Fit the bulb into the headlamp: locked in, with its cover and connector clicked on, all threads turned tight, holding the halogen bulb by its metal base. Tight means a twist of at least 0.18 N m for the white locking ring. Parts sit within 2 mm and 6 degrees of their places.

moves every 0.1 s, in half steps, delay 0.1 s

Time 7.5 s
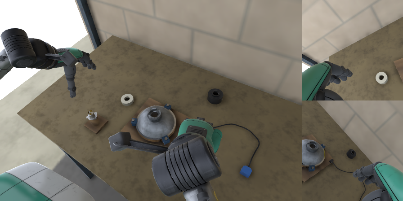C551 R511613302499600500533500594096t515488623i521606624m504606625r487607622l472604602e531609212 L438613365500600500467500406096t515512623i521394624m504394625r487393622l472396602e359611327

hold
R498492496 L498492496e503502505
R497478495502500499500e494478489 L497476495502500499500e511502512
R496460493e490456482 L498456492e517494514
R498448492e487440480 L498444492502500499500e522484511
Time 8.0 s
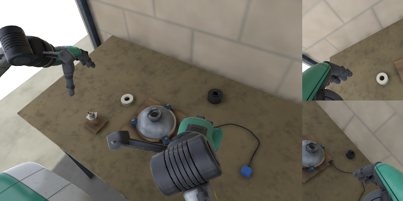C551 R510609301500600501533499594096t515488623i521606624m504606625r487607622l472604602e530605211 L437608365501600501467501406096t515512623i521394624m504394625r487393622l472396602e361611329

R499438494e483430482 L497436495e525474505
R499446498e487434484 L499448498e521474500
R499452503e491440487 L500456500e517470498
R501458502e492444486 L501460502e511470496
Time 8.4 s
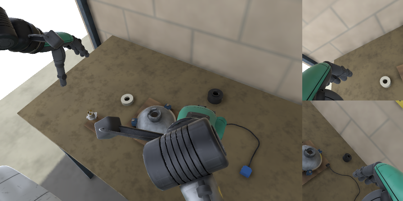C551 R510597300500600501533499594096t515488623i521606624m504606625r487607622l472604602e527591208 L437597364501600501467501406096t515512623i521394624m504394625r487393622l472396602e365605329

R501460502e493446488 L501462502e511470494
R501464502e495448487 L501464502e511472494
R499462503e494446489 L501464502e513474495
R502462504e495444491 L502464504e518476495
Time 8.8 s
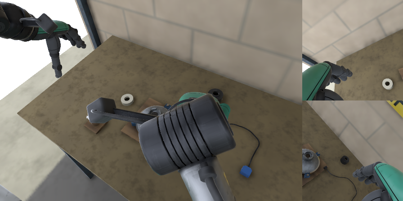C551 R510589301500600501533499594096t515488623i521606624m504606625r487607622l472604602e526580205 L437589364501600501467501406096t515512623i521394624m504394625r487393622l472396602e367599328

R503468505e497446490 L500470504498500501500e517482498
R503482505498500501500e499458494 L501484506e516494500
R500496504 L501498506e514506504
Le509508504
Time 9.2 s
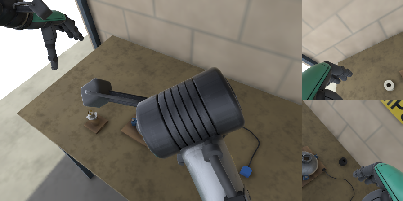C551 R510585301499600500533500594096t515488623i521606624m504606625r487607622l472604602e525571204 L437585365500600500467501406096t515512623i521394624m504394625r487393622l472396602e370597328

L501502502
hold
L500496496500500500500
hold
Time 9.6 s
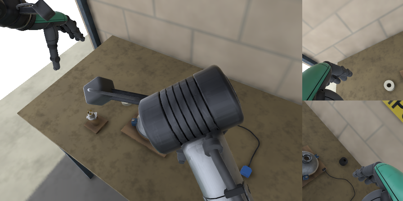C551 R511586302499600500533500594096t515488623i521606624m504606625r487607622l472604602e525572205 L438586365500600500467500406096t515512623i521394624m504394625r487393622l472396602e371598328

B503499500
B509497500
L502500504 B517495500
B525493500
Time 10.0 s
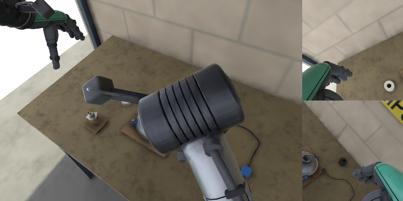C551 R512585304500600500533500594096t515488623i521606624m504606625r487607622l472604602e527572207 L439585367501600500467501406096t515512623i521394624m504394625r487393622l472396602e373598331

B531491500
B535489500
B537489499
B538489499
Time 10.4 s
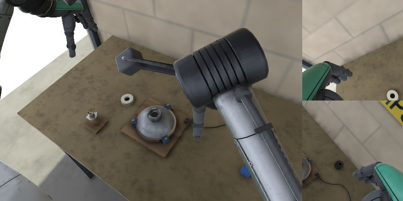C551 R520585314499600500533500594096t515488623i521606624m504606625r487607622l472604602e533572215 L447586378500600500467500406096t515512623i521394624m504394625r487393622l472396602e379598339

B536489500
B533490500
B527492500
B521494500
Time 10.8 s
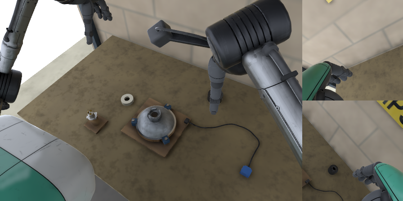C551 R530586328499600500533501594096t515488623i521606624m504606625r487607622l472604602e544572230 L457586391500600500467500406096t515512623i521394624m504394625r487393622l472396602e389598354

B513496500
hold
hold
hold
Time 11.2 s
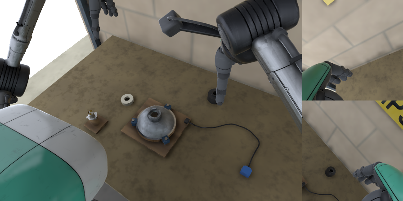C551 R531585330499600500533500594096t515488623i521606624m504606625r487607622l472604602e546572232 L458586394500600500467500406096t515512623i521394624m504394625r487393622l472396602e391598356

R499498498
L501500502
hold
hold
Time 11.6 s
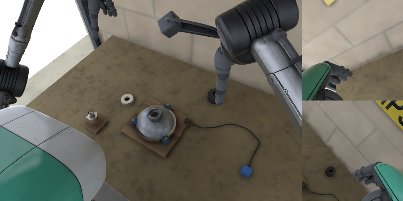C551 R531586330499600500533500594096t515488623i521606624m504606625r487607622l472604602e546572233 L458586394500600500467500406096t515512623i521394624m504394625r487393622l472396602e391598356

hold
hold
hold
hold
hold
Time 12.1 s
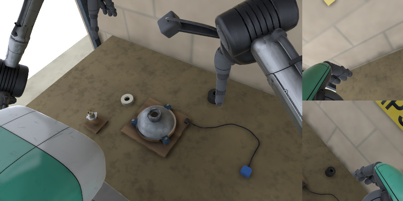C551 R531585330499600500533500594096t515488623i521606624m504606625r487607622l472604602e546572232 L458585394500600500467500406096t515512623i521394624m504394625r487393622l472396602e391598356

Li501500500r500513502l500503502
Li502500500m501500500r500540494l502524507
Li502500500m502500500r502561468l506556494
Lr503552450l507561465
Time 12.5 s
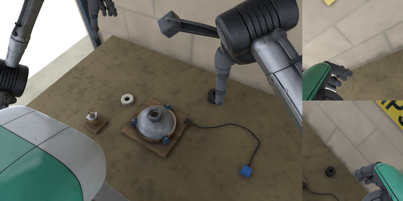C551 R531585330499600500533500594096t515488623i521606624m504606625r487607622l472604602e546572232 L458585394500600500467500406096t515512623i522395624m504394625r487421621l473410608e391598356

Lr502525454l504539454
Li501500500r501505474l502510464
Ll500500488
Lt500499500i500503501m500501500r500500496l501499494
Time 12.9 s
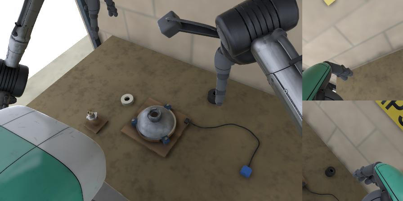C551 R531585330499600500533500594096t515488623i521606624m504606625r487607622l472604602e546572232 L458585394500600500467500406096t515512623i524395624m506394625r490460569l478461563e391598356

L495508496t500494501i500510501m500507500
L490522490t500489501i500515501m500512500r500500499e467506502
L478546480t500485501i500512500m500512500e436510500
L463570470t500487500i500510500m500512500e409518497
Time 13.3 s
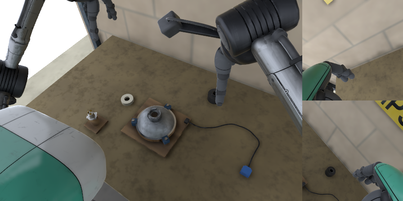C551 R531585330499600500533500594096t515488623i521606624m504606625r487607622l472604602e546572232 L457588392500600500467500406084t515504624i524407626m506403625r490460566l479461559e385599357

L455590463500500500500t500488500i500511500m500512500e397522490
L453600460t500487500i500512500m500512500e398532485
L452600458t500487500i500511500m500512500e411540483
L453600455i500505500m500510500
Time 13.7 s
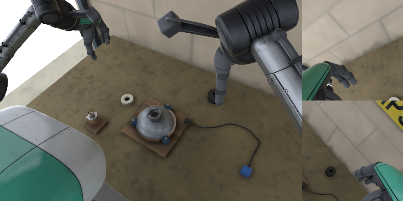C551 R531585330499600500533500594096t515488623i521606624m504606625r487607622l472604602e546571232 L448607385500600501467501406054t515488624i524420626m506417625r490460566l479461559e365605354

L452602458t500497500i500504500m500505500
L453598460t500498500m500503500
L453600460t500496499i500504499m500502499r500500499
L454600457t500501500i500501500m500501500r501500500
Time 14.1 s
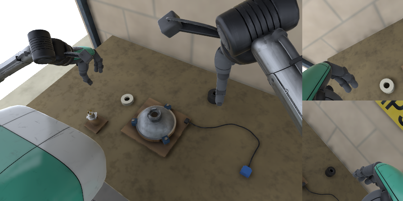C551 R531585330499600500533500594096t515488623i521606624m504606625r487607622l472604602e546572232 L439628377500600501467501406041t515482624i524426626m506425625r490460566l479461559e350616348

L455598459t499500500i500499500r500500501
L458596461t500501500r500500501
L470578473i500499500
L483556486
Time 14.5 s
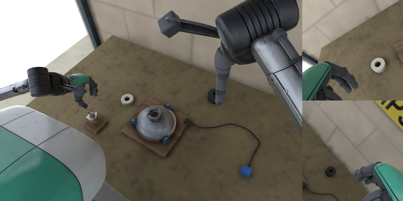C551 R531585330499600500533500594096t515488623i521606624m504606625r487607622l472604602e546572232 L431645370500600501467501406040t515481624i524426625m506425625r490460566l479461559e340621341

L495530496
L499512498
hold
hold
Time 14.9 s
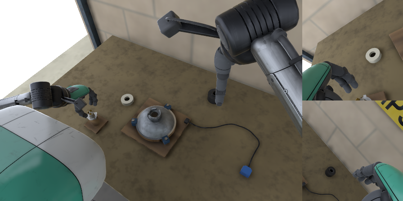C551 R531585330499600500533500594096t515488623i521606624m504606625r487607622l472604602e546572232 L429653368500600500467500406040t515481624i524425625m506425625r490460567l479461559e337623337

hold
hold
L497506499500498500500
L496514500500496500500t500496500i500502500m500502500r500500498
L496524500t500499500r500500499
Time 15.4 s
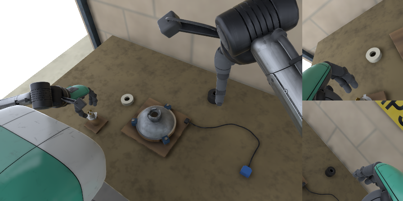C551 R531585330499600500533500594096t515488623i521606624m504606625r487607622l472604602e546572232 L428654368500600500468500405039t515480624i524426625m506426625r490460566l479461559e336623337

L497530499t500499500i500501500m500501500
L499528498t500496500i500503500m500503500r500500498l500500499
L499522498t500497500i500505500m501505500r500500501l500500501
L500510500t500497500i500505500l500500501
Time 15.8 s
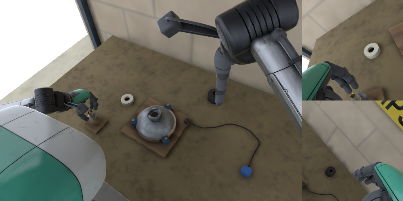C551 R531585330499600500533500594096t515488623i521606624m504606625r487607622l472604602e546572232 L428660368500600500469500405032t515476624i524429625m506429625r490460565l479461559e335625336

L500504500500502500500t500497500i500505500m500505500l500500501
Li500505500m500505500
L500500500500502500500t500497500i500505500m500505500
L500498500500502500500t500497500i500505500m500505500
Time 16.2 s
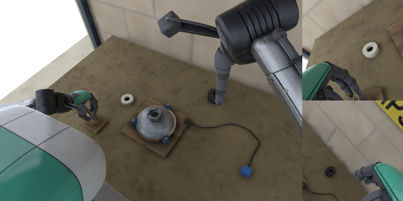C551 R531585330499600500533500594096t515488623i521606624m504606625r487607622l472604602e546572232 L428660368500600500468500405023t515474624i524436625m506436625r490460566l479461560e335625335

Lt500497500i500505500m500505500
Lt500497500i500505500m500501500
Lt500496501i500505500m500499500
Lt499500500i500502499m500501499
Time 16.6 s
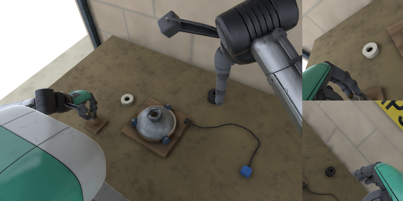C551 R531585330499600500533500594096t515488623i521606624m504606625r487607622l472604602e546572232 L428660368500600500467500406017t515471624i524440626m506437626r490460566l479461560e335625335

L499492498500502500500t500497499i499502499m500505499r500500499l500500499
L499478498500506500500m500504499r500500497l500500497
L500452500500512500500t501494499i500503500m500504500l501500497
L500422500501522502500m500503499r500500497
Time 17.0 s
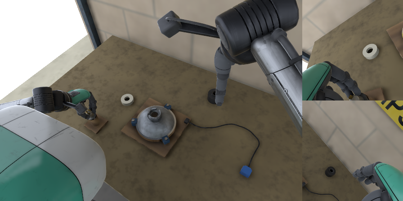C551 R531585330499600500533500594096t515488623i521606624m504606625r487607622l472604602e546572232 L428656368500600500463500407016t515471624i523441625m507439626r490460564l479461557e335624335

L512414500501534502500r500499498l500499498
L533430498501550502500i499502499r500499498
L554456495500560500500i499502499r500499498l500499498e526492527
L567478493500564500500t500494499r500499498
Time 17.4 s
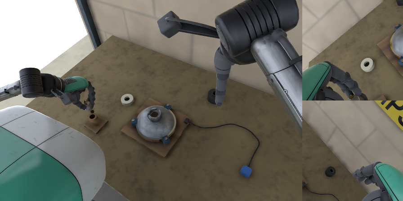C551 R531585330500600500533500594096t515488623i521606624m504606625r487607622l472604602e546572232 L432642368499600501440500420015t515471625i524442626m507439626r490459562l478460556e336621337

L570490491500566500500t500493498
L572494490501566502500m499504499r499499498l500500499
L571492493501566502500t501494498
L571494493500566500500
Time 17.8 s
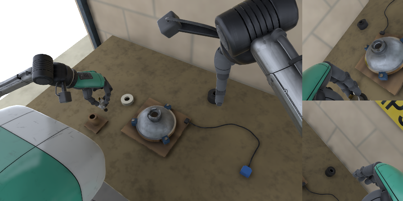C551 R531585330500600500533500594096t515488623i521606624m504606625r487607622l472604602e546571232 L448640366498600502408499460015t515470624i524441626m506439626r490458559l478460554e348622347

L571494493500566500500
L570494491501566502500e577504540
L572494490501566502500e585500538
L572494490501566502500
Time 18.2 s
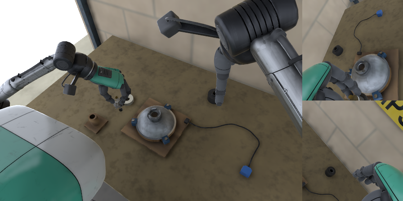C551 R531585330500600500533500594096t515488623i521606624m504606625r487607622l472604602e546572233 L463639364498600503400498505015t516471624i524441626m506439626r490458559l478460554e364624355

L570494491499566503500
L571494493499566503500
L571496493500566500500
L570498491501566502500
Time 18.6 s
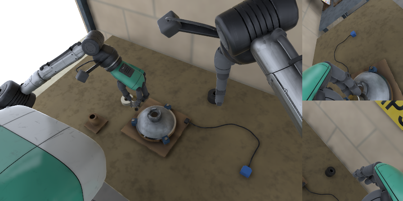C551 R531585330500600500533500594096t515488623i521606624m504606625r487607622l472604602e546572233 L477638363498600503413496549015t516471624i524441626m506439626r490458559l478460554e385624360

L564504492501564502500
L553514494501562502500
L536520494499552503500
L519522497501538502500
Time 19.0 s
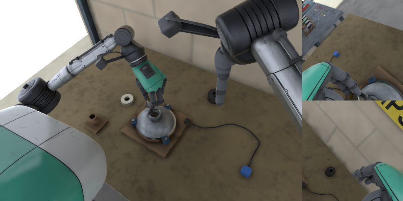C551 R531585330500600500533500594096t515488623i521606624m504606625r487607622l472604602e546572233 L487639361498600504438495579015t516471624i524441626m506439626r490458559l478460554e401623359

L506516499501522502500
Lt499494499i499503499
hold
hold
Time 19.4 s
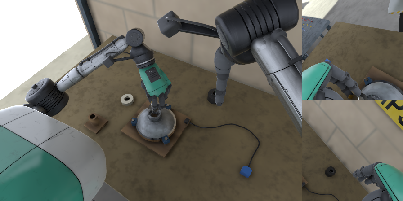C551 R531585330500600500533500594096t515488623i521606624m504606625r487607622l472604602e546572233 L489642361497600504450495586015t515471624i523441626m506439626r490458559l478460554e408623358

hold
L496506500500498496500e484502504
L494516501500496491500
L492528502500494491500
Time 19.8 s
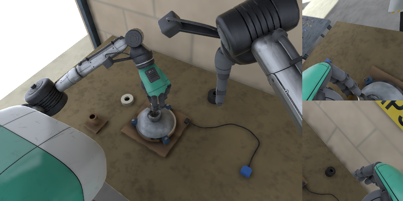C551 R531585330499600500533500594096t515488623i521606624m504606625r487607622l472604602e546572233 L488643361500600505448496586015t515471624i523442626m506439626r490458559l478460554e405624358

L495536503500494491500
L496536502
L498532501
L499518498
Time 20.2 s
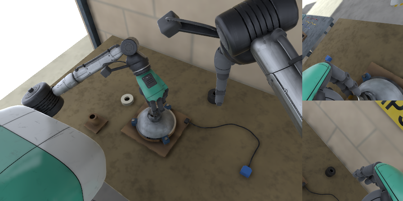C551 R531585330499600500533500594096t515488623i521606624m504606625r487607622l472604602e546572233 L488650362503600504446498584015t515471624i523442626m506439626r490458559l478460554e401629359

hold
hold
L500500500
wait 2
L500498500502498499500
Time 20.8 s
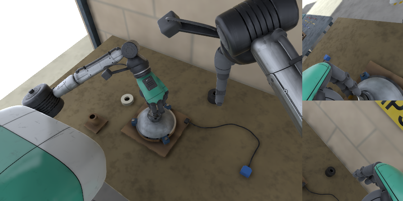C551 R531585330499600500533500594096t515488623i521606624m504606625r487607622l472604602e546572233 L488652362503600504446498584015t515471624i523442626m506439626r490458559l478460554e401629359

L499500498
hold
L499504498
L500506500
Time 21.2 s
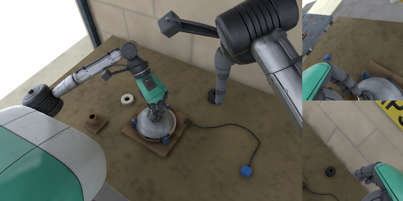C551 R531585330499600500533500594096t515488623i521606624m504606625r487607622l472604602e546572233 L488652362504600505445498584015t515471624i523442626m506439626r490458559l478460554e401630359

L500506500
hold
L500502500
hold
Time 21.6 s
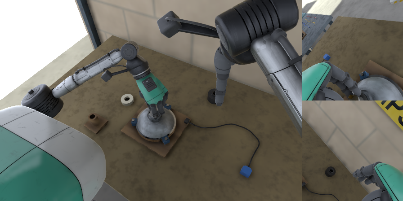C551 R531585330499600500533500594096t515488623i521606624m504606625r487607622l472604602e546572233 L488652362504600505445498584015t515471624i523442626m506439626r490458559l478460554e400630359

hold
L498502501500498500500
L498502501500496500500
L498502501500494500500
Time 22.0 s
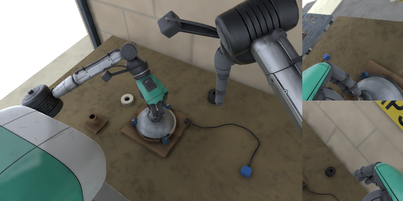C551 R531585330499600500533500594096t515488623i521606624m504606625r487607622l472604602e546572233 L487653362504600505444498583015t515471624i523441626m506439626r490458559l478460554e400630359

L498500501500494500500
hold
hold
Lt501494498m500504497
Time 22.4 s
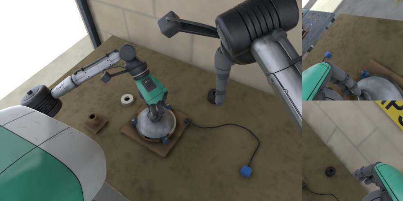C551 R531585330499600500533500594096t515488623i521606624m504606625r487607622l472604602e546572233 L487653362504600505442498582015t515471624i523441626m506439626r490458559l478460554e399631359

L499500498
hold
hold
L500500500
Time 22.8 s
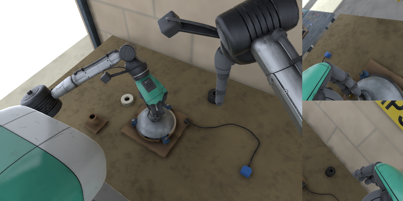C551 R531585330499600500533500594096t515488623i521606624m504606625r487607622l472604602e546572233 L487653362504600505442498582015t515471624i523442625m506440625r490458559l478460554e399631359

L500502500t501496499i500502499m500503499
L500504500t500499500i500501500m500501500
Lt500501500i500499500m500499500
Lt500501500i500498500m500499500
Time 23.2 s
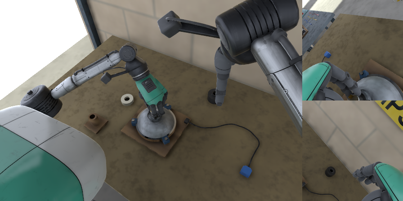C551 R531585330499600500533500594096t515488623i521606624m504606625r487607622l472604602e546572233 L487654362504600505442498582016t515472624i524441626m506439625r490458559l478460554e399631359

Lt500499500i499500500
L500488500500498500500t500500499i500499500
L498472501500494500500t500503500i500496500m500496500
L498448501500490500500t500511500i500486500m500488500r500500502l500500502
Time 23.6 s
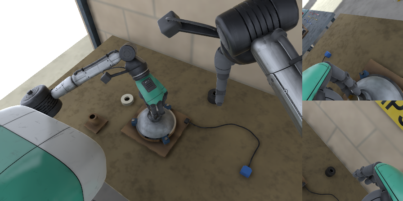C551 R531585330499600500533500594096t515488623i521606624m504606625r487607622l472604602e546572233 L487651362503600505441498581019t515473624i523439625m506437625r490458559l478460554e399630359

L494438506498486501500t500516501i500482500m500483500l501502503e495466503
L475450530497472499500t500518500i500480500m500482500
L453476555497454499500t500518500i500482500m500483500r500500502l501501503
L435506572496444500500t500511500i500487500m500488500r500500502
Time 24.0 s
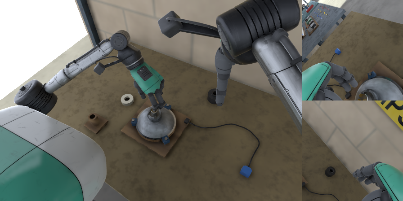C551 R531585330499600500533500594096t515488623i521606624m504606625r487607622l472604602e546572232 L483642367503600505426499568060t515492624i523417626m506417625r490458562l479462557e393626360

L432524576496442500500t500505500r500500502
L434542575496440500500r500500502l500500502
L439552572497440499500e417518486
L442562568497440499500
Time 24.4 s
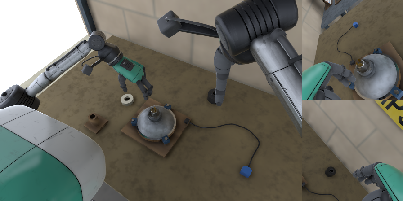C551 R531585330499600500533500594096t515488623i521606624m504606625r487607622l472604602e546572232 L469649382501600502405501532072t515497624i523410626m506410625r490458564l479461559e376630358

L443566563498442501500r500501501
L448572556498444501500
L459570545498450501500
L476556527498462501500r500501501
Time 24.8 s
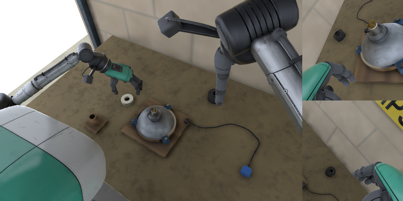C551 R531585330499600500533500594096t515488623i521606624m504606625r487607622l472604602e546572232 L459663394501600500400501493072t515497624i523410626m506410625r490459565l478461560e364634354

L491538512500476500500
L499520503500488500500
hold
hold
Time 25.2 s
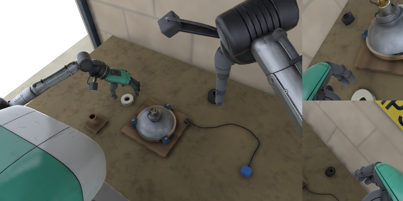C551 R531585330499600500533500594096t515488623i521606624m504606625r487607622l472604602e546572232 L458669396500600500402500482072t515497624i523410626m506410625r490460566l478461560e362636353

hold
L499512498501498502500t500496500i500504500m500504500
L497524499501496502500t500495500m500505500
L497534499500496500500t500495500
L500528500t500495500i500504500m500505500
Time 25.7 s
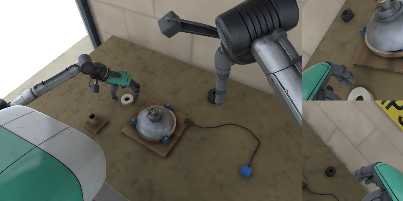C551 R531585330499600500533500594096t515488623i521606624m504606625r487607622l472604602e546572232 L458673396500600500402500480064t515493624i523413626m506414625r490460566l478461560e361637352

L500520500t500495500m500505500
L500506500500502500500t500495500i500504500m500505500
L500500500500504500500t500496500i500504500m501505500
Lt500496500i500504500m501505500
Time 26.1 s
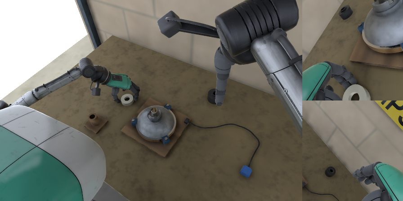C551 R531585330499600500533500594096t515488623i521606624m504606625r487607622l472604602e546572232 L458675396500600500402500481054t515487624i523418626m506420625r490460566l478461560e361638352

Lt500496500i500504500m500505500
Lt500501500i500505500m500502500
Li500505500m500500499
Li500505500
Lt500495500i500501500m500502500
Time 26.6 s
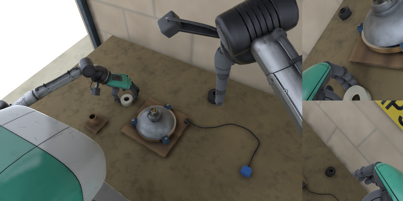C551 R531585330499600500533500594096t515488623i521606624m504606625r487607622l472604602e546572232 L458675396500600500402500481050t515488624i523423626m506422625r490460566l478461560e361638352

L500492500500498500500t501488499i500503499m500505499r500500498l501499498e498490501
L502478499500494500500t501481498i500505499m500508499r500500497
L503456496502482499500i500507499l501500497
L507438492502464499500i499509499m500509498r500500497l501500497
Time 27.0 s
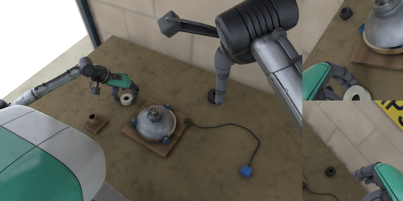C551 R531585330500600500533500594096t515488623i521606624m504606625r487607622l472604602e546571232 L458674396500600500402500479047t515485624i524423625m507423625r490460564l479461558e361637352

L513430486500448500500m499510498r500500497
L522438477500440500500l500500498
L530450468500436500500t501484498r500500497l500500498
L533456464500434500500e536472519
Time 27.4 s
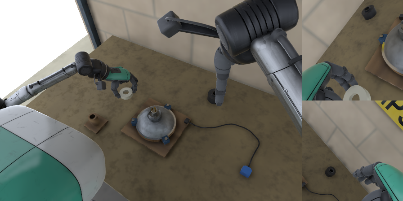C551 R531585330499600500533500594096t515488623i521606624m504606625r487607622l472604602e546571232 L461660392500600500416500445046t515485624i524424626m506424625r490460561l479461555e362631354

L536456462500434500500r500499497l500499498
L536458462500436500500
L536458462500436500500
L535462460498434501500t501483497r500499498l500499498
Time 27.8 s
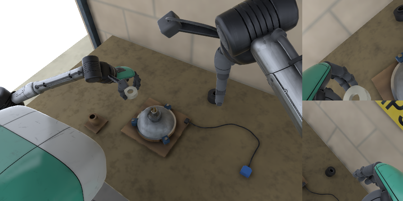C551 R531585330499600500533500594096t515488623i521606624m504606625r487607622l472604602e546572233 L468652385501600500449501414046t515485625i524424626m506424625r490459558l478460553e374626358

L537464459498434501500
L539470458498436501500e595454507
L541478455498436501500r500499499l500499499e593434499
L542486452500436500500e593422490
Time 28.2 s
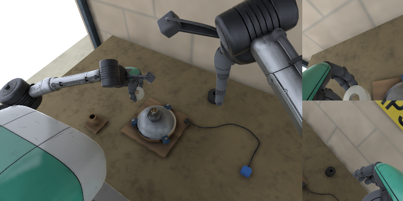C551 R531585330500600500533500594096t515488623i521606624m504606625r487607622l472604602e546571232 L475645377501600500492500400046t515485624i524424626m506424625r490459556l478459551e392617360

L544496451500436500500e597428481
L542500452498436501500e594430472
L540504456498436501500e592436464
L534508461500438500500e583444459
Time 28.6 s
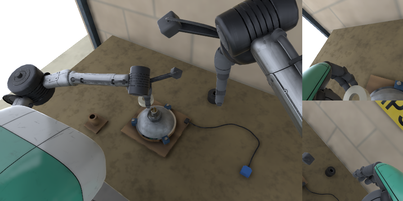C551 R531585330500600500533500594096t515488623i521606624m504606625r487607622l472604602e546571232 L483645367500600500536500407046t515485624i524424626m506424625r490458556l478458551e411603355

L524514473500450500500e562456464
L515514485500464500500e540468473
L504512495498480501500e520482482
L499506498
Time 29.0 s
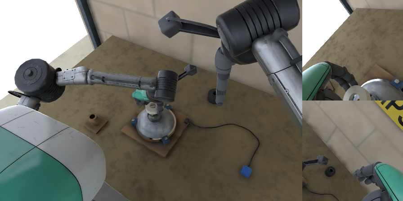C551 R531585330499600500533500594096t515488623i521606624m504606625r487607622l472604602e546572233 L488647362500600501564500423046t515485624i524424626m506424625r490458556l478458551e420596349

hold
hold
hold
L501504502499500503500
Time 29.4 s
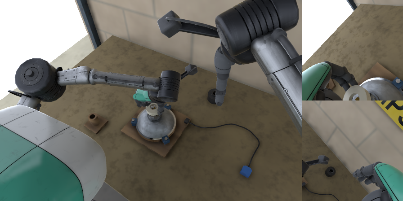C551 R531585330499600500533500594096t515488623i521606624m504606625r487607622l472604602e546572233 L488648362500600500565500424046t515485624i524424626m506424625r490458556l478458551e420596349

L501510502500500504500
L501520502501500506500
L501526502500500504500
L500526500
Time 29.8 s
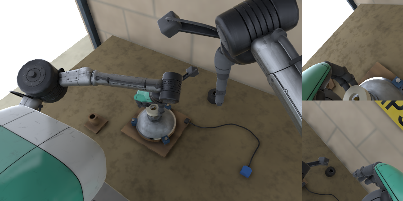C551 R531585330499600500533500594096t515488623i521606624m504606625r487607622l472604602e546572233 L488650363497600500565502424046t515485624i524424626m506424625r490458556l478458551e422597348

L500522500
L497520499
L500518500
L500510500
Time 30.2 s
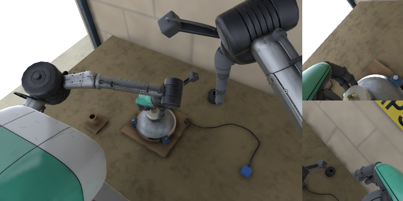C551 R531585330499600500533500594096t515488623i521606624m504606625r487607622l472604602e546572233 L488655363496600500565502424046t515485624i524424626m506424625r490458556l478458551e422600349

hold
hold
Lt499484498m501509498r499499500
hold
L500502500500514500500e494480497
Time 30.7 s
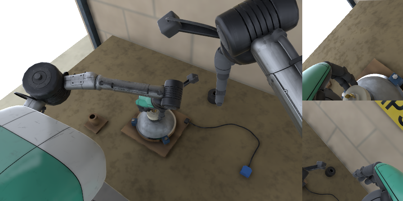C551 R531585330499600500533500594096t515488623i521606624m504606625r487607622l472604602e546572233 L488656363496600500565502424046t515485624i524424626m506424625r490457556l478458551e422600349

L500502500500536500500e479468500
L501502497500566500500
L501502497500592500500t502483498e431478519
L502502499500608500500
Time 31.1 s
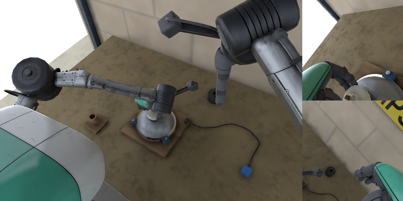C551 R531585330499600500533500594096t515488623i521606624m504606625r487607622l472604602e546571232 L488656363496600502530503405046t514485624i524424626m507424625r490457556l478458551e414594351

L502502499500614500500
L501500497500616500500
L501502497499616498500
L499502498499616498500e398530514
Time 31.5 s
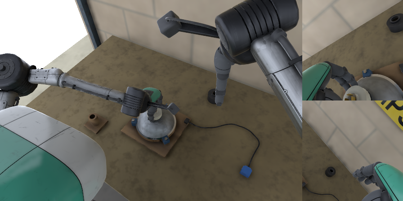C551 R531585330499600500533500594096t515488623i521606624m504606625r487607622l472604602e546572233 L488656363498600504453502412046t514485625i524424626m507424625r490457556l478458551e394597356

L499502498499616498500
L499502498500610500500
L499502498499604498500
L499502498499598498500
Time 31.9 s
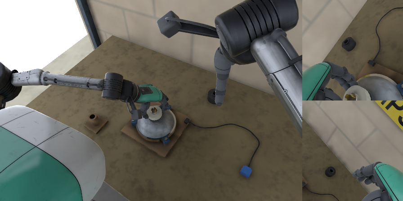C551 R531585330499600500533500594096t515488623i521606624m504606625r487607622l472604602e546572232 L488656363500600504405502468046t514485625i524424626m507424625r490457556l478458551e380604357

L500502500499596498500e498544508
L500502500499596498500
L500504500498602501500
L500504500498608501500e565550510
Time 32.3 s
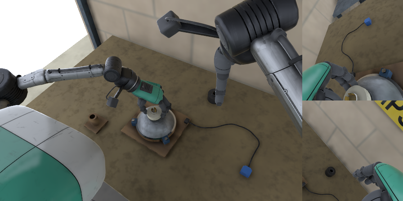C551 R531585330500600500533500594096t515488623i521606624m504606625r487607622l472604602e546572232 L488656362503600503406502534046t515485625i524424626m507424625r490457556l478458551e383614359

L498504501498614501500
L497504499497614499500
L499504498498602501500e602510490
L499504498498582501500t501485498i499507499m500508498
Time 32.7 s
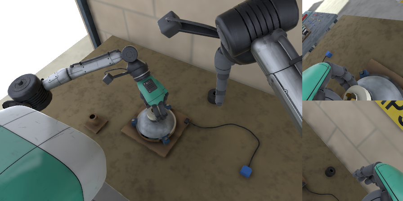C551 R531585330499600500533500594096t515488623i521606624m504606625r487607622l472604602e546572233 L488656362505600499455503589046t515485625i524424626m507425625r490457556l478458551e401619359

L499502498499552503500t500493499i499503499m500503499
L499504498498524501500t499500500i500499500m500499500
L500502500501492502500t500501500
L500502500501462502500t500501500i500498500m500498500
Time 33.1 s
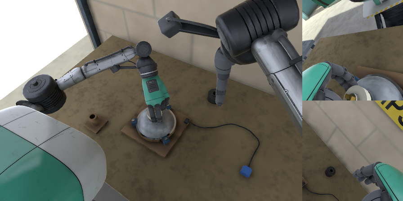C551 R531585330499600500533500594096t515488623i521606624m504606625r487607622l472604602e546572233 L488656362504600498476503597048t515487625i524423625m506424625r490457556l478458551e408619358

L500500500501428502500t500501500i500498500m500498500e427496512
L500498500500404500500t501503500i500496500m500496500
L499496498500390500500t501508500i500490500m500490500r500502504l501502504e395476505
L499498498500386500500t500506500r500501504l500501503
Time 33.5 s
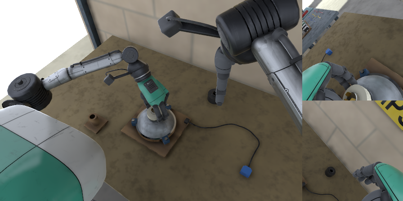C551 R531585330499600500533500594096t515488623i521606624m504606625r487607622l472604602e546571232 L488657362502600501424501565057t515491625i524418626m507419625r490458557l478459551e391617360

L500496500499390498500r500502507l501502506e427446492
L502496499499396498500r500500504e447430486
L502496499499402498500r500500504l500500502
L502496499499406498500r500500502l500500502e495422482
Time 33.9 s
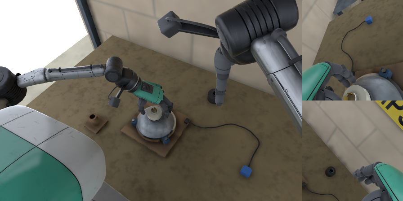C551 R531585330499600500533500594096t515488623i521606624m504606625r487607622l472604602e546572232 L488657363501600502400501498067t515495625i524412625m507413625r490459563l478460557e380605358

L500498500500408500500r500500502
L500498500500402500500
L501498502500392500500r500500501l501500501
L501498502500386500500r500501501l501500501
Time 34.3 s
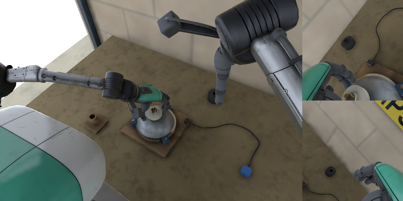C551 R531585330500600500533500594096t515488623i521606624m504606625r487607622l472604602e546572232 L488657363500600501424501435067t515495625i524412625m507413625r490459565l478460558e385593354

L501496502500384500500
L501498502500384500500e601478481
L500498500501384502500t500499500i500502500m500502500
L498500501499384503500t500496500i500504500m500504500e606494472
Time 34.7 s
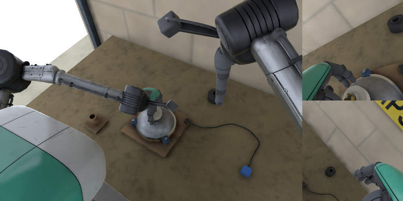C551 R531585330500600500533500594096t515488623i521606624m504606625r487607622l472604602e546572233 L488656363501600500494500400067t515495625i524413625m507413625r490460566l479461559e404589351

L499498498499386503500i500505500m500505500
L499498498499402503500t500496500i500505500m500505500
L498500496498422501500t500496500i500505500m500505500
L497500499498452501500t500496500i500505500m500505500
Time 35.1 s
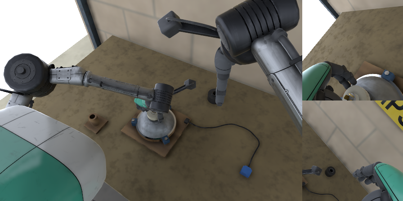C551 R531585330500600500533500594096t515488623i521606624m504606625r487607622l472604602e546572232 L488656363501600500558500419056t515490625i524419625m507419625r490460566l479461559e419591347

Lt500496500i500505500m500505500
L499500498t500496500i500505500m500505500
Lt500496500i500505500m500505500
Lt500499500i500501500m500501500
L501500497500508500500t500493499i500503499m500503499r500500499l500500499
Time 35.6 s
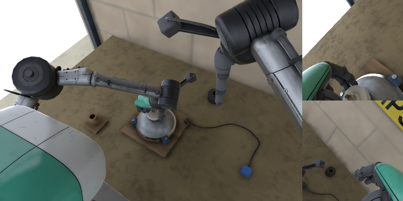C551 R531585330500600500533500594096t515488623i521606624m504606625r487607622l472604602e546572232 L488656363500600500565500424048t515487625i524423626m507423626r490460566l479461559e421592347

L501500497500532500500t500486498i499506499m500506498r500500497l500500497
L502500499500560500500t500484498i499508499m499508498
L500498500500586500500t500484498i499510499m499510498r500500497
L500498500499604498500r500500497l501499498
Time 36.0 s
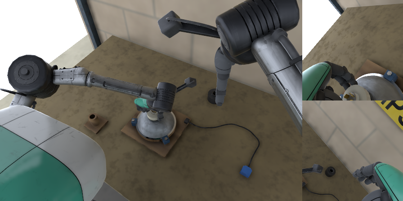C551 R531585330499600500533500594096t515488623i521606624m504606625r487607622l472604602e546572232 L488656363500600500548500412046t515485624i524423625m506423625r490460563l479460557e417591348

L502498499499612498500l501499498e402498526
L502498499501614497500r500500497l501499498
L501498497502614499500r500499497l500500498e400520521
L501498497500614500500
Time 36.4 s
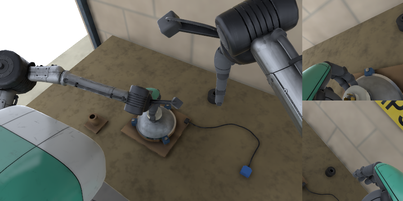C551 R531585330499600500533500594096t515488623i521606624m504606625r487607622l472604602e546572232 L488656363500600500466500406046t515485624i524424625m505424625r490460560l479459554e394592354

L501500497499612498500m501508498r500499497l500500498e418538513
L499500498499608498500
L499500498499602498500
L500500500499598498500r500499499l500499499
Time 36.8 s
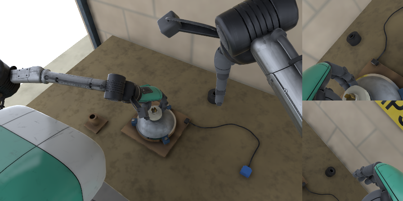C551 R531585330499600500533500594096t515488623i521606624m504606625r487607622l472604602e546572232 L488656363499600500410500456046t515485624i524424625m506424625r490459557l479459552e381601357

L500500500499596498500
L500500500500598500500e518578515
L500500500500602500500
L500502500500608500500
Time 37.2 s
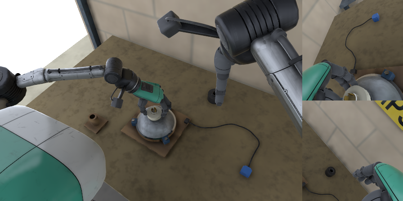C551 R531585330500600500533500594096t515488623i521606624m504606625r487607622l472604602e546572232 L488656362500600500402500522046t515486625i524425625m506424625r490458556l478458551e384615360

L500502500500614500500
L499502498498616501500e605518495
L499502498498604501500
L499502498501586502500e587488484
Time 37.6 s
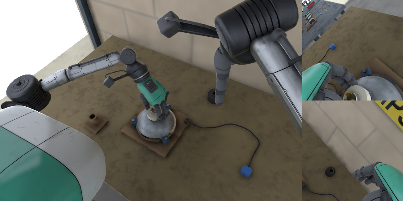C551 R531585330500600500533500594096t515488623i521606624m504606625r487607622l472604602e546572233 L488656362501600500446501584046t516486625i524425625m506425625r490458556l478458551e402620359

L499500498501558502500t500492499i499504499m500504499
L500500500501530502500t499500500i500500501m500500501
L500502500501498502500t500501500i500499500m500499500
L500502500502466504500t499501500i500498500m500498500
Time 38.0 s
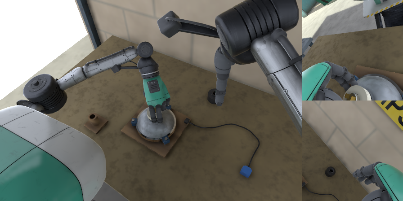C551 R531585330500600500533500594096t515488623i521606624m504606625r487607622l472604602e546572232 L488656362501600499477501597048t517487625i524424626m506424626r490458556l478458551e409618357

L500500500501434502500t500501500i500498499m500497499e432496514
L498500501501408502500t500502500i500497500m500497500
L497498499500392500500t500507500i500491500m500491500r500501504l500501501
L499498498500386500500i500491500m500491500l501502505e402468501
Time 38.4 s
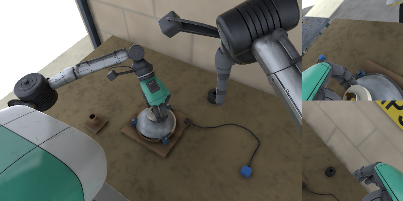C551 R531585330499600500533500594096t515488623i521606624m504606625r487607622l472604602e546572232 L488657362499600500433499575053t516489625i524421625m506421625r490458556l478458551e393618360

L500496500499388498500t499504500r500503504l500501504
L500496500501394497500r500501505l500501503e440432487
L502498499501400497500l500500502
L502498499502402499500r500499503e487416480
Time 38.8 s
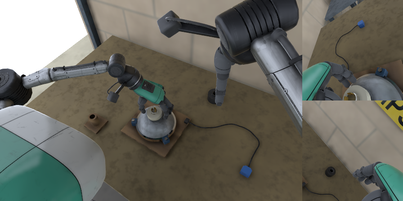C551 R531585330499600500533500594096t515488623i521606624m504606625r487607622l472604602e546572232 L488657363500600500400500508067t515495625i524413625m506413625r490461562l478460555e381606358

L500498500500404500500r500500502l500500502
L500498500500402500500r500500502
L500500500500398500500l500500502e546446484
L499498503503394501500
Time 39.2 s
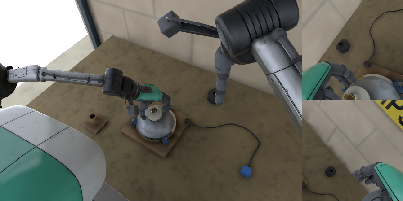C551 R531585330499600500533500594096t515488623i521606624m504606625r487607622l472604602e546572232 L488657362500600499417500444067t515494625i524413625m506412625r490460565l478460558e385593354

L499498503503390501500l501500501e587458480
L499500503502386504500l501501501
L498500501502384504500t500501500i500501500m500501500e608478473
L500498500502384504500t500496500i500504500m500504500
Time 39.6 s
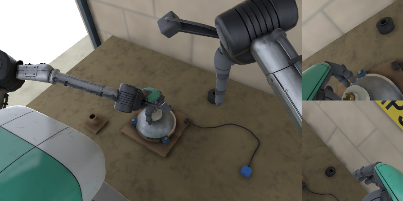C551 R531585330500600500533500594096t515488623i521606624m504606625r487607622l472604602e546571232 L488657363501600499479499402067t515494625i524413625m506412625r490460566l479461559e403587350

L498498501501384502500m500505500e602502469
L499500498499396503500i500505500m500505500
L499498498499416503500t500496500i500505500m500505500e562532489
L498498496499446503500t500496500i500505500m500505500
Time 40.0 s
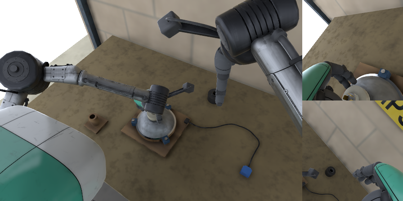C551 R531585330500600500533500594096t515488623i521606624m504606625r487607622l472604602e546572232 L488657363501600500552499414058t515491625i524418625m506418625r490460566l479461560e419590346

L497500499i500505500m500505500e515522503
Lt500496500i500505500m500505500e506512503
Lt500496500i500505500m500501500
Lt500496500i499500500m500499500
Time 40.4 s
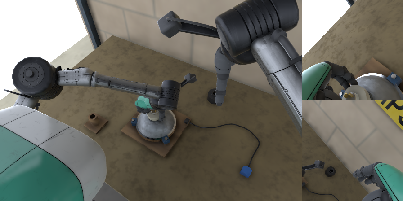C551 R531585330500600500533500594096t515488623i521606624m504606625r487607622l472604602e546572232 L488657363500600500565500424049t515487625i524423625m506423625r490460566l479461560e421593347

L499500498500506500500i499502499m500503499
L500498500500526500500t501490498i499505499m500506498r500500498l500499498
L500498500500552500500t501485498i499510499m500509498r500500497l501500497
L500498500500582500500e441482516
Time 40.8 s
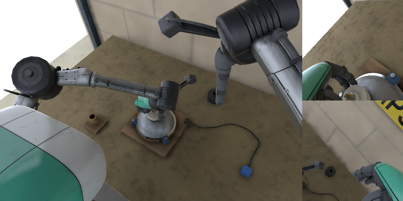C551 R531585330499600500533500594096t515488623i521606624m504606625r487607622l472604602e546572232 L488657363500600500560500420048t515486625i524423625m506423625r490460566l479461559e420592347

L502498499502602499500t500484498i499510499m500509499r500500497l501500497
L502498499502612499500r500500497e405488522
L502498499499614498500l500500498
L502498499500614500500m500508498r500500497l500500498
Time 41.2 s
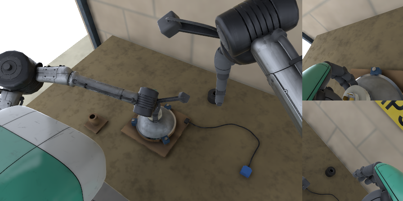C551 R531585330499600500533500594096t515488623i521606624m504606625r487607622l472604602e546572232 L488657363500600500499500400046t515485624i524424625m506424625r490460562l479461555e405590351

L501500497500614500500e401530520
L501500497499612498500r500499497l500499498
L501500497499608498500
L499500498499602498500
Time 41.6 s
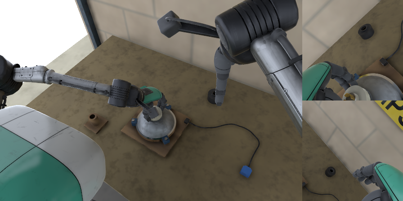C551 R531585330499600500533500594096t515488623i521606624m504606625r487607622l472604602e546572232 L488657363499600500422500438046t514486624i523424625m506424625r491460558l479460553e383597356

L500500500500598500500i500508499r499499499l500499499
L500500500500596500500
L500500500500598500500
L500500500499602498500r500499499l500499499
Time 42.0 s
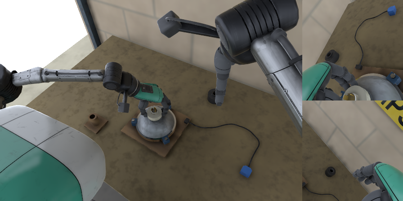C551 R531585330499600500533500594096t515488623i521606624m504606625r487607622l472604602e546572232 L488657363500600500400500501046t515486625i524425625m506424625r490459557l479459552e381609359

L500500500498608501500
L499502498498612501500
L499502498500616500500r500498499e599524498
L499502498500608500500
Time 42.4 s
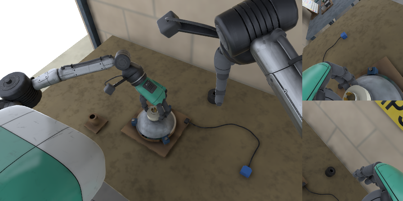C551 R531585330500600500533500594096t515488623i521606624m504606625r487607622l472604602e546572232 L488657362500600500427500569046t516486625i525425626m506424625r490458556l478458551e396618360

L499500498499590503500
L499500498499564503500t499490499i499505499m500504499
L499502498501536502500t500498500i500501500m500501500r500501500
L499500498501506502500t500501500i500499500m500499500
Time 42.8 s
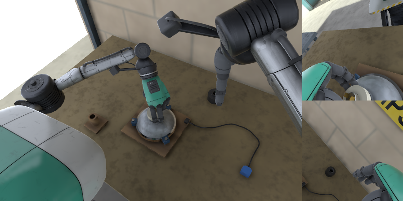C551 R531585330499600500533500594096t515488623i521606624m504606625r487607622l472604602e546572233 L488657362501600499475501597046t516486625i524424626m506424625r490457556l478458551e409619357

L500500500502472504500t500501500i500498500m500498500e476496506
L500500500501442502500t500501500i500498500m500498500
L500500500501412502500t500502500i500497500m500497500e412494514
L500500500500394500500t500507500i500492500m500492500r500501502l500501502
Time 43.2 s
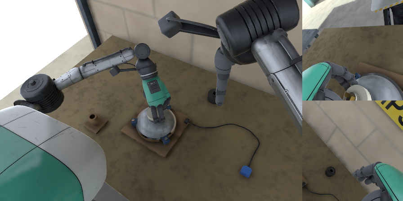C551 R531585330499600500533500594096t515488623i521606624m504606625r487607622l472604602e546572232 L489657362500600501452500588051t516488625i525422626m506422625r490458556l478458551e400619359

L498498501500386500500t499508500i499490500m500490500r500502506l500501503e399472503
L499498498499388498500t499504500r500500505l501502506
L501496497501392497500r500501503l500501504e432438489
L501498497501398497500r500500502l500500503e459422484
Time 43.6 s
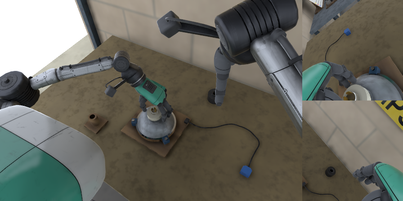C551 R531585330499600500533500594096t515488623i521606624m504606625r487607622l472604602e546572232 L488657363499600500408499538067t515495625i524413626m506413626r490459561l478460554e386614360

L500498500500402500500r500500502l500500502
L500498500500404500500r500500502
L500498500502402499500r500500502
L500498500502396499500r500500502l500500501
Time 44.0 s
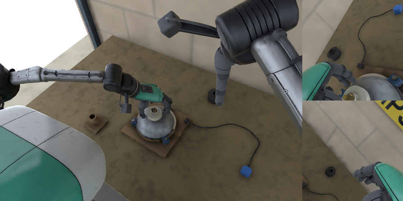C551 R531585330499600500533500594096t515488623i521606624m504606625r487607622l472604602e546572232 L488657363499600499405499470067t515494625i524412626m506412625r490459563l478460558e381600356

L501498502500390500500r500500502
L501498502501388502500e585464485
L501498502501386502500r500501501
L500500500502384504500l501501501e607478476
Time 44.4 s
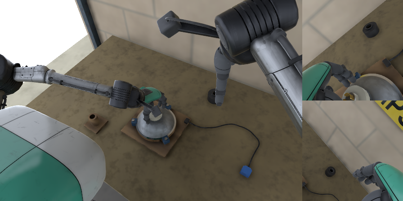C551 R531585330500600500533500594096t515488623i521606624m504606625r487607622l472604602e546572233 L488657363501600499458499409067t515494625i524412626m506412625r490459565l478460559e397590353

L498500501502384504500t500497500i500504500m500505500
L497498499502384504500e603502471
L498500496499396503500t500497500i500504500m500505500
L499498498499414503500t500497500i500504500m500505500
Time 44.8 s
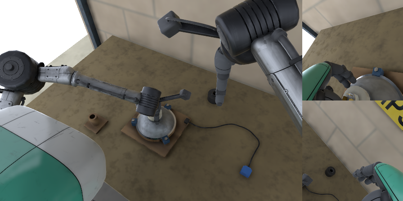C551 R531585330500600500533500594096t515488623i521606624m504606625r487607622l472604602e546571232 L488657363501600500536500407061t515492625i524415626m506416626r490460566l479461560e416590348

L499500498499442503500t500497500i500504500m500505500
Lt500497500i500505500m500505500
Lt500497500i500505500m500505500
L497500499500500500500t500496500i500505500m500502500
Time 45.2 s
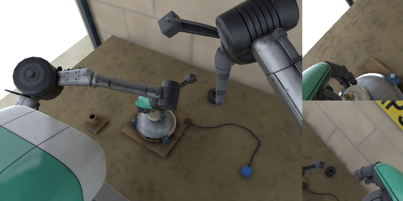C551 R531585330499600500533500594096t515488623i521606624m504606625r487607622l472604602e546571232 L488657363500600500565500424053t515489625i524420626m506421626r490460566l479461560e422593347

Lt500496500i500505500m500500499
Lt500496500i500501500
L502500499500504500500i500502499m500503499
L502498499500524500500t500489499i499506499m500507499r500499498l500500498
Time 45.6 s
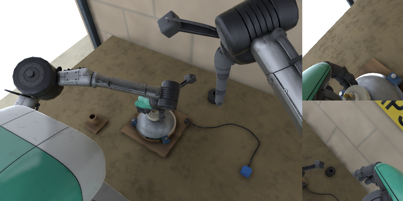C551 R531585330499600500533500594096t515488623i521606624m504606625r487607622l472604602e546572232 L488657363500600500565500424049t515487625i524423626m506422625r490460566l479461560e421593347

L500498500500548500500t501483497i499510498m500510498r500500497
L500498500500576500500t501482497i499511499m500510498l501500497
L500498500500594500500t501481497i499512499m500511498r500500497
L502498499500604500500r500500497l501499497
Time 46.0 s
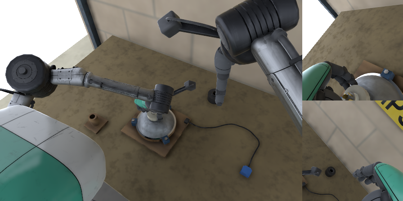C551 R531585330499600500533500594096t515488623i521606624m504606625r487607622l472604602e546572232 L488657363500600500532500405046t515485625i524424625m506424625r491460563l479461557e411591350

L502498499501608497500i499511498e405500522
L502498499499608498500r500500497l500500498
L501498497500608500500t502480497i499510498l500500498
L501498497500608500500r499500497l500500498e415532515
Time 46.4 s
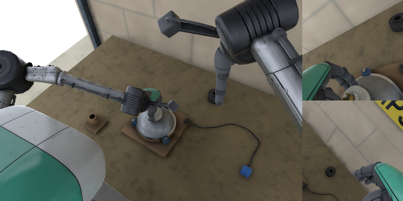C551 R531585330499600500533500594096t515488623i521606624m504606625r487607622l472604602e546572232 L488657363499600500459500409046t514486625i524425626m507424625r491460560l479460554e393593355

L501498497499608498500
L499498498499602498500
L499500498499596498500r500499499l500499499
L500500500499594498500
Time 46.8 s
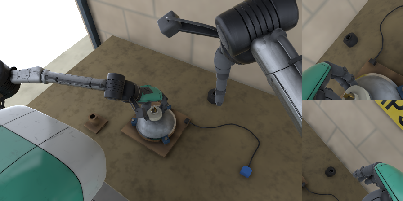C551 R531585330499600500533500594096t515488623i521606624m504606625r487607622l472604602e546572232 L488657363499600500409499460046t515486625i524425626m507424625r490460558l479460552e381602357

L500498500500594500500e501572515
L500500500500598500500r500499499l500499499
L499500498500602500500
L499500498500608500500
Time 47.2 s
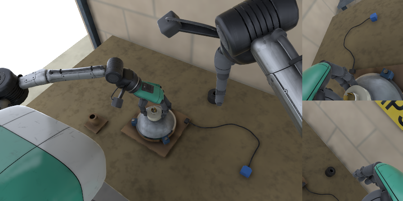C551 R531585330499600500533500594096t515488623i521606624m504606625r487607622l472604602e546572232 L488657363499600500403499524045t519486625i523424626m506425625r490459557l478459551e385615360

L498500496500610500500t493481496r500498499
L499500498499606498500e593516495
L498500501499594498500t486482496
L502500504502576499500t483483496e580488488
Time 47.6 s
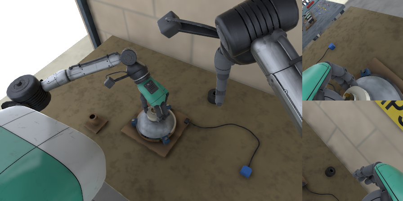C551 R531585330500600500533500594096t515488623i521606624m504606625r487607622l472604602e546571232 L488657362500600499443501582042t527483624i523426625m506425625r490457556l478458551e401620359

L503502505503558501500
L508500507503540501500t490485497
hold
hold
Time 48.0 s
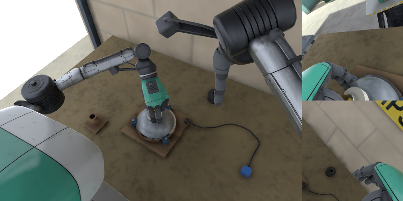C551 R531585330500600500533500594096t515488623i521606624m504606625r487607622l472604602e546572233 L487657362500600499475501597041t527482624i523426625m506425625r490457556l478458551e409619357

hold
L504500503503502501500
Rr500499500
Ri501500500m501500500r500482501l500495503
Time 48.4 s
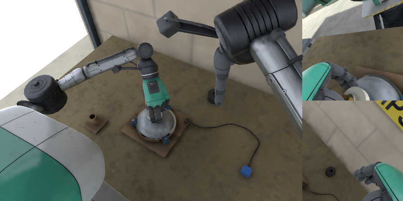C551 R531585330500600500533500594096t515488623i521606624m504606625r487607622l472604602e546572232 L487657362500600499476501597041t528482624i523426625m506425625r490457556l478458551e410619357

Ri502500500r501452490l503467506
Rm502500500r502437461l507440489
Ri502500500r502455449l507442460
Rr502481459l502469454
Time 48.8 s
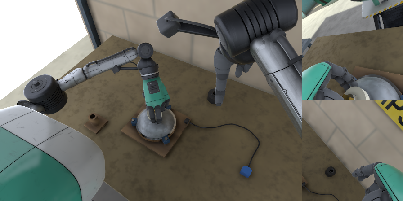C551 R531585330500600500533500594096t515488623i523605624m506606625r489542588l478545592e546572232 L487657362500600499476501597041t528482624i523426625m506425625r490457556l478458551e410619357

Rr501497482l500494469
Rr500500496l501501489
R503502501t500502501i500495501m500498500r500501495l501500496 Lt494487498i500507499m500507498
R505510509500498500500t500507501i500492501m500492500r500501496l501500498 Lt497495500i500503500m500503500
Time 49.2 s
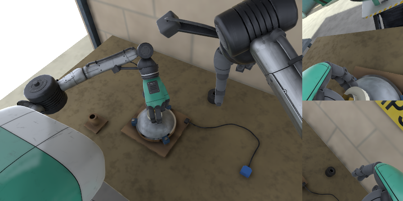C551 R531585330500600500533500594096t515488623i524604625m506606625r490540569l479539561e546572232 L487657362500600499476501597041t528482624i523426625m506425625r490457556l478458551e410619357

R507524521500496500500t500511501i500493501m500488500 L505500504503502501500t500501500i500499500m500499500
R513548541500490500500t500507501i500495500m500495500 Lt499501500
R517570557500486500500t500505500i500496500m500495500 L504500503503500501500t498502500i500498500m500498500
R521584568500484500500t500508501i500495500m500496500r500500499l500500499 L501488502503498501500t498502500i500498500m500498500
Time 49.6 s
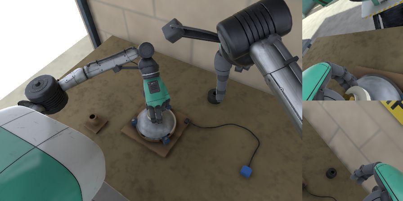C551 R533594337500600500528500596083t515498625i524595626m506597625r490540566l479539560e548573236 L488657362500600499477501597045t530484624i524424625m506424626r490457556l478458551e410619357

R521588573501482502500t500501500i500499500m500499500r500499500l500501500 L501472502503496501500t497505500i500494500m500494500r500500501l500500501
R521590573501482502500m500499500r500499500l500501500 L496448502501492502500t491507501i500493500m500493500r500502504l500501504e495470498
R520590574503482501500r500500501l500500501 L490432503500486500500t490505501r500501504l500501503
R520588574502482499500t500499500r500501500 L462428509500474500500t491501501m500498500r500502506l501502505
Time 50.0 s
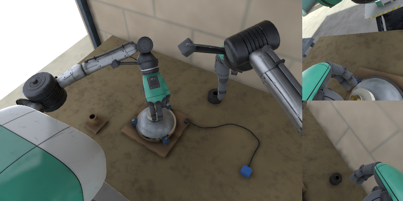C551 R538612351499600499516501599080t515499625i524594626m506594625r490540566l479540560e552576246 L488648362500600500472500596059t522491625i524417626m506417626r490459559l478459554e409614357

R519590576502482499500 L427440517500462500500t494499500l500500503
R519590576502482499500 L402452524500452500500r499500504l500500503e370482512
R517590577503482501500 L391458525500450500500r500500502l500500502
R519588576503482501500 L388460525500448500500r500500502
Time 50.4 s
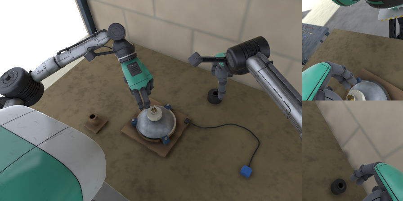C551 R542631366500600499503501600080t515499625i524594626m506594625r490541566l478539560e554579259 L470638367500600500445500583058t516490625i524417625m506417626r490459564l478460558e386610359

R521590575503484501500 L391460525500448500500t499500500r500500502
R521590575504484500500 L391462525498448501500r500500502l501500501e379490466
R521590575503482501500 L391462525498450501500e388492458
R520588571503482501500 L391462525498450501500e399494453
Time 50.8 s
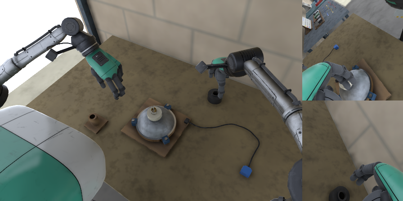C551 R546649381500600499491501600080t515499625i524594626m506594625r490541566l478539560e554587275 L448630372501600500419500558058t515490625i524417625m506417626r490459566l479460559e360609353

R517584564503484501500 L391462525501450502500l500501501e408500448
R511568544504488500500 L394462523501450502500e417496445
R506550524503492501500 L401466522501454502500
R503522510 L423472517498464501500
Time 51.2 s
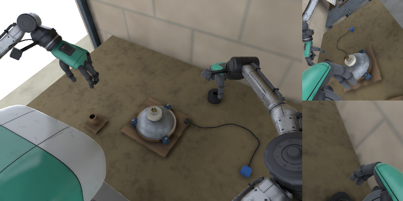C551 R549663390500600500482500598080t515499625i524594626m506594625r490541566l478539560e554597286 L427623377500600501404500527058t515490625i524417625m506417626r490459566l479461560e343609342

R501508502502498499500 L448480510498476501500
L475492504498488501500
L492496502501496502500
hold
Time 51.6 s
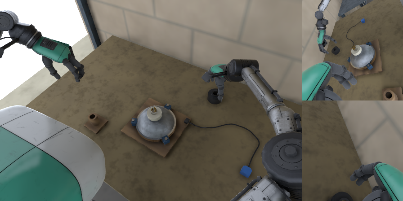C551 R549664391500600500481500598080t515499625i524594626m506594625r490541566l478539560e554597286 L420620378500600500401500516058t515490625i524417625m506417626r490459566l479461560e339610338

hold
hold
R504508498500498500500t500499500
R508520498500496500500t500505500i500497500m500497500r500500499l501500499 L500500500
R510534497t500501500i500498500m500498500r500499500
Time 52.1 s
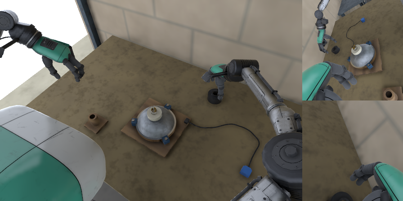C551 R549666391500600500480500598080t515499625i524594626m506594625r490541566l478539560e554599286 L420620378500600500401500516058t515490625i524417625m506417626r490459566l479461560e339610339

R506540499500498500500t500503500i500496500m500495500
R502538499t500503500i500496500m500496500
R500528500i500496500m500495500
R500516500t500503500i500496500m500495500r500501500
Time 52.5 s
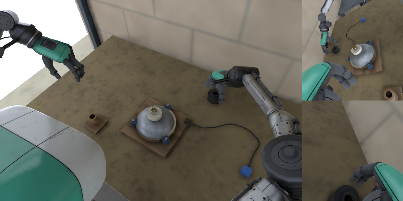C551 R551673390500600500479500598071t515503625i524589626m506589625r490540566l479539559e555602287 L420620378500600500401500516058t515490625i524417625m506417626r490459566l479461560e339610339

R500506500500502500500t500503500i500495500m500495500
R500500500500504500500t500503500m500495500
Rt500503500i500495500m500495500
Rt500503500i500495500m500495500
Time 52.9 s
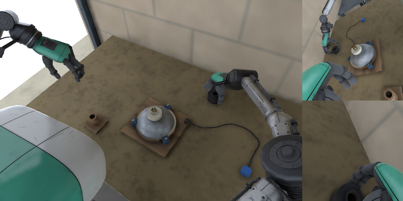C551 R551675390500600500481500598062t515507625i524584625m506583625r490540566l479539559e555602287 L420620378500600500401500516058t515490625i524417625m506417626r490459566l479461560e339610339

R499498498t500503500i500495500m500495500
Rt500503500i500495500m500495500
Rt500499500i500495500m501500500
Rt500502500i500499500m500499500
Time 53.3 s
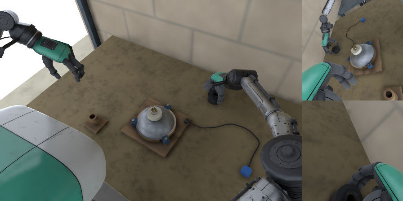C551 R551674390500600500481500598056t515508625i524579626m506578626r490540566l479539559e555602287 L420620378500600500401500516058t515490625i524417625m506417626r490459566l479461560e339610339

R500492500t500513499i499495499m500494498r500500498l500500499
R497478499t501524497i499491498m500489497r500500497l500500497
R482460492500498500500t501527496i499488498m500487497
R459444479500492500500m500488497r500500497l501500497
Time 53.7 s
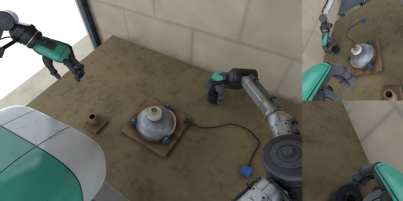C551 R550672390500600500481500598053t515510624i524578625m506578625r490540564l479539557e555600286 L420620378500600500401500516058t515490625i524417625m506417626r490459566l479461560e339610339

R435436469500488500500t502527496i499485498m500485497r500500497l501501498
R420438462500488500500l501501498
R411444458500488500500r500500497l500500498
R410446456500486500500
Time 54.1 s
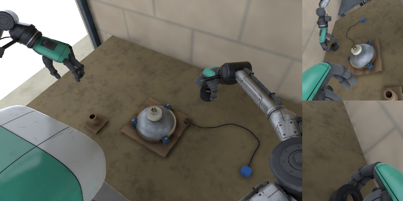C551 R537660384500600501473500596052t515510625i524577625m507577626r490540561l479540555e555591280 L420620378500600500401500516058t515490625i524417625m506417626r490459566l479461560e339610339

R410446456498486501500m499486496r500500497l500500498
R410446456498486501500
R408446457498486501500
R408448457498486501500t502528495r499501498l500501499
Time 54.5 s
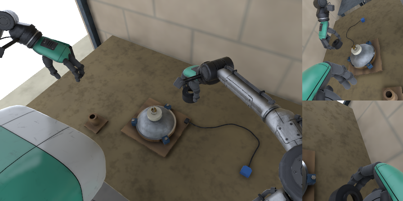C551 R518649376500600501464499593052t516510625i524577625m506577626r491540558l479540553e553584275 L420620378500600500401500516058t515490625i524417625m506417626r490459566l479461560e339610339

R405454456498486501500
R403466455498486501500
R408490457500486500500r500502499l500501499e489488501
R420522462500486500500e497502511
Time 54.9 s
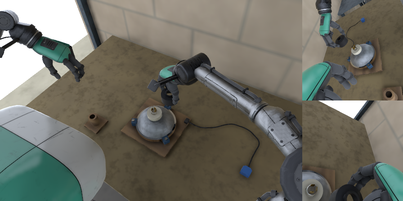C551 R499641367500600500456500590052t516510624i524577625m506577626r490541557l479541552e550579273 L420620378500600500401500516058t515490625i524417625m506417626r490459566l479461560e339610339

R444544473499488503500e507520517
R473542488499490503500e510524518
R494532497e508520511
Re505508504
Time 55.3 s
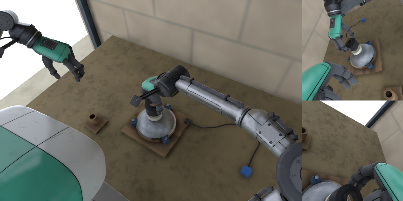C551 R489648363499600500449500586052t516510624i524577625m506577626r490543556l478542551e551582276 L420620378500600500401500516058t515490625i524417625m506417626r490459566l479461560e339610339

hold
hold
hold
R499508503502498499500
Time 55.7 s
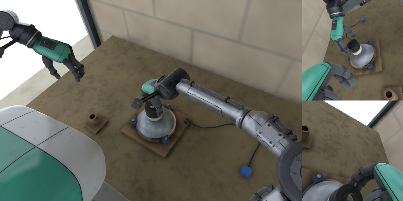C551 R489649363499600500449500586052t516510624i524577625m506577626r490543556l478542551e551583276 L420620378500600500401500516058t515490625i524417625m506417626r490459566l479461560e339610339

R499518503504498498500
R498524501
R498524501502500499500e504512507
R500526500e508520510
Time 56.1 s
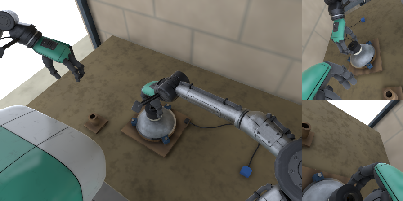C551 R489653363500600501448499585052t516510624i524577625m506577626r490543556l478542551e551583278 L420620378500600500401500516058t515490625i524417625m506417626r490459566l479461560e339610339

R500526500e509522509
R500524500
R500526500
R500524500
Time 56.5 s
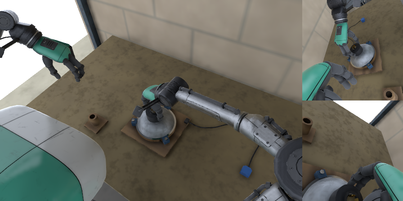C551 R489658363500600502448498585052t516509624i524577625m506576625r490543556l478542551e552586279 L420620378500600500401500516058t515490625i524417625m506417626r490459566l479461560e339610339

R500530500
R502530499
R502524499
R501510497
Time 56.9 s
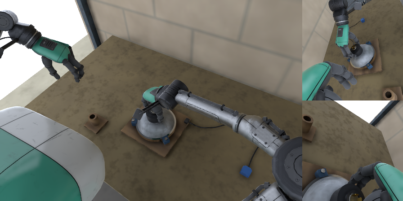C551 R489659364500600503448498585052t515509624i524576625m506575624r490543556l478542551e552587279 L420620378500600500401500516058t515490625i524417625m506417626r490459566l479461560e339610339

R501502497
R502494499
R501486497
R501486497
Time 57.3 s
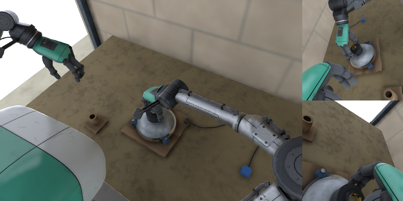C551 R489659363500600502448499585052t515509624i524576625m506576625r490543556l478542551e552586279 L420620378500600500401500516058t515490625i524417625m506417626r490459566l479461560e339610339

R499490498
Rt501528496
hold
hold
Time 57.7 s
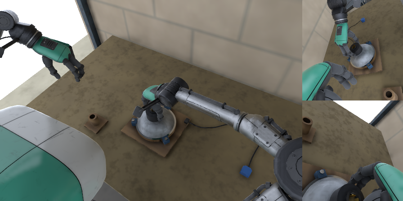C551 R489657363500600502448499585052t515509624i524577625m506576625r490543556l478542551e552586279 L420620378500600500401500516058t515490625i524417625m506417626r490459566l479461560e339610339

R500506500
R500514500
R500522500
R500522500
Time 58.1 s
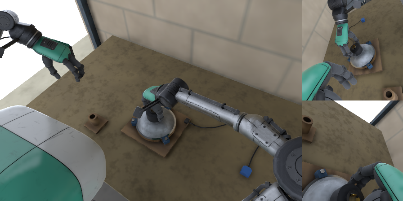C551 R489658363500600502448499585052t515509624i524577625m506576625r490543556l478542551e552586279 L420620378500600500401500516058t515490625i524417625m506417626r490459566l479461560e339610339

R501526497
R502530499e505516509
R502530499e505516509
Re504514507
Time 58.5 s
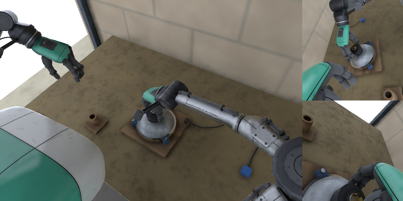C551 R489660363500600503448498585052t514509624i524576625m506575624r490543556l478542551e553588280 L420620378500600500401500516058t515490625i524417625m506417626r490459566l479461560e339610339

R502510499
R502502499e506510499
R502494499e505508497
R501486497e504504495
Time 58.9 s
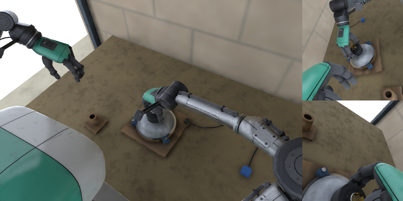C551 R489660363500600502448499585052t514509624i524576625m506575625r490543556l478542551e553589280 L420620378500600500401500516058t515490625i524417625m506417626r490459566l479461560e339610339

R499486498
hold
hold
hold
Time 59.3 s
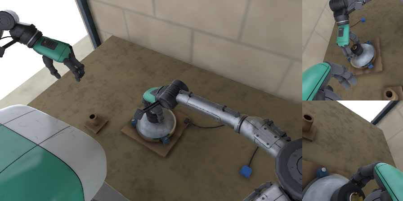C551 R489660363500600501448499585052t514509624i524577626m506576625r490543556l478542551e554589279 L420620378500600500401500516058t515490625i524417625m506417626r490459566l479461560e339610339

hold
R500488500500502500500t501514499i499493499m500493498
Rt500501500i500501500m500500501
Rt500499500m500501500
R499494498t500499500i500502500m500502500
Rt500499500i500502500m500503499
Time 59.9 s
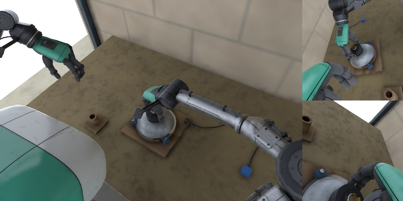C551 R489658364500600502448498586056t514507624i524578626m506577626r490543556l478542551e554589279 L420620378500600500401500516058t515490625i524417625m506417626r490459566l479461560e339610339

R499502498t500498500i500503500m500503500
R501488497t501494500i500510500m500510500r500500503l500499503
R501472497t501503500i499502500m500502500r500498510l501497509
R501450497t501505500
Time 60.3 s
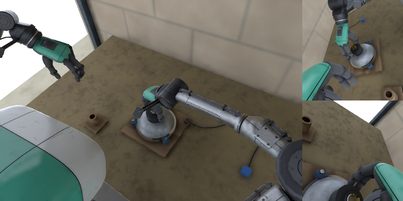C551 R489657363500600502448499586066t514503624i524584626m506584626r490542558l478541552e554588278 L420620378500600500401500516058t515490625i524417625m506417626r490459566l479461560e339610339

R506436494500498500500t501505500
R530440479500494500500t500505500
R556458460499490498500t500504500i500499500m500498500
R579480445499488498500t501512499i500494499m500494499r500500498l500501498
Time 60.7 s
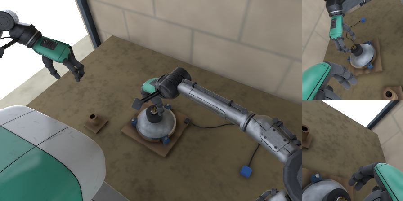C551 R491647362500600502447498585058t515509624i523582626m506582625r490541566l479539560e555587274 L420620378500600500401500516058t515490625i524417625m506417626r490459566l479461560e339610339

R591498437498488501500t500501500i500499500m500499500r500499500l500501500
R594512435498488501500t500499500i500501500m500502500
R593522436497486499500r500500501l500500501
R591530437497486499500
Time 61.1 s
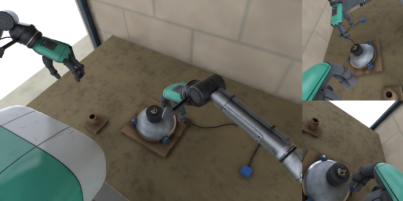C551 R510645348500600502439498580052t515513624i524580625m506580625r490540566l479539559e565601253 L420620378500600500401500516058t515490625i524417625m506417626r490459566l479461560e339610339

R591534437497488499500
R591536437499488498500
R591534437499488498500
R591534437497486499500
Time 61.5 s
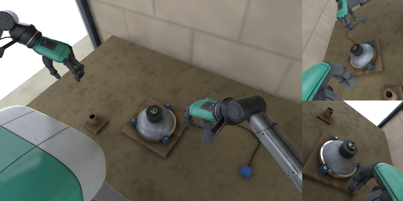C551 R528652336500600502433498574054t515512624i524581625m506581625r490540566l479539560e566615237 L420620378500600500401500516058t515490625i524417625m506417626r490459566l479461560e339610339

R591536437497488499500
R591536437497488499500
R591536437497488499500e485542456
R586538441496486497500
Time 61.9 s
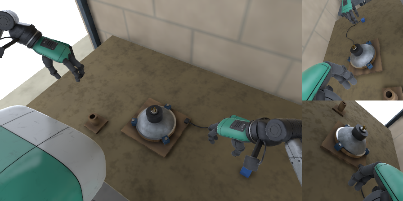C551 R545659323499600502427498568054t515512624i524581625m506581625r490540566l479539560e563627226 L420620378500600500401500516058t515490625i524417625m506417626r490459566l479461560e339610339

R578540446496488497500
R553536464499490498500
R530532479
R511520492497496499500
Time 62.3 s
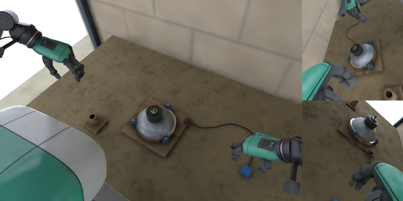C551 R559666314499600501421499562054t515512624i524581625m506581625r490540566l479539560e561631221 L420620378500600500401500516058t515490625i524417625m506417626r490459566l479461560e339610339

R504508498
hold
hold
hold
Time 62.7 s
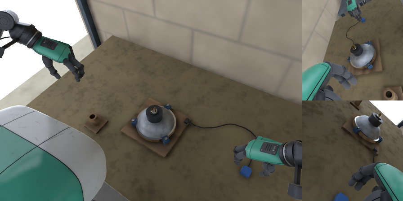C551 R559668313500600500421500561054t515512624i524581625m506581625r490540566l479539560e561630222 L420620378500600500401500516058t515490625i524417625m506417626r490459566l479461560e339610339

R497508499t500505500i500495500m500495500
R496518500500498500500t500506500
R496528500i500495500
R496532502500498500500t500504500i500495500m500495500
R498532501t500504500
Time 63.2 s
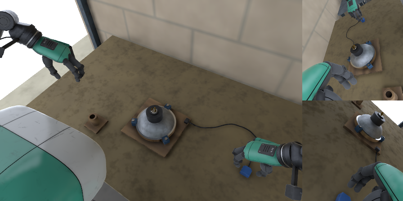C551 R559672313500600500420500560044t515517624i523576625m506577625r490540566l479539560e561631222 L420620378500600500401500516058t515490625i524417625m506417626r490459566l479461560e339610339

R500524500t500504500i500495500m500495500
R499514498t500504500i500495500m500495500
R500504500500502500500t500504500i500495500m500495500
Rt500504500i500495500m500495500
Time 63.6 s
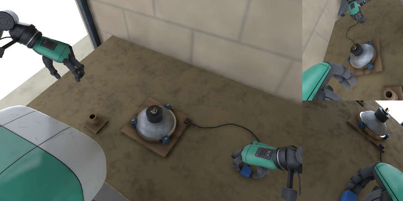C551 R558677313500600500420500560033t515522624i523570626m506570625r490540566l479539560e561631221 L420620378500600500401500516058t515490625i524417625m506417626r490459566l479461560e339610339

R500498500500502500500t500504500i500495500m500495500
Rt500504500i500495500m501495500
Rt500505500i500494500m501495500
Rt500505499i500497499m500498499
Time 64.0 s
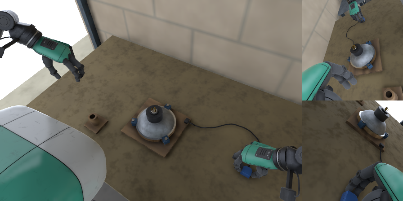C551 R559677313500600500421500561026t515525625i524565626m506565625r490540566l479539560e561631221 L420620378500600500401500516058t515490625i524417625m506417626r490459566l479461560e339610339

Rt501516495i499493497m499494497r500500498l500500498
Rt502526491i498489496m499490495r500500497
R500494500t503529490i498486496m499488495l501500497
R498480501i498485495m500487494r500500497
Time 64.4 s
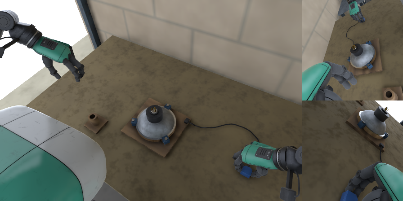C551 R559677313500600500421500561022t515528624i524565625m506564625r490540564l478539558e561631221 L420620378500600500401500516058t515490625i524417625m506417626r490459566l479461560e339610339

R483462511i497484495m500487495r500500497l501501498
R460448527502502499500l501501498
R436446542r500500497l500500498
R421452552l500500498
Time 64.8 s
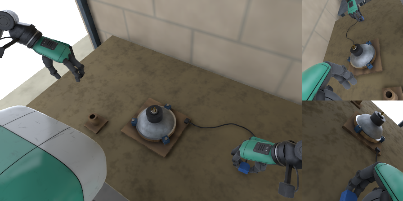C551 R554669317500600500421500562021t515528624i524564626m506564625r490540561l479540555e562629224 L420620378500600500401500516058t515490625i524417625m506417626r490459566l479461560e339610339

R414458559t503519494i498488496m500491497r500501497l500500498
R412458560t503521493i498487496m500491496l500501498
R412458560t504524492i498486495m500489495r500501498l500501498
R412458560503500501500t504527491i498484495m500488495r499501498
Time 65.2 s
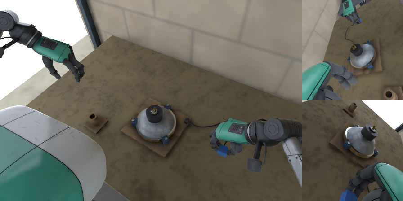C551 R537660329500600500421500562021t515528624i524564626m506564625r490541558l479541553e566617236 L420620378500600500401500516058t515490625i524417625m506417626r490459566l479461560e339610339

R412458560l500501499
R412458560t503527490r499501499l500501499e497438574
R412458560503500501500i497484494r500502499
R412460560
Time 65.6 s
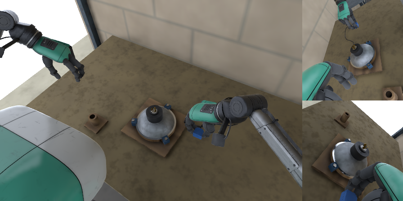C551 R519651341501600500421500562021t515528624i525564626m506564625r490542556l478542551e566604251 L420620378500600500401500516058t515490625i524417625m506417626r490459566l479461560e339609339

R412464560
R408468561503500501500
R408478561
R412490560
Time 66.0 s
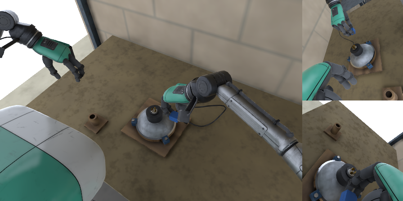C551 R502645353501600501421500562021t515528624i525564626m506564625r490543556l478542551e559592268 L420620378500600500401500516058t515490625i524417625m506417626r490459566l479461560e339610339

R428500548
R452510533
R476510518
R492506507
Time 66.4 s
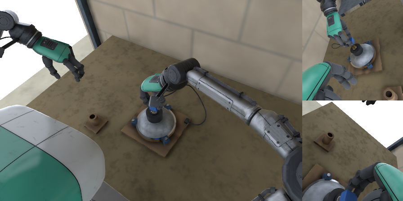C551 R489645362501600501421500562021t515528624i525564626m506564625r490543556l478542551e553588279 L420620378500600500401500516058t515490625i524417625m506417626r490459566l479461560e339610339

R501502502503500501500t505526490
R502500499
hold
hold
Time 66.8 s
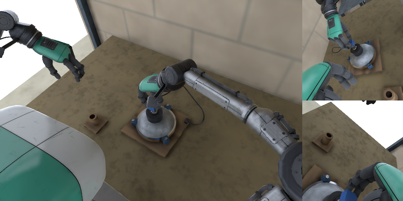C551 R489646362501600503421499562021t516528624i525564626m506563625r490543556l478542551e553588278 L420620378500600500401500516058t515490625i524417625m506417626r490459566l479461560e339610339

hold
hold
R503502501501504502500
R504508503504506503500
R504512503504506503500
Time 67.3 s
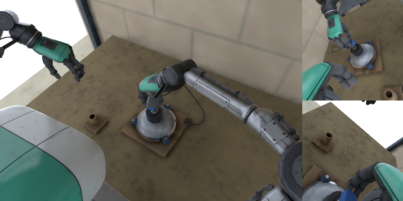C551 R489646363500600503422498563021t516528624i525564626m506563625r490543556l478542551e554588278 L420620378500600500401500516058t515490625i524417625m506417626r490459566l479461560e339610339

R503514501504506503500
R502514499
R502512499
hold
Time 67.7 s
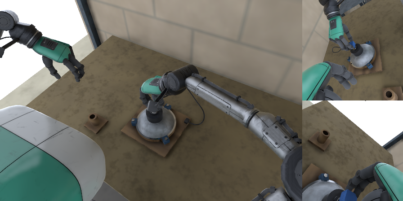C551 R490648363499600505424496565021t516528624i525564625m506563625r490543556l478542551e554589277 L420620378500600500401500516058t515490625i524417625m506417626r490459566l479461560e339610339

hold
hold
R500512500
R500522500
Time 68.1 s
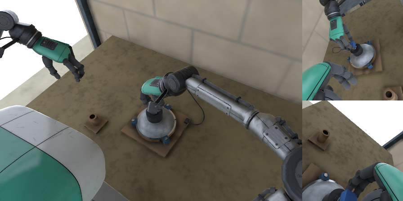C551 R490649363499600506424496565021t517528624i525564625m506563625r490543556l478542551e555589277 L420620378500600500401500516058t515490625i524417625m506417626r490459566l479461560e339610339

R500528500
R499530498
R499530498
R500520500t502527490i497486495
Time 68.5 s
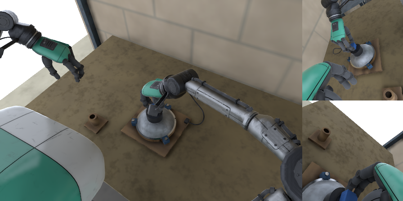C551 R489651363499600506425495565021t516527624i524564625m506563624r490543556l478542551e555589278 L420620378500600500401500516058t515490625i524417625m506417626r490459566l479461560e339610339

R500516500
R500510500
R500504500
R500500500
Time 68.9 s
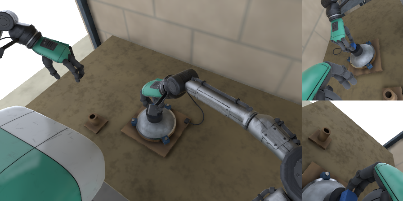C551 R489651363499600506424496565021t516528623i524564625m506563625r490543556l478542551e555589278 L420620378500600500401500516058t515490625i524417625m506417626r490459566l479461560e339610339

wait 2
Rt501520494i498489497m500491496
R500502500500502500500t500507499i499496499m500497499
Rt500499500i500501500m500501500
R500502500500498500500t500499500i500501500m500501500
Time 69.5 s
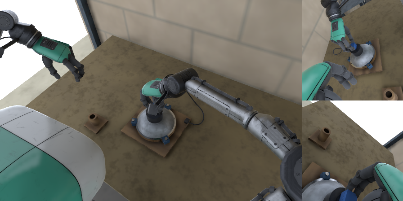C551 R489651363499600505425496566022t516527624i524565625m506564625r490543556l478542551e554589277 L420620378500600500401500516058t515490625i524417625m506417626r490459566l479461560e339610339

R500502500500498500500t500499500i500502500m500502500
R500500500500500500500i500501500m500501500
R499488498500502500500t500497500i500504500m500504500
R499472498t500491500i500509500m500510500r500498504l501498502
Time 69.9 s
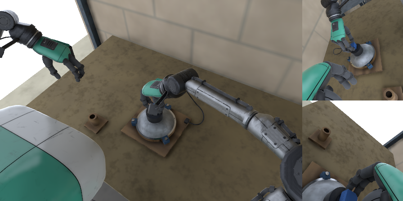C551 R490651363499600505425496566026t516525624i524567625m506565625r490543556l478542551e555589278 L420620378500600500401500516058t515490625i524417625m506417626r490459566l479461560e339610339

R499452498t500486500i500514500m500515500l500499503
R504440495497500499500t499487500i500514500m500515500r500498507l501498506
R520432487r500500504l500499503
R538432474497500499500r500500503l501498503
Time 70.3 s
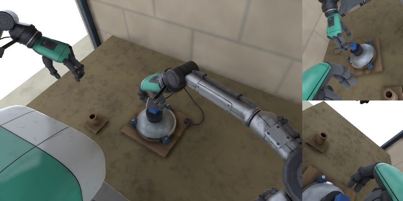C551 R490641362499600504425497566055t515512624i524582626m506581625r490541561l478540555e554587275 L420620378500600500401500516058t515490625i524417625m506417626r490459566l479461560e339610339

R558438459497500499500r500500502l500499503
R569446451496500500500r500500502
R572454449495500498500r500500502
R565460453495500498500r500500502
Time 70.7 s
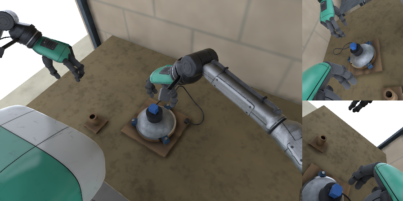C551 R502629354499600503425498566060t515509624i524584625m506584625r490541564l478539559e559589263 L420620378500600500401500516058t515490625i524417625m506417626r490459566l479461560e339610339

R547468465l501500501
R530480477r500499501
R515492490497500499500
R505498497
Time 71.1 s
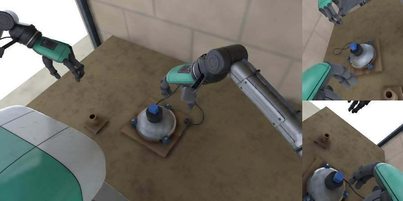C551 R510624348500600501425499566060t515509624i524584625m506584625r490541566l479539560e561591257 L420620378500600500401500516058t515490625i524417625m506417626r490459566l479461560e339610339

hold
hold
hold
hold
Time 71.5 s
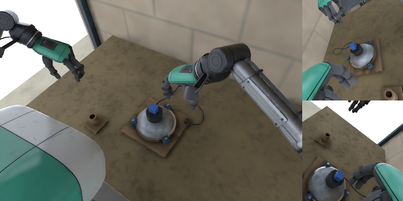C551 R511624348500600500425500566060t515509624i524584625m506584625r490540566l479539560e561591258 L420620378500600500401500516058t515490625i524417625m506417626r490459566l479461560e339610339

hold
hold
hold
hold
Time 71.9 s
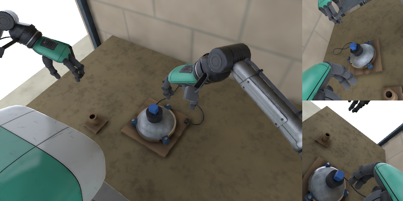C551 R511624348500600500425500566060t515509624i524584625m506584625r490540566l479539560e561591258 L420620378500600500401500516058t515490625i524417625m506417626r490459566l479461560e339610339

hold
hold
hold
hold
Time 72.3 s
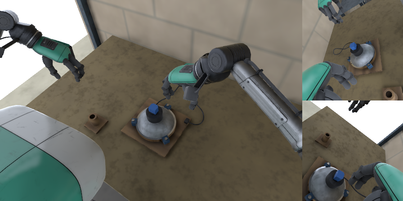C551 R511624348500600500425500566060t515509624i524584625m506584625r490540566l479539560e561591258 L420620378500600500401500516058t515490625i524417625m506417626r490459566l479461560e339610339

done
